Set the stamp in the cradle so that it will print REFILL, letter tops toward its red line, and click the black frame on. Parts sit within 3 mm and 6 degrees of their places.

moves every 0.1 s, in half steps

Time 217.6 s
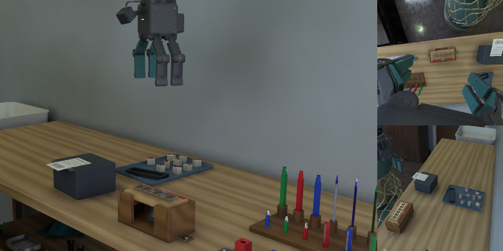C513 R490535497500600501460499592112e452458384

R500500500500500500473
R500502513500502500500
R504508530499506503500
R506514555497514503500
R511520574498522505500e523486583
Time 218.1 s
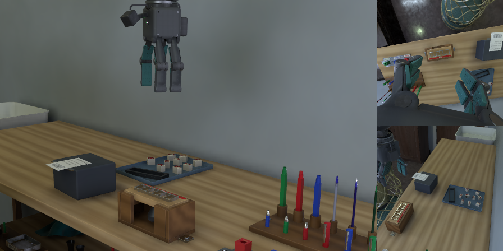C513 R491537505498600499467500594085e454456392

R513524591498530507500e528490598
R517528598499534509500e527492609
R517530602499536509500e526498612
R517530602499536509500e525506608
R517532602501538508500e524512604
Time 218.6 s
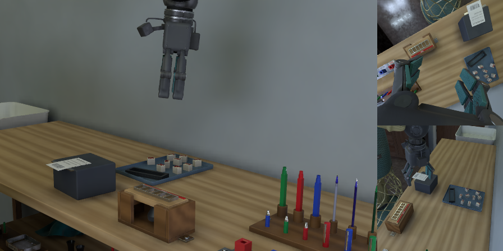C513 R495545532489599499498500600085e462455421

R519532603503538508500e522516600
R519534602503538509500e521522596
R519534602503538509500e520528593
R520534599503538509500e520532588
R520536599505538509500e518534583
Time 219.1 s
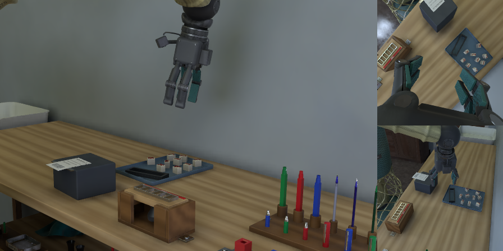C513 R501554559481598506533501594085e467461447

R521538596507538508500e515538579
R521538596506538506500e514542576
R523540596506538506500
R522542594507538508500
R522546592509538507500
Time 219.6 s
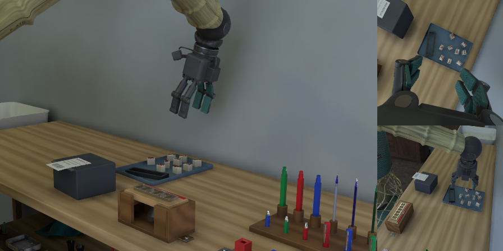C513 R506564582477596516561501580085e471472469

R521546590508538506500
R520550588508538506500e508550559
R521556584510538505500
R519560567510536503500
R516558552510532503500
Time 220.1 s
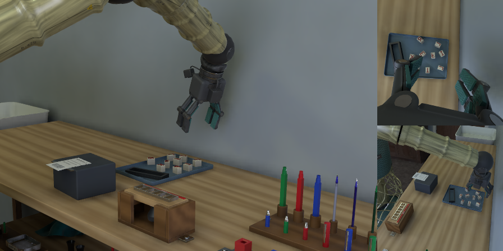C513 R512580606480593531585501552085e473486485

R510544535509524501500
R508534516506516500500
R504520505504510499500
R500510500502504499500
R500504500
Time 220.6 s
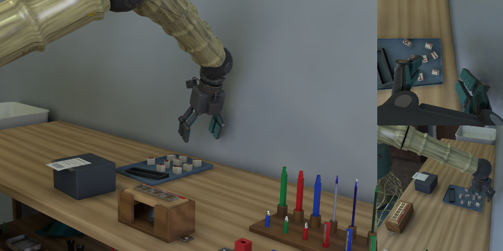C513 R513586609483591537590500543085e473489488

hold
hold
hold
R493516505500496500463
R486532507500492500500
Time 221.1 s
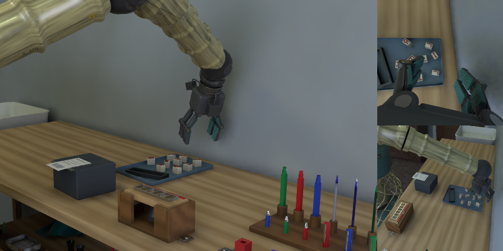C513 R512589610482591537589500545070e473490489

R486540507498490501500e512530509
R489534506500490500500e511528507
R494522502e508518504
R496510501500498500500
hold
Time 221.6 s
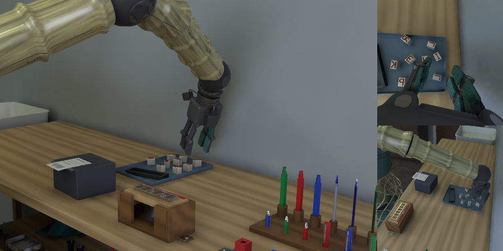C513 R510595611480591535587500550048e475496490

R498500501
hold
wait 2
R500508500500500500481
R501518497500498500500
R501522497
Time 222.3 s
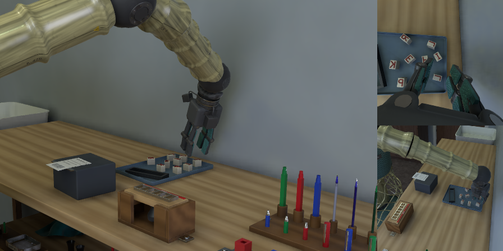C513 R510597611480591535586500550032e476497491

R500520500
R498516501
R500516500
R500512500
R500508500
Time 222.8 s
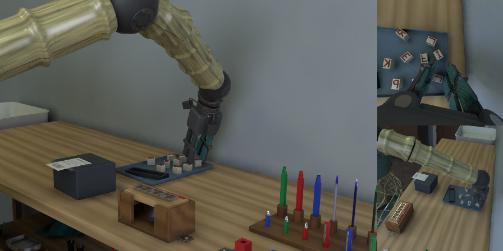C513 R510602611479591535586500550029e476499491

hold
hold
hold
R499500498500500500488
hold
R500498500
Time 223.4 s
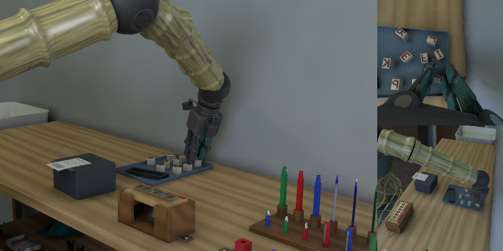C513 R510602611479591535586500550021e476499491

hold
R500490500
R499476498500500500495
R497466497500492500500
R494466494500480500500
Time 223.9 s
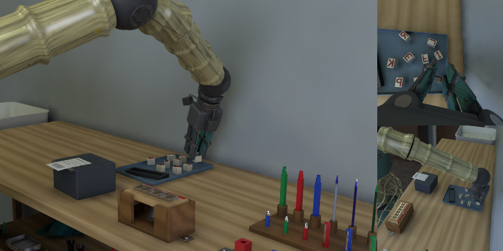C513 R510598610479591535585500552021e476497491

R493468487500470500500
R491466480500464500500e513506483
R488464472501460502500
R486464467499460503500
R483468464498462501500
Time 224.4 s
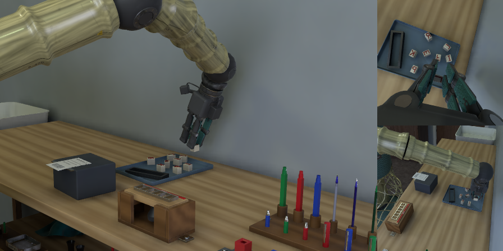C513 R507589604469591526564500577021e478497486

R482470462498462501500
R483472457500460500500
R484476455501460502500e512496473
R483478451499460503500e510494473
R485478450498460501500e509494476
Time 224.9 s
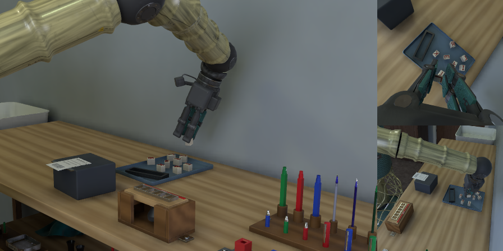C513 R503582592462591514532499595021e480494479

R483480451498460501500
R483484451498460501500
R485484452498460501500
R485486450498460501500
R485486450498462501500
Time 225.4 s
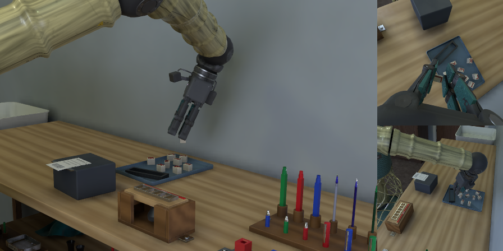C513 R499577579460592498496500600021e481491472

R484488448498460501500e505492473
R485488450500460500500
R485490450501462502500
R485490450499462503500
R486492448498460501500
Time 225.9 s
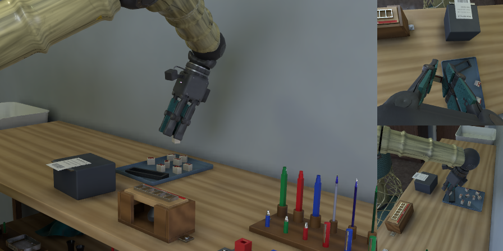C513 R495574565463591485460499592021e482487465

R487492450498460501500
R487492450498460501500e503492471
R487492450498460501500
R489494451500462500500
R487494451500462500500
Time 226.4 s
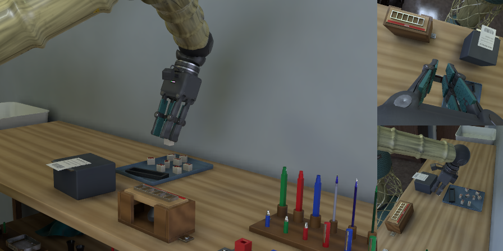C513 R491573552471592472430500571021e482484456

R487494450498460501500e501490466
R489494449498460501500
R489498451500462500500
R488496453500462500500
R487496451498460501500e500492464
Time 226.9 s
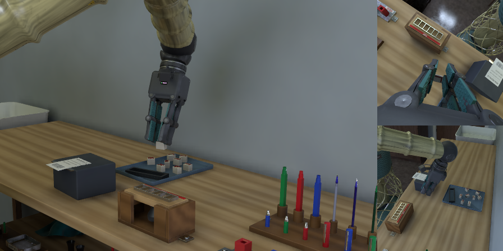C513 R488572538484592464409500541021e481480447

R489498451498460501500e501496461
R490500453501462502500e501494460
R490500453500462500500e498492458
R488500453500460500500e498494458
R488502453498460501500e498496458
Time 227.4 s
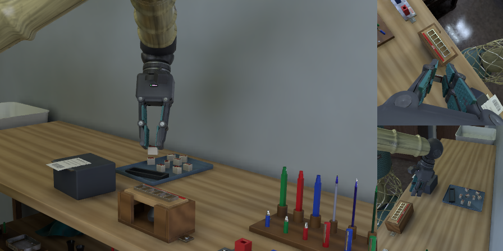C513 R485572525498592460400500505021e481479435

R489502455498462501500e500496458
R489504457500462500500e499498456
R490506459500460500500e499500456
R491506463498460501500
R493506467498462501500
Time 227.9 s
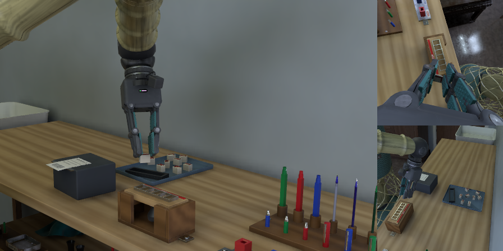C513 R482573514513591462405500469021e481478424

R494508470500462500500
R496510476501460502500e501510461
R497508484501470502500e503512471
R500504494500486500500e502506487
hold
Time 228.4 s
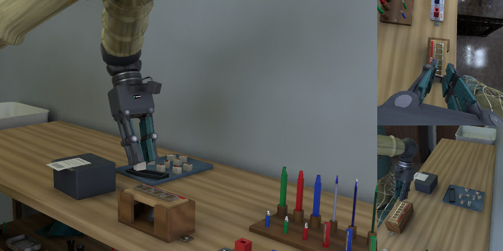C513 R481575508523592467417500444021e481480416

hold
hold
R499506496500484500500
R497510492500468500500
R498508494500468500500e504510480
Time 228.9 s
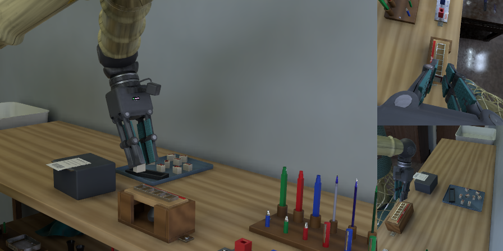C513 R481576508527591469425500434021e481480415

R501506497500478500500
R502506499500488500500
hold
hold
hold
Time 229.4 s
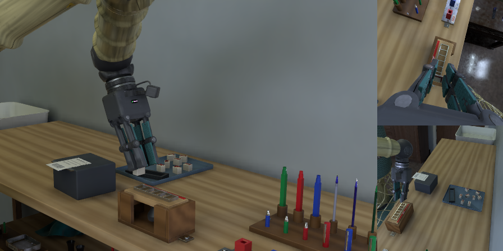C513 R481577507530591473432500427021e481481413

hold
R504512499
R509522495
R507522495
R502516499
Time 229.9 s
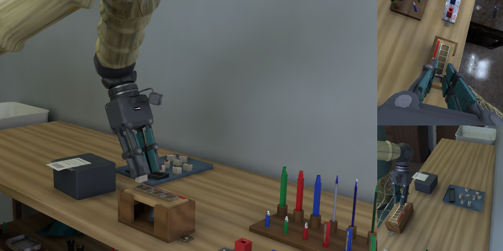C513 R483581506530591472432500427021e482483413

R499512503
R499512503
R498512501
R498510501e506512500
R498508501e506512500
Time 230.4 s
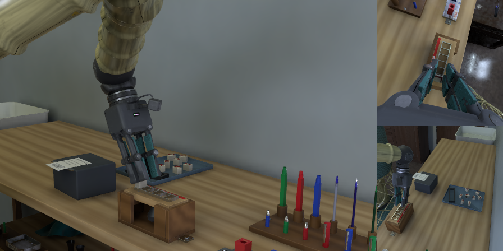C513 R482584507530591472432500427021e483484414

R500508500
R500508500
R500506500
R500504500
hold
hold
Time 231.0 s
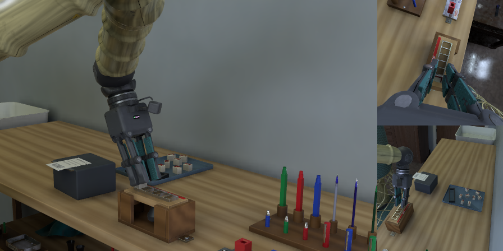C513 R482585507530591473432501427021e484485414

R500504500498500501510
R500504500498500501508
hold
hold
R498490501
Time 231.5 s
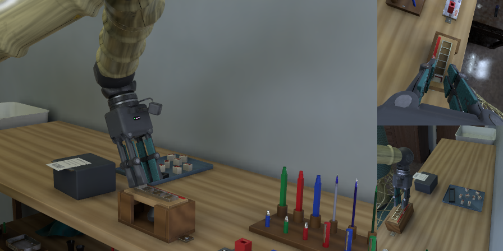C513 R482586507530591472432500427029e484485414

R499476503500502500500
R501468508500510500500
R500470517500524500500
R498478526500536500519e499492534
R500484536500540500500e503496545
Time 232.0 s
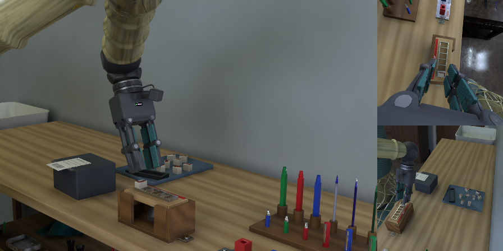C513 R482579511523591467419500442035e482482418

R501488540500540500500e503496552
R501488546500540500500e500494555
R500490549500540500500e500496555
R500492549500538500500e500498555
R501494551499538498500e500500555
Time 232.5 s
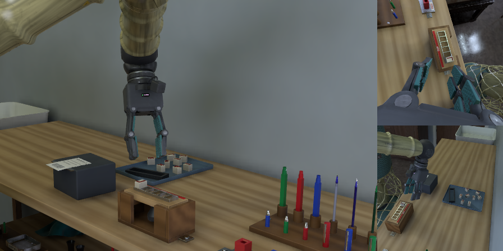C513 R483576523510591461403499475048e483481433

R501496551499538498500e499502551
R501496551500540500500e498504549
R501498551500540500500e499506547
R501498551502540499500e499506547
R499498553502538499500e499508545
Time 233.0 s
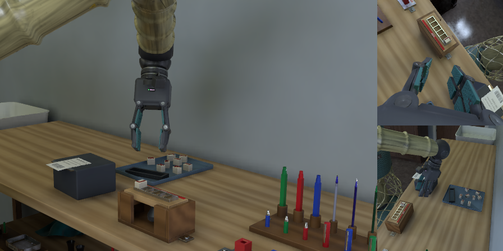C513 R483575537495591460401499512048e483482446

R499498553500538500500e497508546
R499500551499538498500e498510543
R499502553501540497500
R499502553502540499500
R501500552500540500500
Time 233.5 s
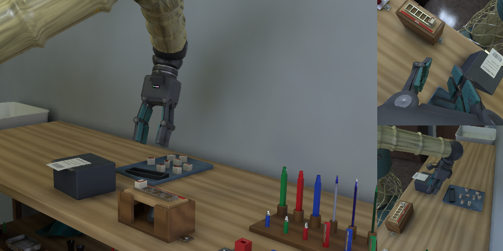C513 R483576551481591464412500547048e482484458

R502500554500538500500
R500502555502538499500e499516534
R500504555502540499500
R502506554502540499500
R502504554500538500500
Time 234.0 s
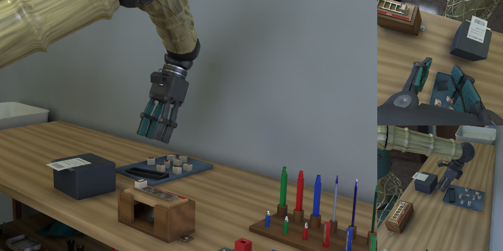C513 R484576566469591473434500575048e481487468

R502504554500538500500e496514531
R504506554501540497500e497514529
R503506556501540497500e497514527
R503506556502540499500
R503506556502540499500
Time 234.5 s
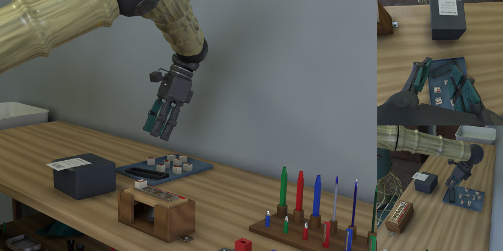C513 R485578581462591486466500594048e480491476

R503508556502538499500
R503508556502538499500
R505510556500540500500
R506512553500540500500e496514525
R505512556502540499500e495512523
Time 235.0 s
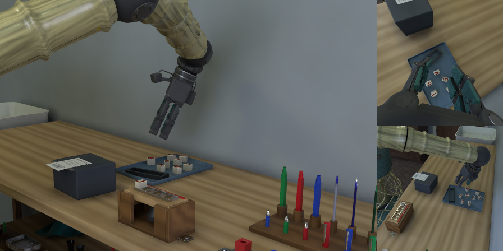C513 R486581596459591500502500600048e477494485

R505512556502538499500e493510523
R506512555501538497500e490508525
R506516553501540497500
R508518552502540499500
R507518551502540499500
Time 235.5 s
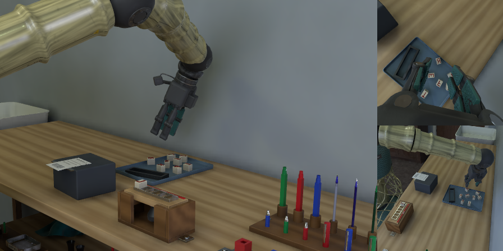C513 R488584611462591515538500593048e475496492

R506522549500540500500
R506522542499540498500
R504524537501538497500
R506524530502540499500e493498511
R506524523502540499500e494494506
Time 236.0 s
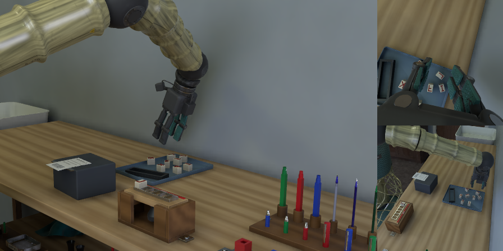C513 R490591621470591528569501573048e471497498

R505518515502530499500
hold
R501500502499504498500
hold
hold
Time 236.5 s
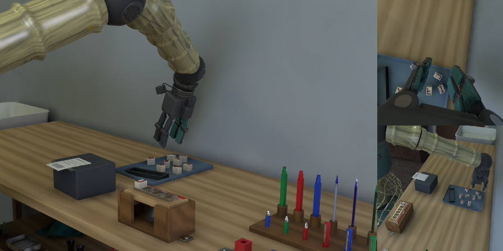C513 R490593623474592531576500565048e470496499

R501506502500516500500
R504514505502532499500
R502514506502534499500
R503508503500530500500
R503504501500518500500
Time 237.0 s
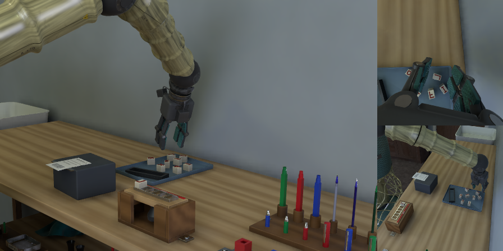C513 R491595624482591536590500544048e467491500

hold
R500502500
hold
hold
hold
R498510501500500500481
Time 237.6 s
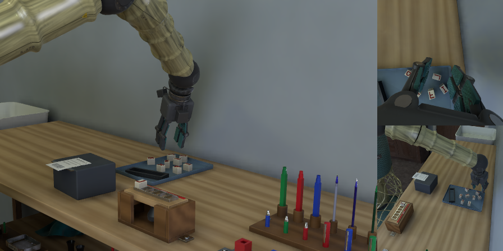C513 R491596624482591537590500544048e466491501

R498518501
R497520499
R499518498e508514499
R500516500
R500516500
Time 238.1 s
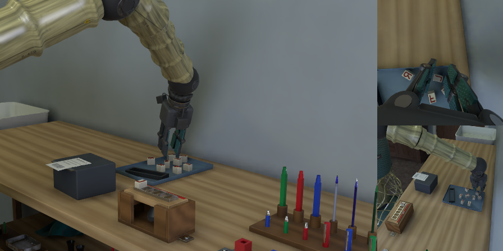C513 R491601624482591537590500544029e467494501

R498510501
R498506501
hold
R500502500
hold
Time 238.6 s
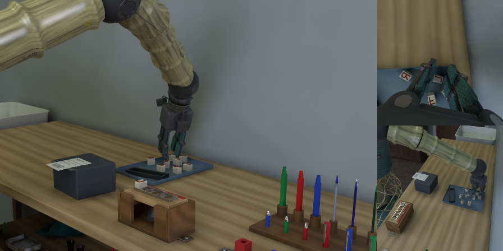C513 R491602624482591537590500544029e468494501

hold
R500500500500498500488
hold
hold
hold
R500496500
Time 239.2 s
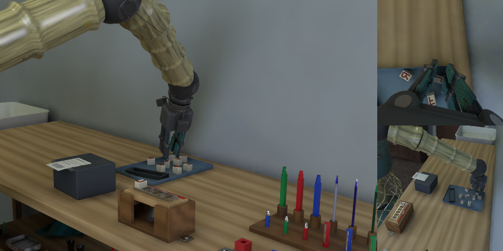C513 R491602624482591537589500545021e468495501

R499484498500500500495
R499468496500496500500
R497462492500482500500
R496462489498470501500
R495464480498462501500
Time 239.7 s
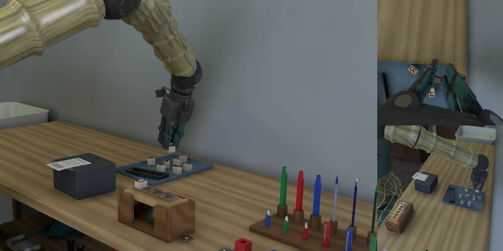C513 R490594622477592533582500558021e469493499

R493462473501460502500
R493462462501460502500e524502466
R493466456498462501500e522500465
R494472451498460501500
R491474450498460501500
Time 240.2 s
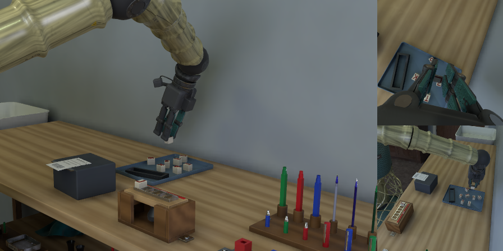C513 R489585611467592523555500583021e474493490

R492476448499460503500
R494478445499460503500
R495480444498460501500
R494482445500460500500
R493484443500460500500e514496468
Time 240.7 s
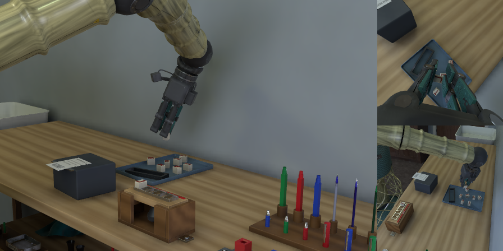C513 R487580596461591509521499598021e477490482

R495486443498460501500e515500469
R497486442498460501500
R495490443498460501500
R495488443498460501500
R495490443498460501500
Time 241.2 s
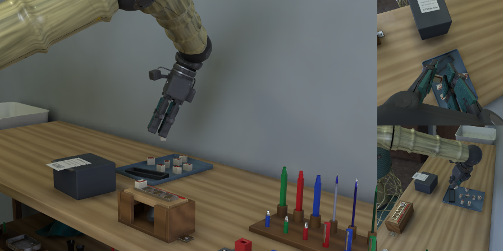C513 R486576581460592494485499599021e480489473

R497490444498462501500e509498471
R497492442498460501500
R499494441498460501500
R497492444498460501500
R497492444498462501500
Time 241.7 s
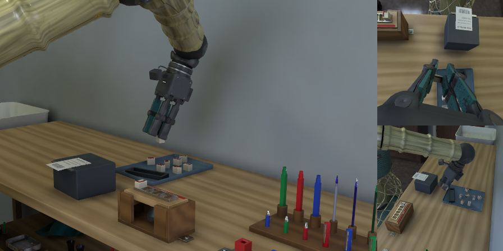C513 R485574565465591480450500587021e481486465

R499494443500462500500e506494464
R499496441500460500500e508496463
R499496441498460501500e505494466
R499496443498460501500
R498496446498460501500
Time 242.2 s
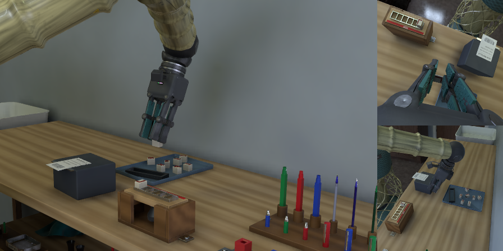C513 R484573549475592469422500563021e482484455

R500496445498460501500
R500498445500460500500e504494458
R500500445500462500500e506498456
R502500444498462501500e502494457
R500498445498462501500e502494457
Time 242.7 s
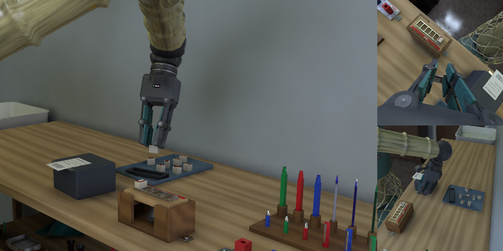C513 R485573534488591461405500530021e483482444

R499500448500462500500
R501502447500460500500
R502502446498460501500
R501502447499460503500e501502449
R501504447501462502500e502506446
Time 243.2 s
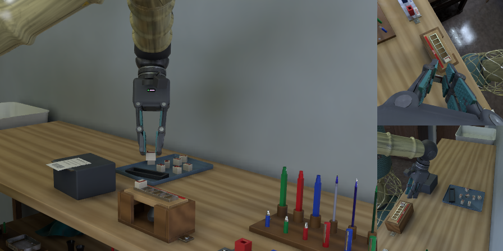C513 R485574520502592460400500494021e483481431

R501506449500462500500e501504447
R500508451500460500500e497502450
R500508458500460500500e498504452
R501508461498462501500e499506454
R501510466498462501500e499508460
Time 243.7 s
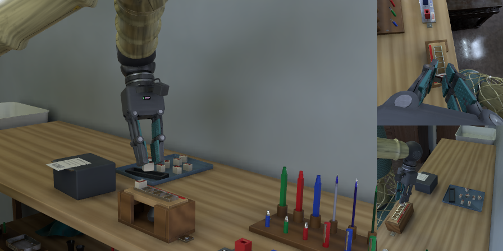C513 R485576508517591463409500459021e483482418

R502512474500464500500e500508464
R502506487500476500500e500504477
R499502496
hold
hold
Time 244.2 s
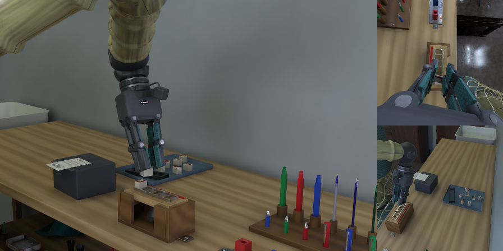C513 R485578505522591466416500446021e482483413

R501504496500484500500
R503510490500468500500
R503512490500466500500e502512474
R501508497500472500500e504512480
R501504502500482500500
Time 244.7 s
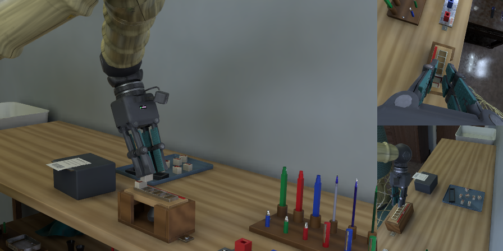C513 R486580504529591472431500428021e483485408

R501502502
hold
hold
hold
hold
R498508501
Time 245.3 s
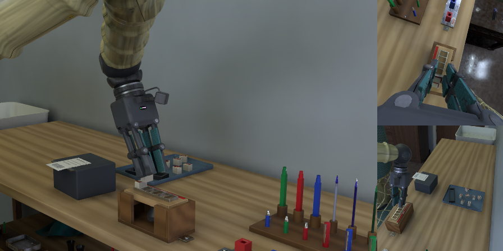C513 R486580504530591472432500427021e483485408

R497514499
R500516500
R500512500
R499510503
R497508503502500499500
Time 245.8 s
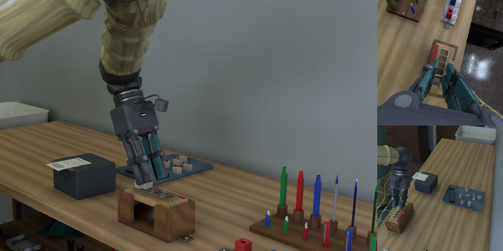C513 R486584504530591472432500427021e483486409

R498508501
R500508500
R498510501
R498508501
R498504501
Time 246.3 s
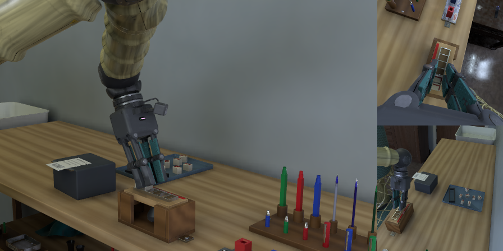C513 R486586504530591473432501427021e484487410

hold
hold
R498502501498500501510
R498502501498500501508
hold
R500500500
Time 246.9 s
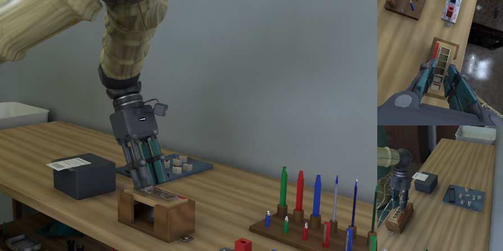C513 R486586504530591472432500427029e484487410

R501490502e502504493
R501474504
R504464518500492500500
R506464540500480500500
R509472562500470500519e502490535
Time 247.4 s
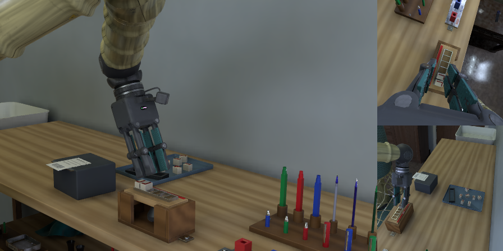C513 R486579508532591474437500422029e483485411

R514482576499464498500e505496545
R516486583499460498500e505498551
R515488586499460498500e506502553
R514492588502460499500e506504553
R513498586502460499500e507506551
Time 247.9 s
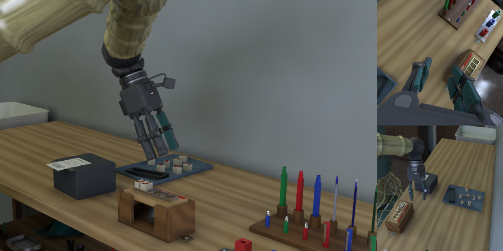C513 R490576529539591486467500405048e484484425

R514498588501460497500e507510551
R512498589501460497500e506512549
R512500589502460499500e506516549
R513502586502460499500e507516544
R511504587501460497500e508520546
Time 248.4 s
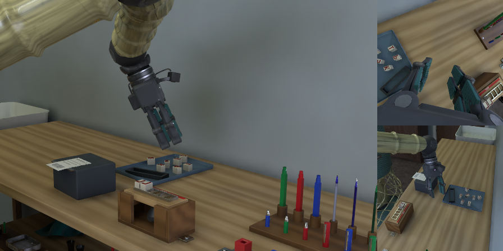C513 R494575553542591501504500400048e486487439

R511504587501460497500e507522544
R511506587502460499500e506524542
R511508587502460499500e506526542
R509510586502460499500e506528542
R509512586502460499500e507532544
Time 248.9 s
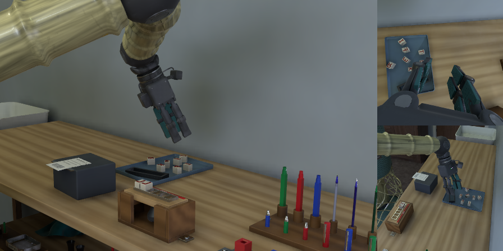C513 R497577576540590517539500408048e488494452

R511512585503460497500e506534542
R509514586503460497500e506536542
R509516586504460499500e506540542
R508520584502460499500e505544545
R509524581502460499500e505550545
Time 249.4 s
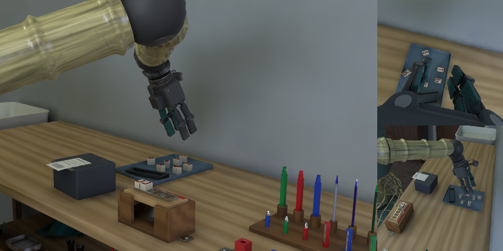C513 R500581599532590531569500428048e489504464

R507528580502460499500e503552545
R507532574504460499500e504552541
R505534568504460499500e504558537
R504536554504460499500
R501540538502460499500
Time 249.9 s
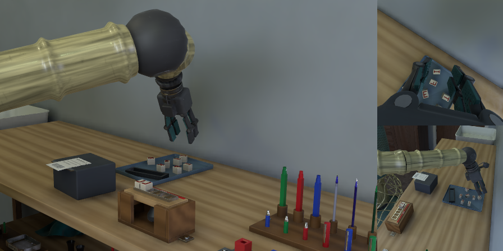C513 R502589618519589541591500458048e490518475

R499532522503464501500
R498522511503472501500
R499514504502482499500
R500510500e505520496
R500504500e503512497
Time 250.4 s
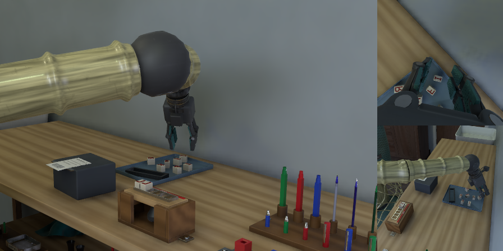C513 R502595621510589545598500479048e492526476

Re500500500
hold
hold
R501510497500502500481
R505518496500504500500
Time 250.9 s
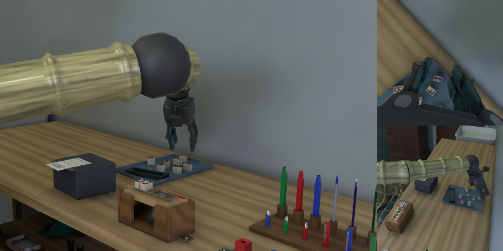C513 R502596621510588546598500478046e492527476

R503520497
R502518499
R500518500
R500516500e502514499
R498512501
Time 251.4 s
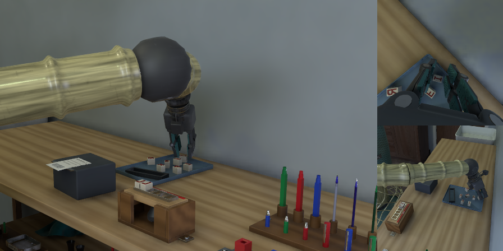C513 R503601620511588545597500477029e492529476

R500508500
R500502500
hold
hold
R500500500500500500488
hold
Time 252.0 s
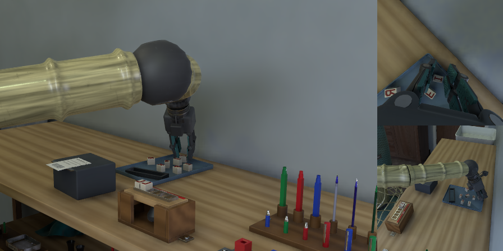C513 R503602620511588545597500477026e492530476

hold
hold
R500490500
R499472498500502500495
R499454490502508499500
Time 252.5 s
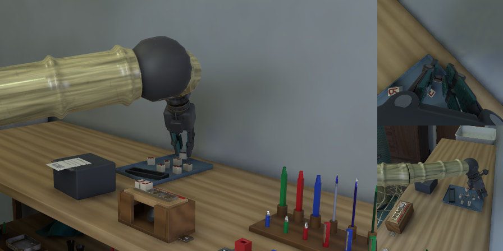C513 R503598620511588545597500476021e492528476

R499446479500518500500e500460481
R498442463500528500500e500448470
R498444446500534500500e499436460
R495448432500538500500e497430455
R494456424498540501500e497440450
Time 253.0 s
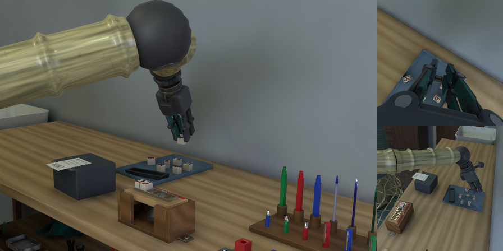C513 R502585609522588542588500452021e492513467

R495464419498540501500e496444451
R495472419498538501500e495448449
R494474415498540501500e494450451
R491478414498540501500e494456451
R491482414498540501500e492460452
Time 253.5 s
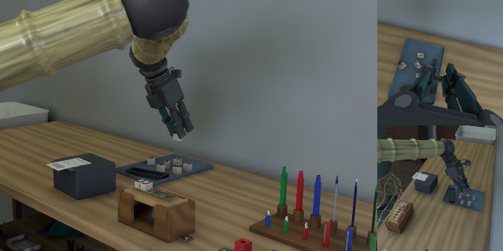C513 R499577584537588530562501422021e490499452

R493484413498540501500e491464455
R492486412498540501500e491468456
R490488410498540501500e492470454
R490490410498540501500e491472456
R492494410496540501500e491476456
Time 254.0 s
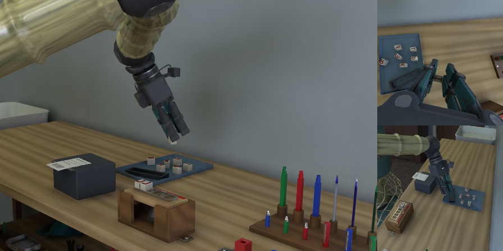C513 R497574561545588515530501405021e488491439

R490494410496540501500e491478456
R490496410498540501500e491480456
R490496410498540501500e491482456
R489500408498540501500e489484457
R487500409498540501500e491488455
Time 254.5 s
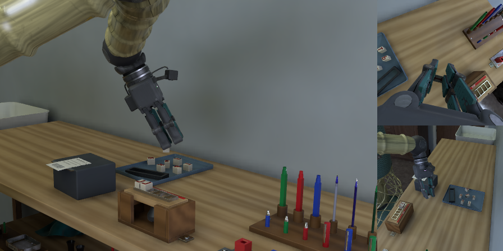C513 R494573537547588498494501400021e485486426

R487502409498540501500e491490455
R488504411498542501500e492492454
R488508411498542501500e492496454
R487510414496540501500e493500456
R488514417496540501500e494502460
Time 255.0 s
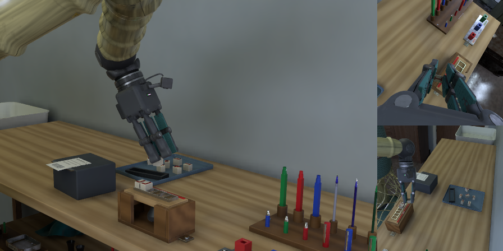C513 R491575513543588481458501409021e483484413

R488516430498540501500e498502469
R490518442498540501500e499504479
R492518458498536501500e501506491
R494516477498528501500
R497512491498516501500
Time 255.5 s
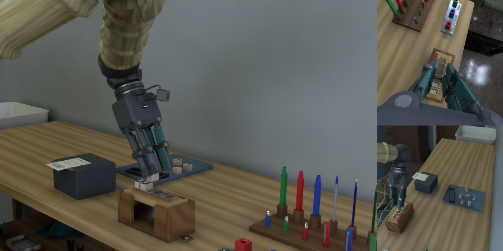C513 R489579501535588469433500426021e483485408

R499508496500506500500
hold
hold
hold
hold
hold
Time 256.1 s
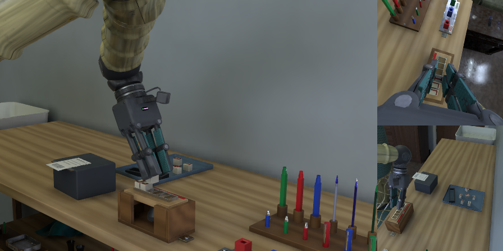C513 R489580501535588468432500427021e483486408

R498508501501500502500
R498516501
R500516500
R500512500
R498510501
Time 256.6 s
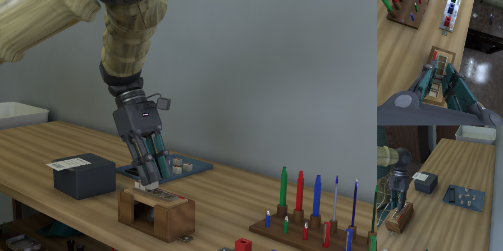C513 R489583501534589469432500427021e484487409

R498510501
R498508501
R500508500
R498508501e505510502
R498510501
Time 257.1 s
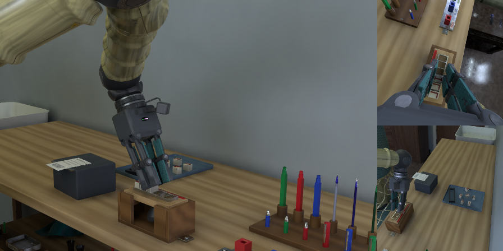C513 R489585501534589468432500427021e484488409

hold
hold
hold
R499502503498500501510
R499502503498500501508
hold
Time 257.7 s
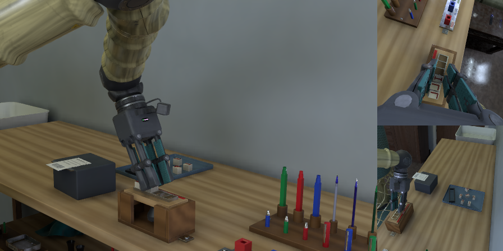C513 R489586501534588468432500427030e485488410

hold
R501490502
R499472504
R500460525503506501500
R505462556503516501500e500486549
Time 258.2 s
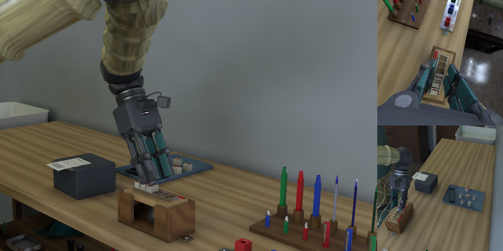C513 R489581503533589468431500428029e484486411

R508472584501524502519e507492582
R509482599501532502500e507496606
R508488603503536501500e505500611
R507492606504538501500e502506609
R507496606504538501500e501512606
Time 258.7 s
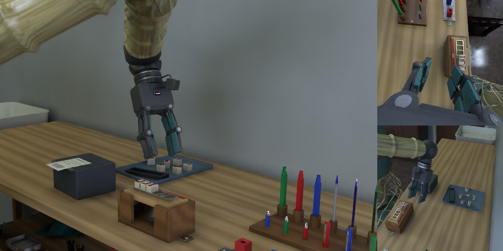C513 R491576528521590462413499451048e485485437

R507500606504538501500e498516604
R508502607504540499500e496522603
R507506606504538499500e493526600
R507510606504538499500e489528597
R507512604504538499500e487532596
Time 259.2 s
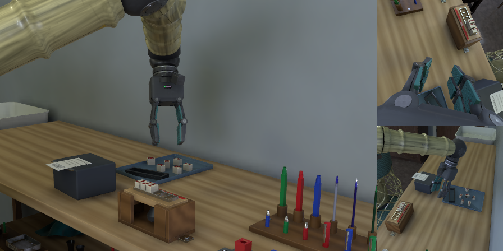C513 R493577557505591459401499486048e484491465

R505514606506538498500e483536597
R505516606506538498500e480540594
R505520606506538498500e478546595
R507524606506538498500e473550594
R507530604506538498500e471556593
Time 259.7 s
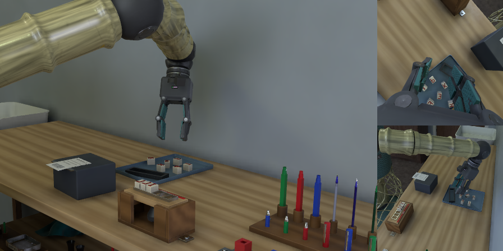C513 R495581586491592463402499522048e478503492

R505538600505538496500e468562590
R505544587505538496500e470562578
R504548571505536496500e475558562
R503544545503530497500
R501536521503522497500
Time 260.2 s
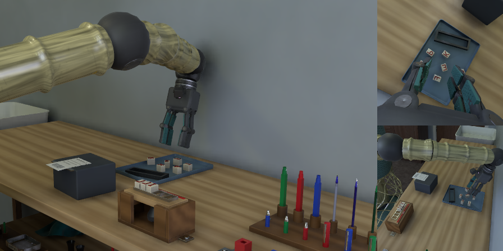C513 R496592607481594470415500553048e471519511

R501524508503514497500
R501512502
R500506500500500500500
hold
hold
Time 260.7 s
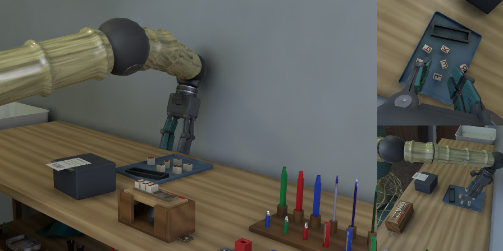C513 R496596608480594472418500558048e471521512

hold
hold
hold
R499510503500500500481
R499518503
R499522503
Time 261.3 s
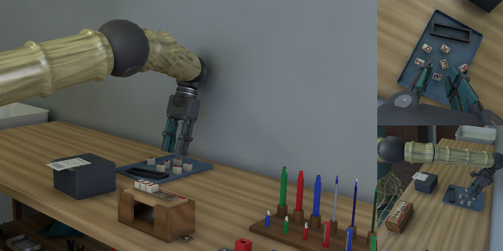C513 R496598608480594472418500558028e471522512

R500518500
R500518500
R500516500
R500510500
hold
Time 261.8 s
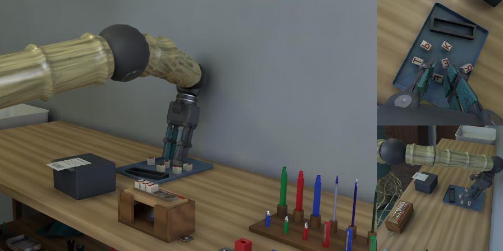C513 R496602608480594472418500558029e471524513

hold
R500500500
hold
R500500500500500500488
hold
hold
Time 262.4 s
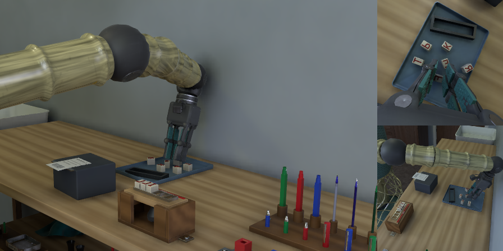C513 R496602608480594472418500558021e471524513

hold
R499488498
R499470498500498500495
R499448485500494500500e507468478
R498432463500486500500e519448457
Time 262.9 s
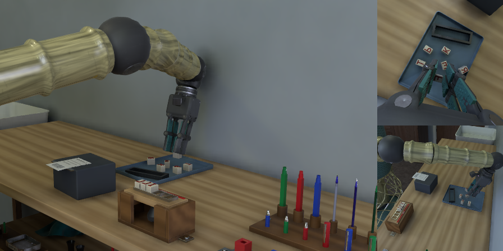C513 R496595606482594471416500555021e471520511

R499426437500476500500e529432433
R498434416501468502500
R499444399499464503500
R498456391499462503500e534436397
R499464388498460501500e531446394
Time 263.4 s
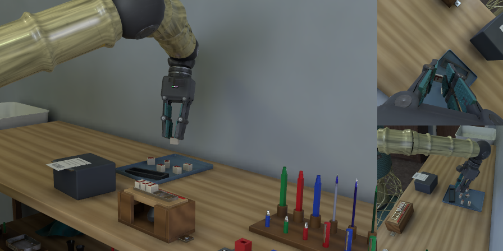C513 R495580582491594468403500526021e479501488

R498472386498460501500e526452393
R497476387499462503500e522458393
R497480387499462503500e519464392
R498484386498460501500e517472390
R498486386498460501500e514476389
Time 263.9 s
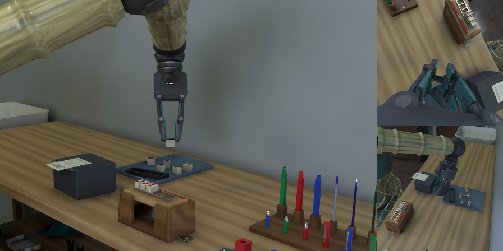C513 R494574552504594467401501490021e485490458

R497492387499462503500e510482389
R497494387499462503500e507486385
R497498387498462501500e502492385
R497500387498460501500e499498382
R495506389499460503500e495504383
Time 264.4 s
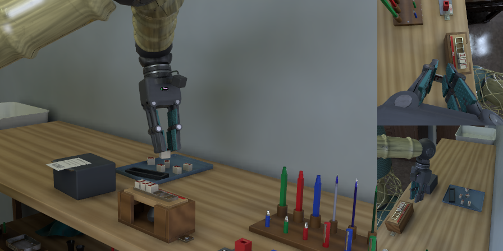C513 R493573522516594471411501455021e486487426

R497508389499462503500e492510380
R497514399498464501500e491518389
R496518415498464501500e489522402
R497520437498468501500
R498520465498478501500
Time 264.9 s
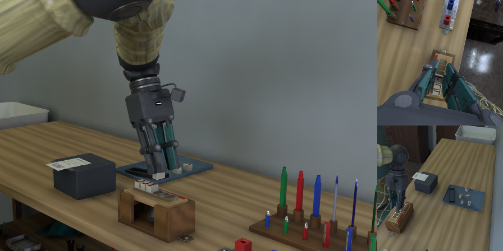C513 R492578499524594477430500429021e483491398

R499516484498488501500
R500510494
R501504497
hold
hold
R500500500
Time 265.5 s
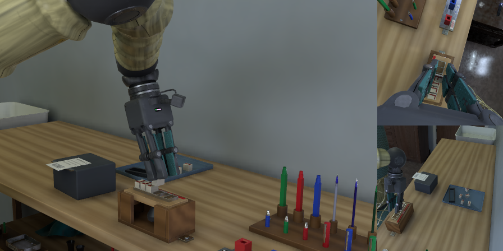C513 R493580497525594477432500427021e483492396

hold
hold
hold
R500506500
R500512500
R500514500
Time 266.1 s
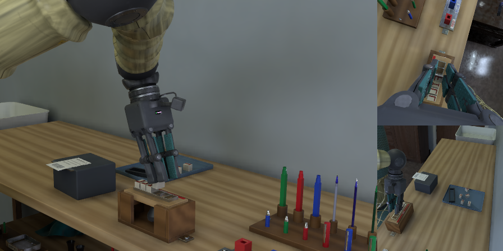C513 R493581497525594477432500427021e483493396

R498512501
R498510501
R499508503
R499508503e506510498
R498508501
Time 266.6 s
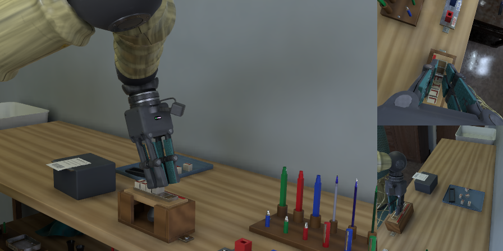C513 R493584498525594477432500427021e484494397

R500508500
R498508501
hold
R500502500
hold
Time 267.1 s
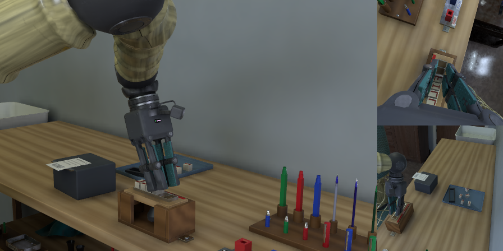C513 R492585497525594477432500427021e485495397

hold
R500500500500500500510
R500500500500500500508
hold
hold
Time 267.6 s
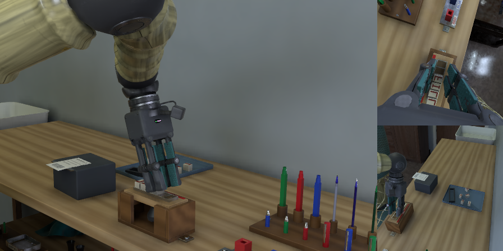C513 R493585497525594477432500427029e485495396

R499492503
R499476504
R498466513500508500500
R497466527499518498500
R498474543499528498519e506482553
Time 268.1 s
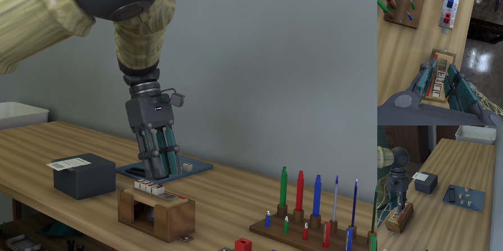C513 R492579501523594475426500433029e484491399

R496482554499536498500e509486569
R496488561499540498500e509486580
R495488565497538499500e507486582
R494492568498538501500e507490580
R495496565500538500500e504494577
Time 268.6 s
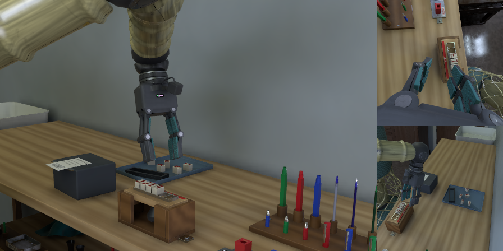C513 R491576516514594468408500460048e486488420

R496498567499540498500e503496575
R496498567499540498500e501500576
R495500570499540498500e500502574
R494502568500538500500e499504570
R494502568500538500500e497506571
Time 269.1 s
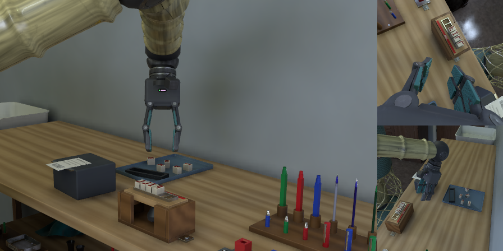C513 R490576536500593464400500500048e486488440

R496502567499538498500e496508567
R497504569499538498500e496510567
R495504570500538500500e495512565
R495506570500538500500e495516563
R495508570500540500500e492516562
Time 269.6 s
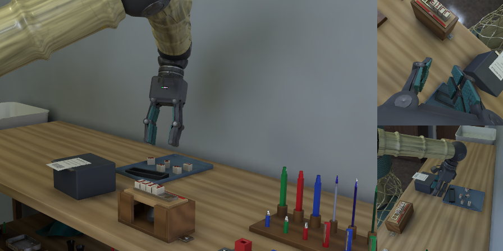C513 R489577555487593465406500535048e485491459

R495510570500540500500e491516560
R495510572500540500500e493520558
R497510571500538500500e492522556
R497512571500538500500e490524556
R495516570500538500500e491524552
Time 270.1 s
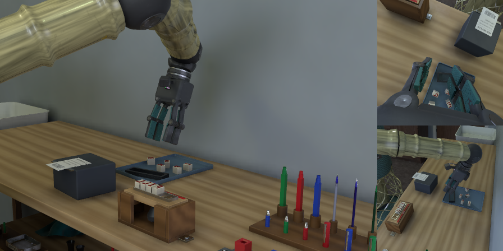C513 R488580574474592471426500567048e483496475

R495516570500538500500e491526552
R497518569500538500500e490528550
R498522568500540500500e489530548
R498524566502540499500e490528544
R497528565502540499500e491530541
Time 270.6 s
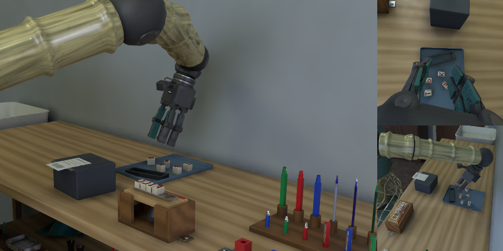C513 R488585593465592482454500589048e480504489

R499532558500540500500e493530534
R500532549500538500500e494524525
R500532536502538499500e501520510
R500530525502540499500
R501524515502536499500
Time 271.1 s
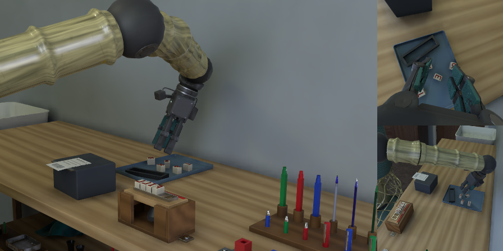C513 R488594603460591495489500599048e479510495

R500518506500526500500
R499510503500516500500
hold
R498502501
hold
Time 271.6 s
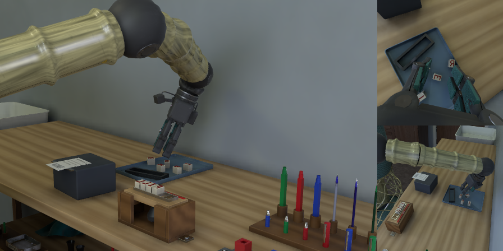C513 R488596604459591499499501600048e480510493

hold
R500500500
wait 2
R500508500500500500477
R500516500
R500520500503500501500
R500518500
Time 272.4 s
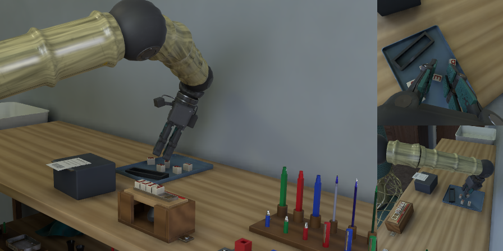C513 R488599604459591500499500600025e480512494

R500516500500500500500
R500514500
R498512501e504510499
R500508500
hold
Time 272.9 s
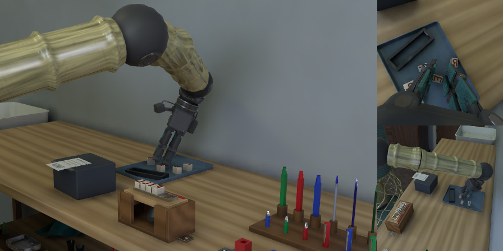C513 R488602604459591500499500600025e481514494

hold
hold
R499498498500500500492
hold
hold
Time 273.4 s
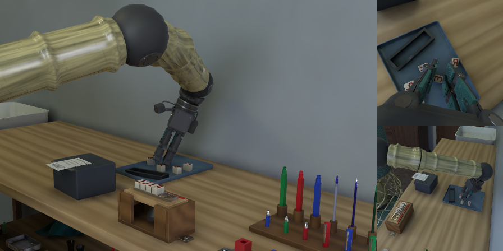C513 R488602604459591500499500600021e481514494

hold
R500492500
R500474500500500500495
R500460494500492500500
R499452484500482500500
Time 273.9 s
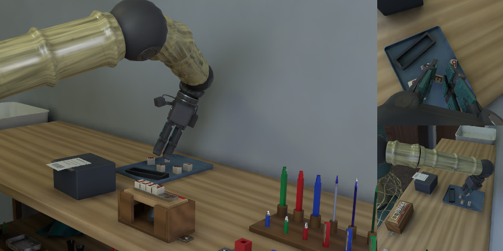C513 R488597603459591498495500600021e480512493

R500450470500472500500
R502450457500466500500e503474478
R502452446500462500500e508478470
R502458438498460501500
R502464434498460501500
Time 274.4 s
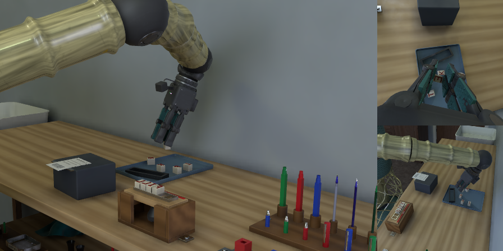C513 R488584590463592486463499593021e481504486

R503468431498460501500
R505474428498460501500e512478456
R504476427498460501500e513480451
R504482427499460503500e511480452
R504482427499460503500e508478451
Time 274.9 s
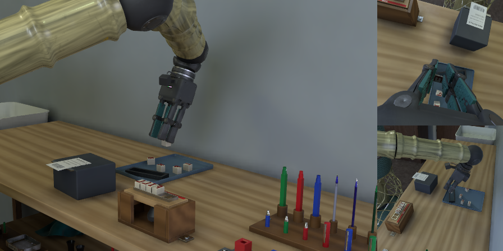C513 R489578570470591473432499573021e484497473

R506484426498460501500e507478449
R506486426498460501500e507480447
R504488427498460501500e506482445
R504488427500462500500e506482443
R506490426500460500500e507484440
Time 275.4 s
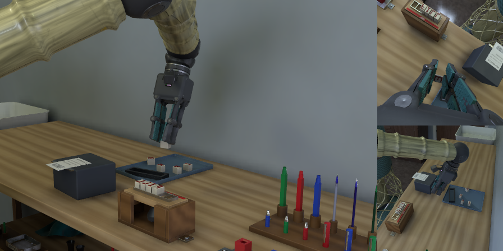C513 R490575551482592464410500544021e486491458

R506492426498460501500e505486441
R507494428498460501500e504488439
R507494428498462501500e504490437
R507496428498462501500e503490435
R505498430500462500500e500492434
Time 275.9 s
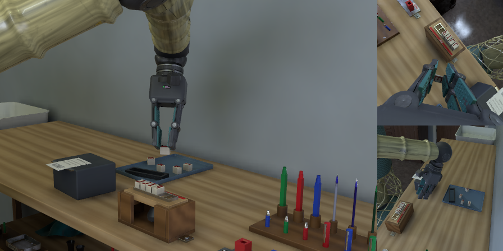C513 R492573531496591460400500508021e487488441

R505498430500460500500e499494430
R505498430498460501500e499496430
R507502430498462501500e498500429
R505504430500462500500e497502425
R505504430500462500500e494504424
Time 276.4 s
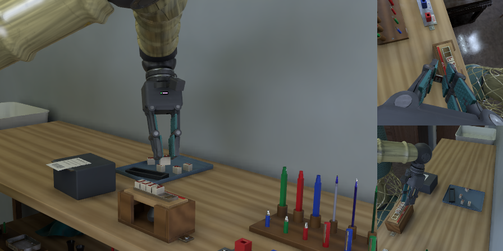C513 R494574512512591461404500472021e486488421

R504506433500462500500e493506424
R504510439498460501500e492510429
R505512447498460501500e493512432
R506512458500462500500e494514441
R505514466500462500500e495514449
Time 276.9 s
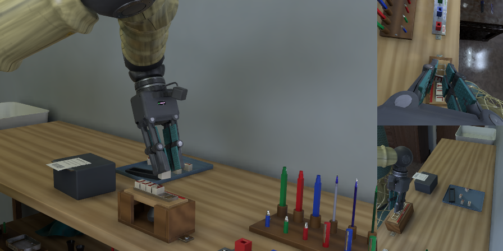C513 R495577497525591468420500440021e484491402

R503516478498466501500e497514461
R500514489498474501500
R501510496500484500500
hold
hold
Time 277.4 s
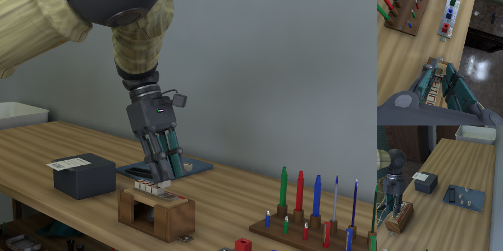C513 R495580495530591472432500427021e483493396

R501500502
hold
hold
hold
R499508498501500502500
R499516498501498502500
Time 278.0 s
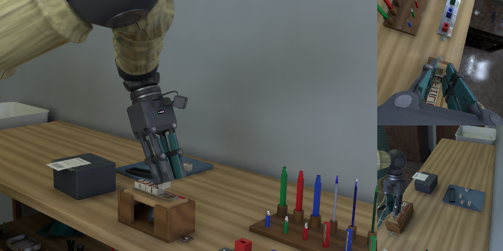C513 R496581495529592472432500427021e483493396

R499516498
R498512501
R499510503
R499510503
R500508500
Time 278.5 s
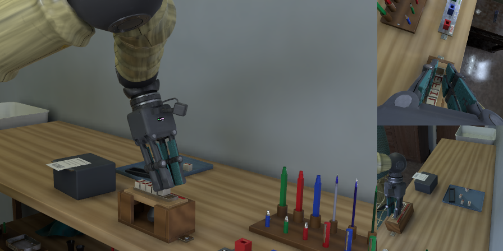C513 R496584495529592473432500427021e484494397

R499508498
R498508501
R498508501
hold
hold
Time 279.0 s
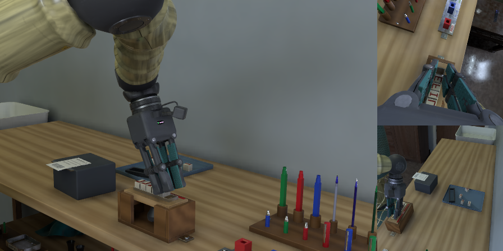C513 R495586495530592473432500427021e484495397

R498502501500500500510
R498502501500500500508
hold
hold
R500496500
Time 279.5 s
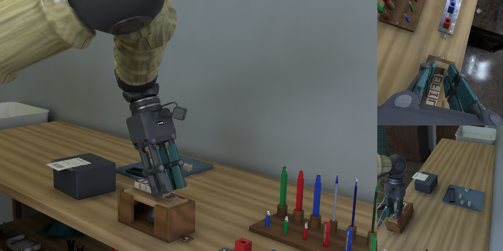C513 R495586495530592473432500427029e485495397

R501484502500502500500e499500496
R499470504500504500500e496492499
R497468510500518500500e497486516
R495474521500530500519e501482534
R492482530500538500500e505484551
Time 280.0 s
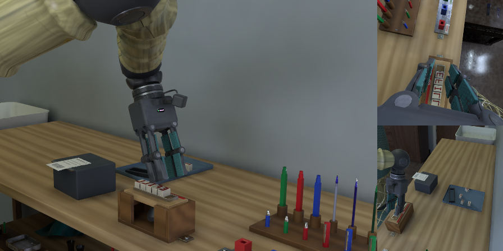C513 R495579498525592469421500438045e484493399

R490484537500540500500e505482557
R489486542500540500500e508490559
R488488544499538498500e508494561
R489492548500538500500
R487494549500540500500
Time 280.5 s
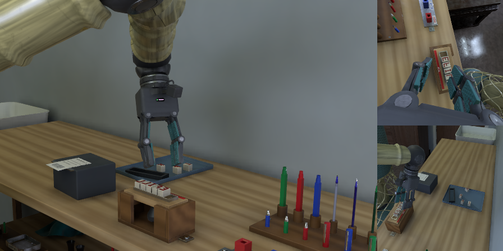C513 R492576509511592462404500471048e486489415

R487494549500540500500
R487496549500540500500e502498554
R487496549500538500500e503502552
R490498550500538500500e503502550
R488496551500540500500e502500548
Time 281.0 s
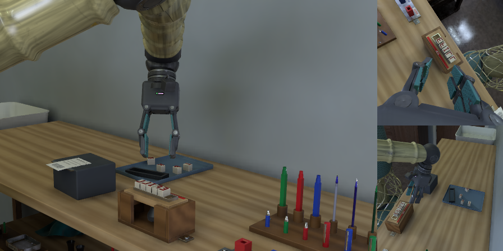C513 R489575523497591460400500507048e487488430

R488500551500540500500e501502544
R488500551499538498500e499502545
R488500551499538498500e499502540
R486500551502540499500e499502539
R489500553502540499500e498502537
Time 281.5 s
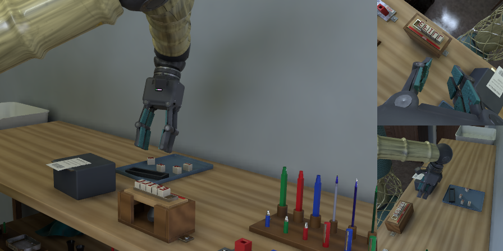C513 R485575536482591463410500543048e487489442

R489502553502540499500e498504537
R489502553500538500500e497504535
R489502553500538500500e499506532
R489502555502540499500e499506532
R489504553502540499500e498504530
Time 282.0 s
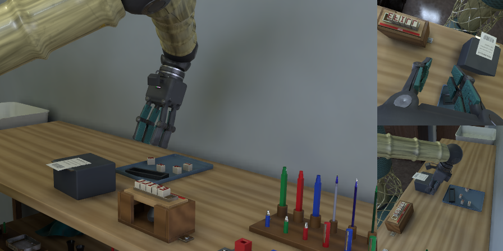C513 R483576551470591472431500573048e486490452

R489506553500538500500e495504529
R489504555500538500500e495504529
R491504554502540499500e495502527
R491504554502540499500e496502525
R491506552502540499500e496504525
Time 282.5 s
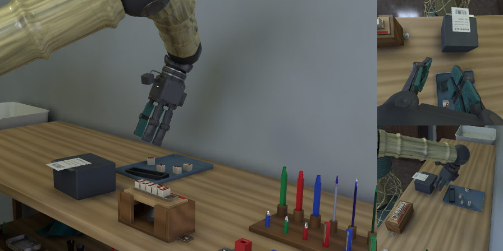C513 R480577566462591485462500593048e485491460

R491506554502540499500e494502525
R491508554500538500500e494502525
R492508556500538500500e494502525
R492510556502540499500e493500523
R493510553501540497500e491498522
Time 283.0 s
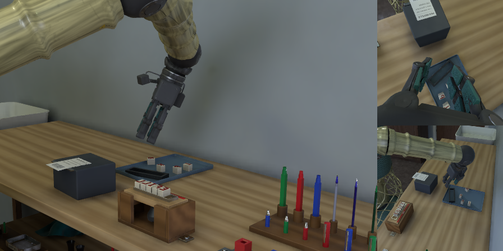C513 R478579579459591497494500600048e483491467

R493508553501540497500
R493510553502540499500
R495512553502540499500
R495514553502540499500
R495514553500540500500e488498527
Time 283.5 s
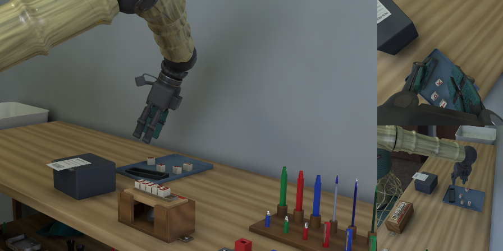C513 R477583595462591514534500594048e480490475

R495516553500540500500e488498527
R497520552502540499500e485494529
R498520547501538497500e482490527
R496520544501538497500
R500522536502540499500
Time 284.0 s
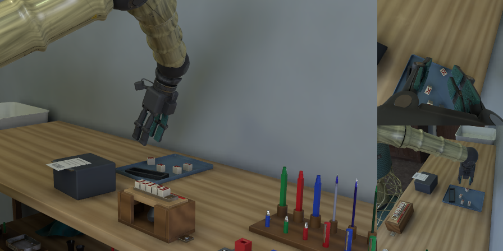C513 R476588608470592526566500575048e475488483

R500522530502538499500
R501512516500524500500
R498502507
hold
hold
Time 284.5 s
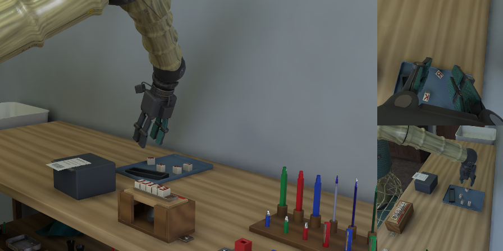C513 R476590611473591530576500565048e472486487

R500510506501516497500
R501518515501532497500
R501520515500538500500e475478519
R503516509500540500500e472476518
R506512504500536500500
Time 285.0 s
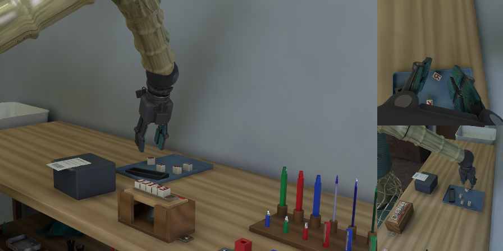C513 R477595614484591537592500540048e467482490

R503508503500530500500
R503504501499516498500
hold
R502500499
R500500500500500500500
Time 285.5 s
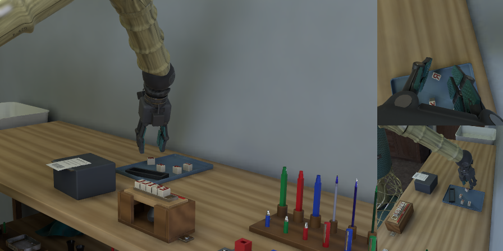C513 R478596614488592538595500531048e463478493

R498500501
hold
hold
R498508501502498499483
R496516501
R496520499
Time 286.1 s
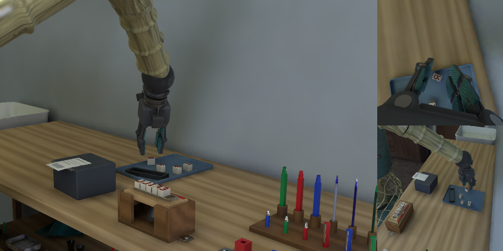C513 R477597614488591539595499531031e464479493

R497520499
R498518501501500502500
R500516500
R502512499
R500506500
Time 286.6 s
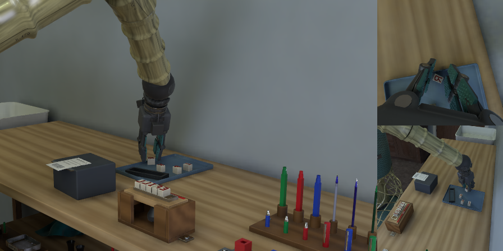C513 R477602614487591539595500531031e465482494

hold
hold
hold
R500500500500500500486
hold
hold
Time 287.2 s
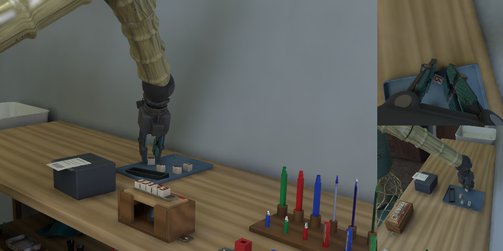C513 R477602614487591539595500531021e465482495

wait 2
R498500501500500500495
R499490498
R499476498500498500500
R499464496500490500500
R497464492500478500500e521504474
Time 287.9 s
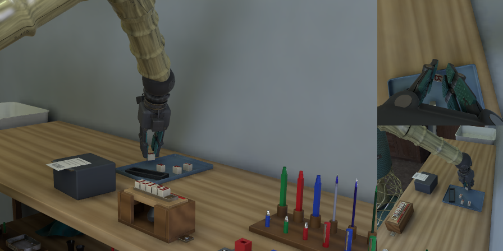C513 R477598614486591539594500534021e465480493

R499468485500468500500e532516465
R501468478500464500500e537520460
R500466470498462501500
R498466465499460503500
R501468460499460503500
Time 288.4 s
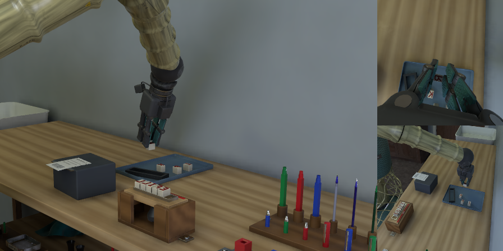C513 R477589607475591532578500563021e473484482

R501470455500460500500
R502474453500460500500
R502478453498460501500e525518464
R504482452499460503500
R506484449499460503500
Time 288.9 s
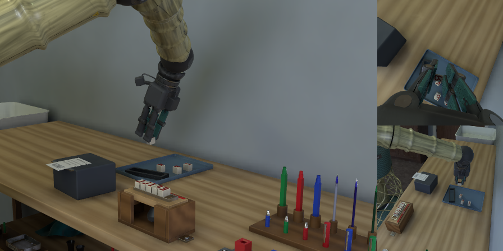C513 R478582594465591521550500587021e479487472

R505482447498460501500
R503484448498460501500
R505486447498460501500e515512471
R505488447500460500500
R506488445500460500500
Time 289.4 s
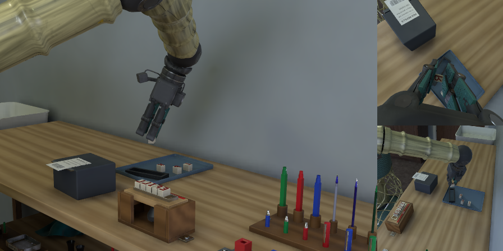C513 R479578580460591507515499599021e483489463

R505488447498462501500
R507490447498460501500
R509492446498460501500e509506476
R508492444498460501500e509506476
R509492446498462501500e507504477
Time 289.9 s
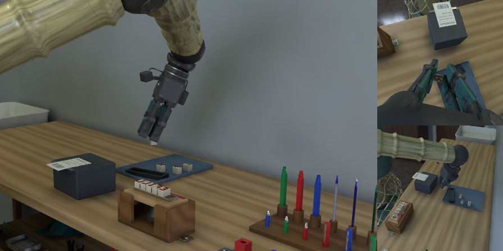C513 R481576565460591492478500598021e485490456

R509492446498460501500e506500475
R509492448498460501500e504500475
R511494445500460500500e503498473
R509496448500462500500e503498473
R509494448498460501500e503498473
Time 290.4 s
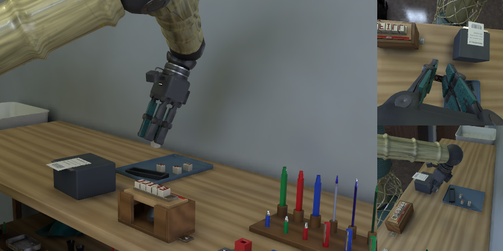C513 R484574550466591478445499583021e486490449

R511496447498460501500e503498473
R511496447498460501500e502498470
R511496447500462500500e501496468
R511496447500462500500e501496466
R511496447500460500500e501498466
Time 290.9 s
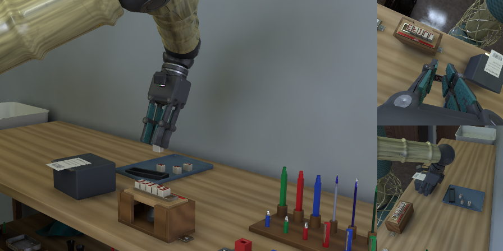C513 R487573536476591467419499558021e487489440

R511498447498460501500e500498464
R512498449498460501500e500498464
R514498449500462500500e501500461
R512500449500460500500e500500458
R512502449500460500500e500502458
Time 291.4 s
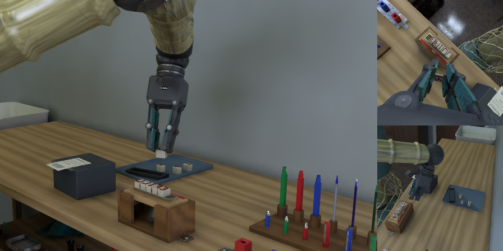C513 R490573522490591461403499524021e487489429

R512502449499460498500e497500456
R514502450498462501500e497500455
R513502451498462501500e498504452
R513502451500460500500e497506448
R513504451500460500500e495504449
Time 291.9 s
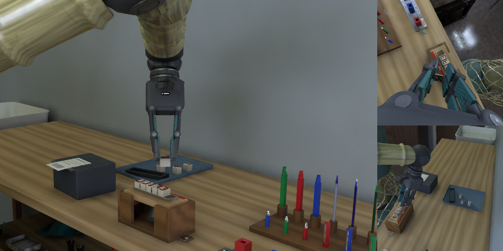C513 R494574508505591460401500487021e486490416

R511506454500462500500e494506447
R512506456500462500500e494510447
R510506467500470500500
R503502484500486500500
hold
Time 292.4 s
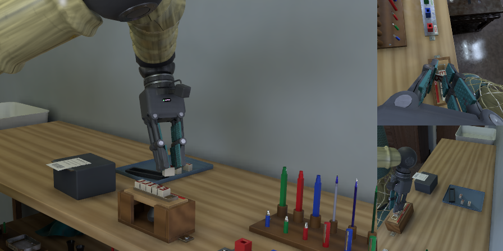C513 R496575498516591463408500460021e485491404

hold
hold
R504504486500484500500
R508508474500466500500
R509510471500460500500e494516453
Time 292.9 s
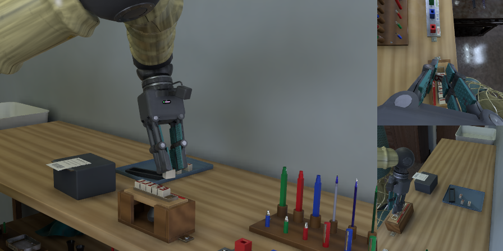C513 R497576496521591465414500449021e484492400

R509510478500460500500e496518457
R507512485500460500500e496516463
R505512490500462500500e494512466
R502510495500468500500e496510476
R502508499500476500500e498508482
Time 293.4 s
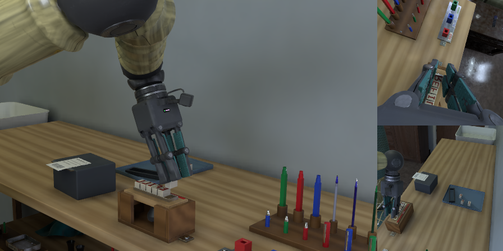C513 R499579492531591474436500423021e483496391

R501504502500486500500
R500502500
hold
hold
hold
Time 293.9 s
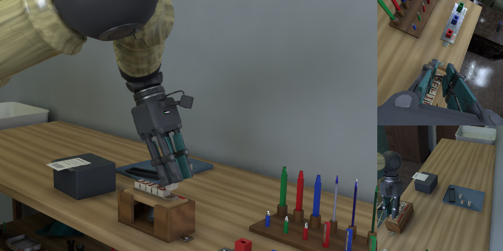C513 R499580492533591476441500419021e483496390

R496502501500510500500
R494504500500520500500
R496508499500516500500
R498510501
R498512501
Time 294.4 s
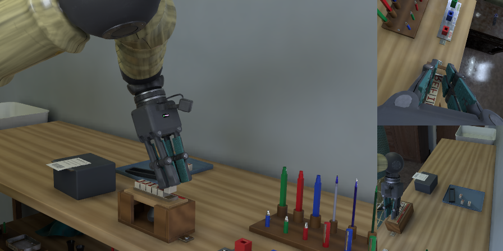C513 R498582492530591473433500426021e483496392

R498512501
R499510503
R499508503e505510502
R500508500
R500508500
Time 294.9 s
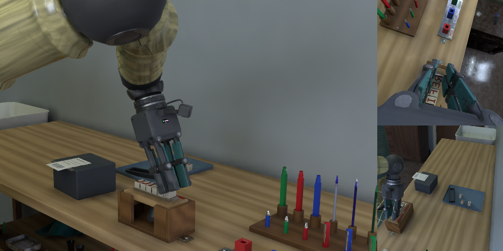C513 R498584492530591473433500425021e484498392

R500508500
R498510501
hold
hold
hold
R498504501498500501510
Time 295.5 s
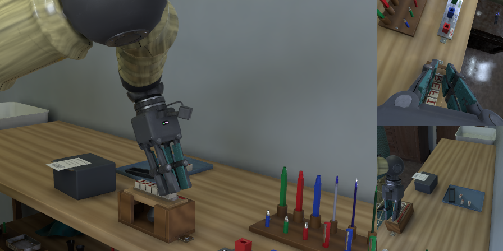C513 R498585492531591473433501426021e484498392

R498504501498500501508
R499504503
hold
R498496501
R499480503
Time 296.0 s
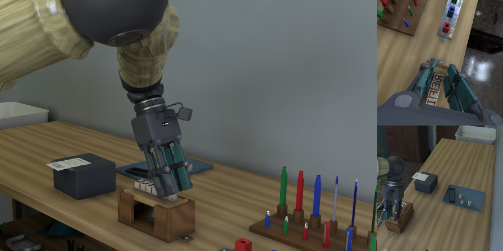C513 R498586492530591472433500426029e485498393

R496464512
R489460542503498501500e502482529
R482468570503496503540e509484556
R477480591505496507540e514486576
R474488600507494508536e514492584
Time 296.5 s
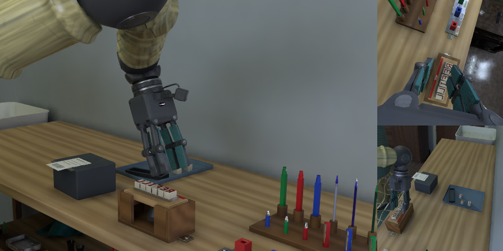C513 R495577505528593475435500424055e486493404

R472494603508494510500e516498581
R473500605508494510500e515504586
R473504605510492509500e514508582
R472506607510492511500e511512581
R471510605510492511500e510518583
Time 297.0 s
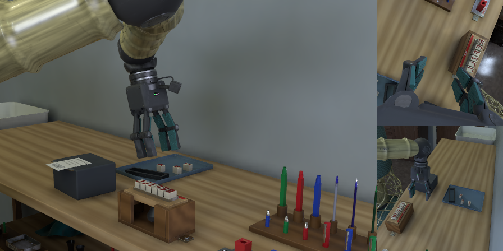C513 R488577533521596484439499420070e490494427

R473514605510492511500e509522581
R473518605510494511500e507526582
R475520604508494512500e505528581
R472526603508492512500e503534582
R474530602510492509500e501536580
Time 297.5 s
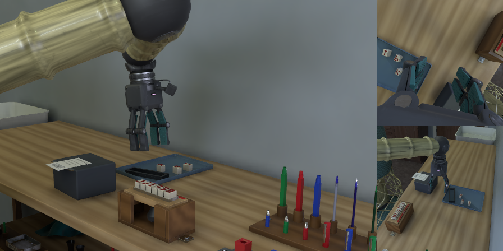C513 R481582561511599491445499417070e491501450

R475536600510492509500e500542578
R475544593508494512500e500548574
R480550575508494510500e501548557
R486552556507494508500e502546542
R492542532506496506500
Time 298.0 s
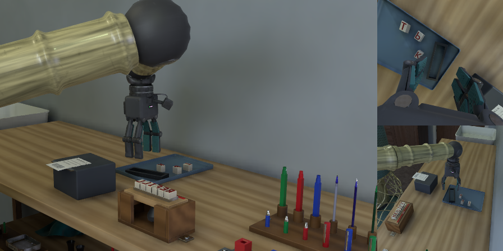C513 R475593583502600498450499413070e491513468

R498530513506498504500
R501518502
R500508500
hold
R500502500
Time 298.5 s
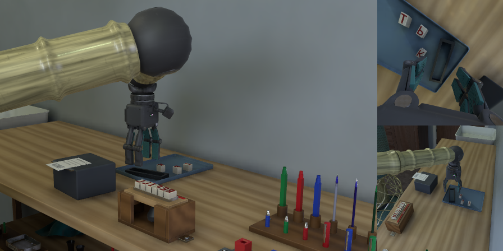C513 R475598585500600500451500413070e492516469

R500502500
hold
hold
hold
R502506499498498501473
R506512500
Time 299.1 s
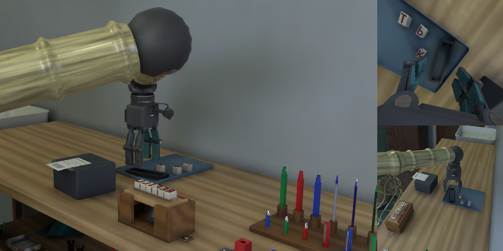C513 R475599585500600500451500413069e492516469

R504518501
R502518499e504514499
R499518498
R500516500
R501512502
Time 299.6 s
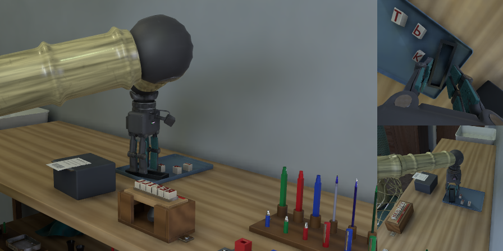C513 R476603585500600500452499413043e492519470

R500508500
R500506500
hold
hold
R500502500500500500481
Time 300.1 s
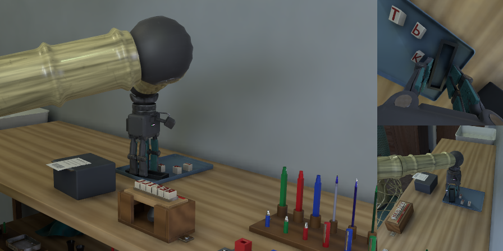C513 R476605585500600499452499412043e492520470

hold
hold
hold
R500498500
R500482500
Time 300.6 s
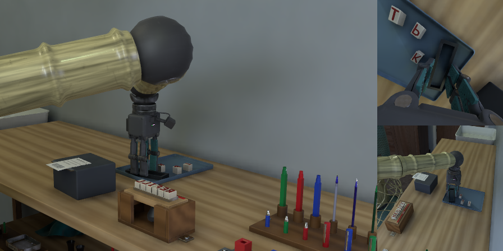C513 R476604585499600499452499412036e492519470

R499458498e499482490
R503434484e500470475
R506422464500502500500e502458457
R511422439500504500500e506456432
R513430417500506500500e508458413
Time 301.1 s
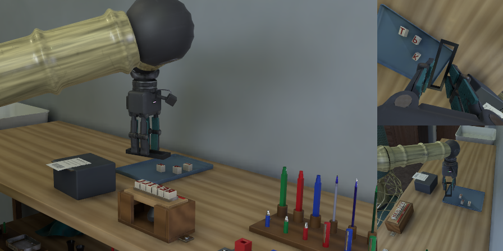C513 R477586575500600500450500413036e493511460

R514444402498508501500e507468400
R516454395498508501500e505474394
R517464392498510501500e503480389
R519472390498510501500e500486390
R518480388498510501500e497492387
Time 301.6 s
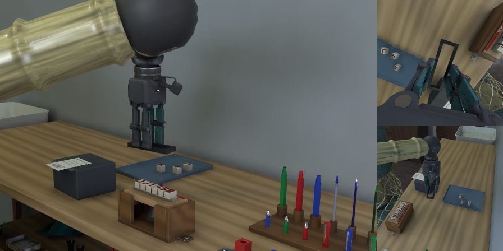C513 R482576547501600500443501418036e493504431

R517486386499510503500e492498386
R517490386498510501500e488502386
R519496385498510501500e483508385
R519504385498510501500e480514388
R517510390498508501500e478518393
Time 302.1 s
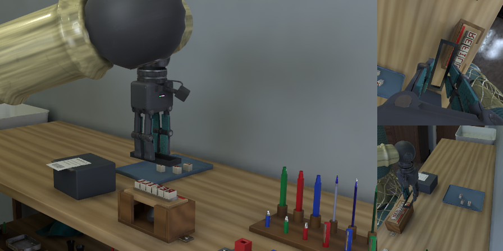C513 R486575516500600500435501424036e489505400

R515518404498508501500e477522404
R511524422498508501500e480522424
R508528451e488518453
R504522475498502501500e497514478
R501516491
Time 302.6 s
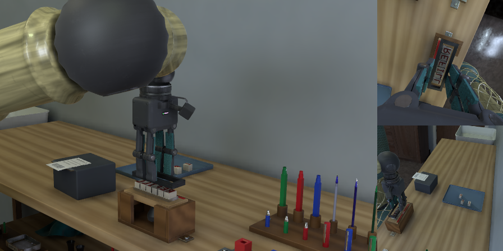C513 R489581501500600500432500427036e485510382

R499508496
hold
R500500500
hold
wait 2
R498504501502502499500
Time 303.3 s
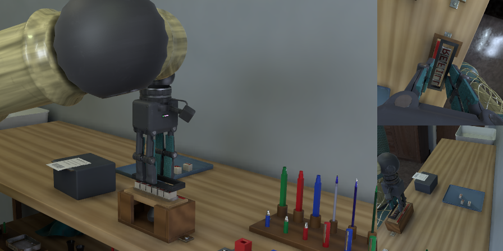C513 R489581501500600500432500427036e485511382

R496510501503502497500
R498512501
R500512500
R500512500500502500500
R500516500
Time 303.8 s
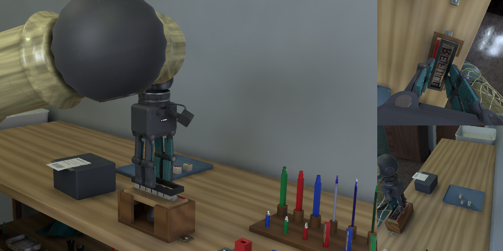C513 R488583501500600502431501428036e485512381

R500518500
R500520500
R501522502
R500524500
hold
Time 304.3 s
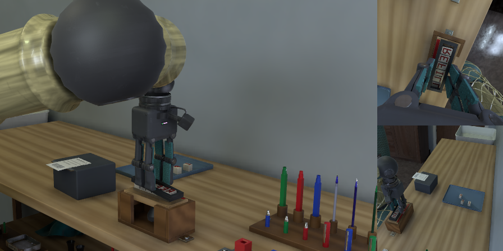C513 R488585501499600503431502428036e485513380

hold
hold
R501504502
R501488502e501492510
R500482500
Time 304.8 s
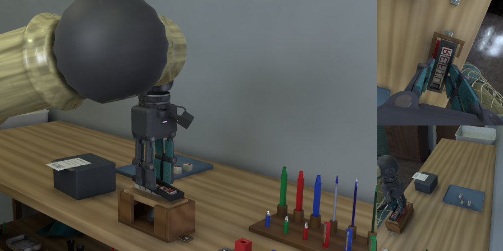C513 R489584501501600501431501428036e485512381

R498482501
R500488500
R501494502
hold
hold
hold
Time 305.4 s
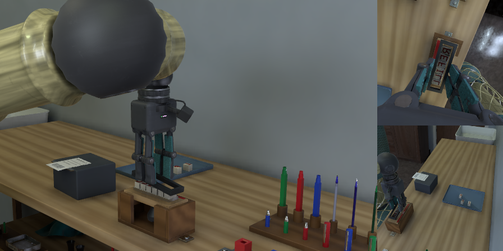C513 R488581501501600501431502428036e485511381

R500506500499502498500
R500510500499504498500
R498512501
R498510501
R498510501
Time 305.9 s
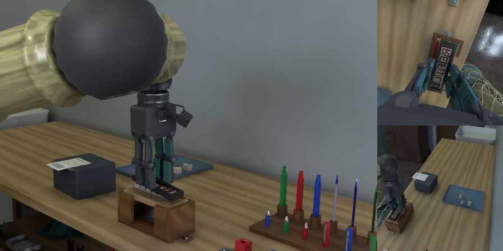C513 R489584501502600501430502429036e485511382

R498510501
R498510501
R500514500
R500518500
R500520500
R500522500
hold
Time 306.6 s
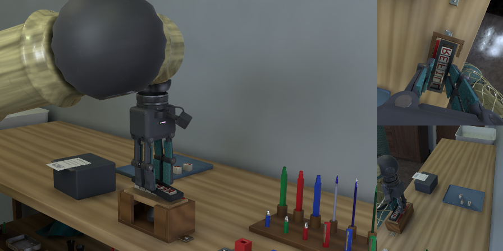C513 R488585501502600501430503429036e485511382

hold
R500506500e503508501
R500492500
R501484502
R499482503
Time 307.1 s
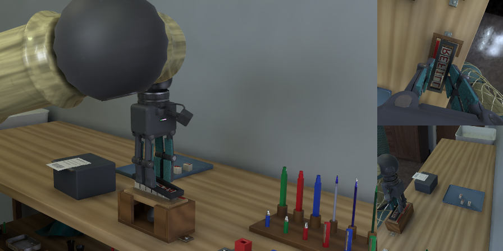C513 R488583501502600501430502429036e485511382

R498488501
hold
R500498500
hold
hold
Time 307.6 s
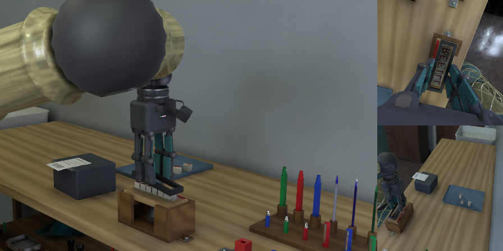C513 R488582501502600501430502429036e485511382

R500500500
hold
R500504500499500498500
R501508502499500496500
R501510502
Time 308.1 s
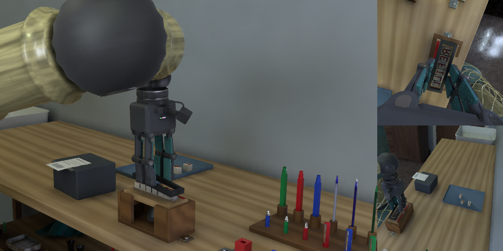C513 R489583501503600500430503429036e485510382

R498510501
R498510501
R500510500
R500510500
R500514500
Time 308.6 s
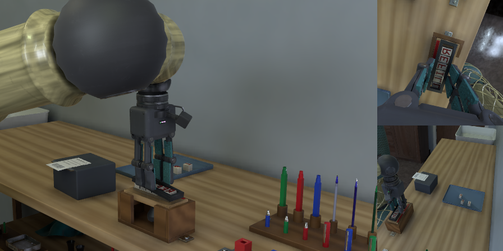C513 R488585501503600501430503429036e485511382

R500516500
R500518500e505512502
R502518499e505510509
hold
R500516500
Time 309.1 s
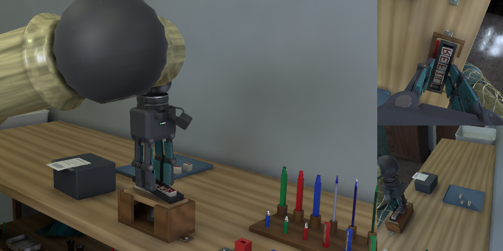C513 R488585501503600501430503429036e485512382

hold
hold
R500504500
R502490499
R500482500
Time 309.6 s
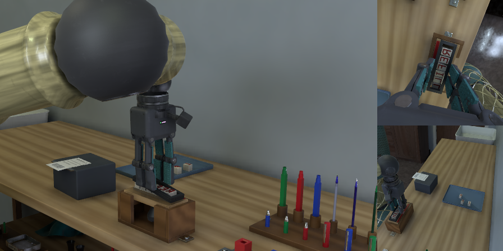C513 R489584501503600500430503429036e485512382

R498478501
R498486501
R500494500
hold
hold
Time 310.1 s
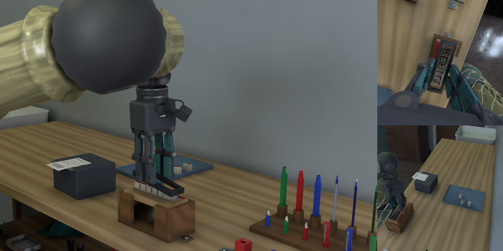C513 R489581501504600500430503429036e485510382

R497500503494498494500
R496500506488498489500
R493500509485498486500e511484538
R492500507487498488500e508484535
R495502504491498493500
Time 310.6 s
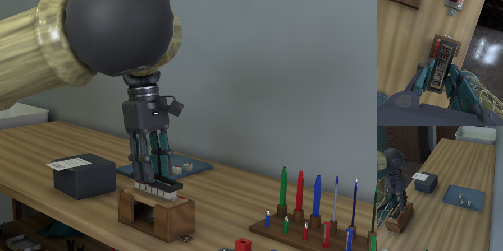C513 R487582502513599490431502427036e486506389

R497500503
hold
R498500501499500498500
hold
hold
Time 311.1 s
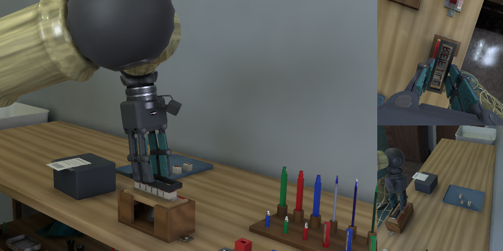C513 R487582503514598489431502427036e487505391

hold
R500504500
R500508500
R500510500
R500510500
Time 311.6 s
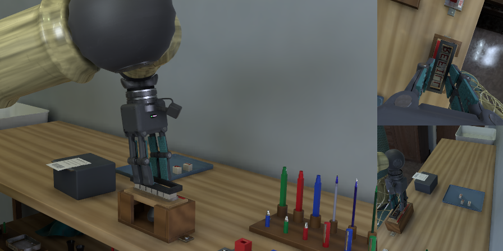C513 R487584503514598489431501427036e487505391

R500510500
R500510500
R500510500
R498510501
R498510501
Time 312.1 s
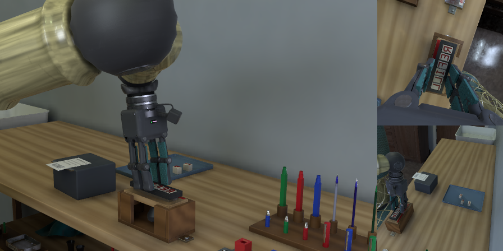C513 R487586503514598489431502427036e487506392

R498510501
hold
hold
R499502503498500501500
R499496503497498499500e502502506
hold
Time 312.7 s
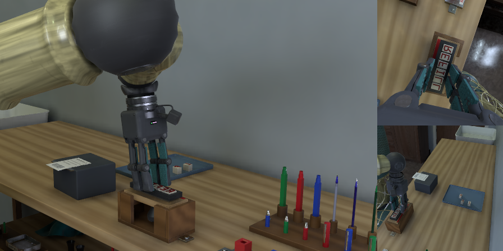C513 R487586503514598488432501427036e488506392

hold
R500502500
R500506500
R498508501
R498508501
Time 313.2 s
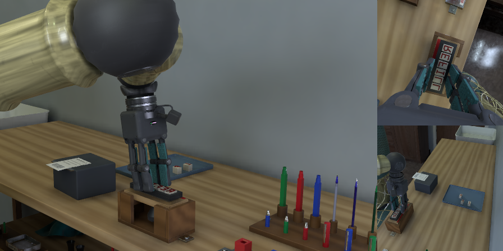C513 R487587503514598488432501427036e488507392

hold
hold
R500508500
R500514500
R500520500
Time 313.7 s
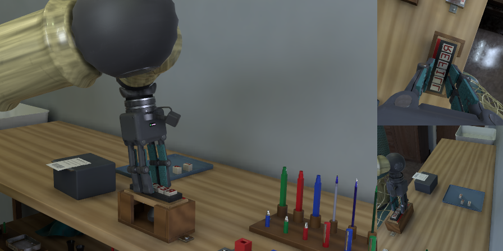C513 R487588503515598489432502427036e488507392

R500524500
R500528500
R500532500
hold
hold
R500524500
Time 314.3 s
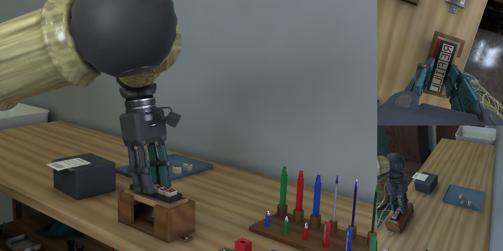C513 R487588503515598489432502427036e488507392

R500516500
R501508502e504506505
R501502502e504506505
R501498502
R501496502
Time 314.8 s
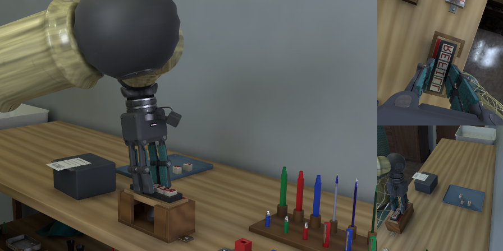C513 R487588503514598488432501427036e488507392

hold
R498496501
hold
hold
hold
R500504500
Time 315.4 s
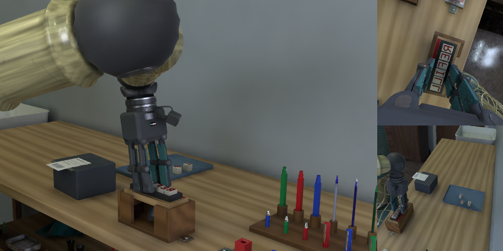C513 R487588503514598488432501427036e488507393

R500506500
R500506500
hold
hold
R501504502498500501512
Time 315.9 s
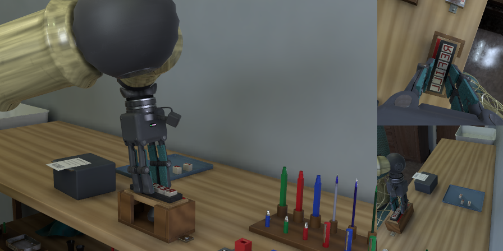C513 R487588503515598488432502427036e488507392

hold
hold
hold
R498492501500500500504
R498480501
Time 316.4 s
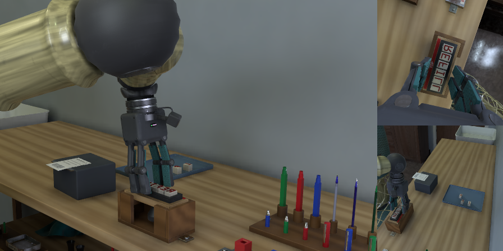C513 R487587503514598488432501427052e488507393

R500462500500500500528
R500444500e490480495
R500428500500502500540e487474494
R501416502500502500531e485468495
R501414502e483464495
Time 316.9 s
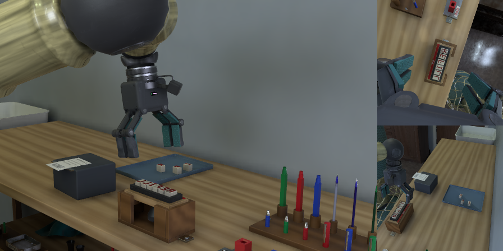C513 R487570503514598488431501427112e485500391

R498422501e484468497
R498438501e488476496
R500456500
R501474502
hold
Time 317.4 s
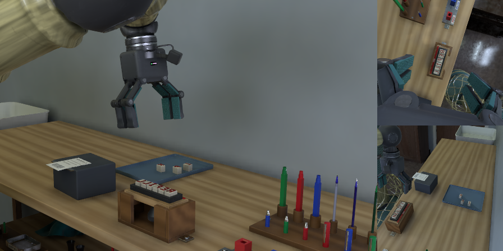C513 R487557503514598488432501427112e482494390

R500498500
hold
hold
hold
hold
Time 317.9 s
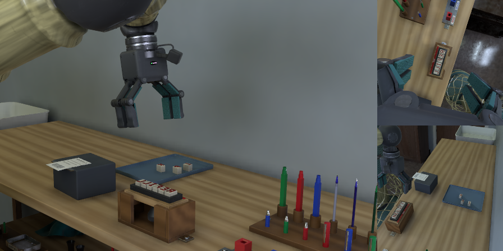C513 R487557503514598488432501427112e482494390

hold
hold
hold
hold
hold
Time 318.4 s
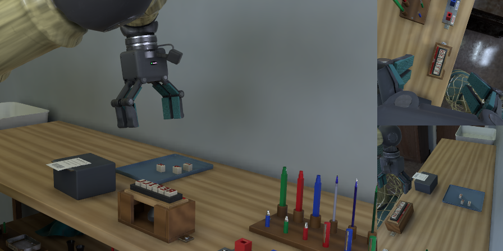C513 R487557503514598488431501427112e482494390

done
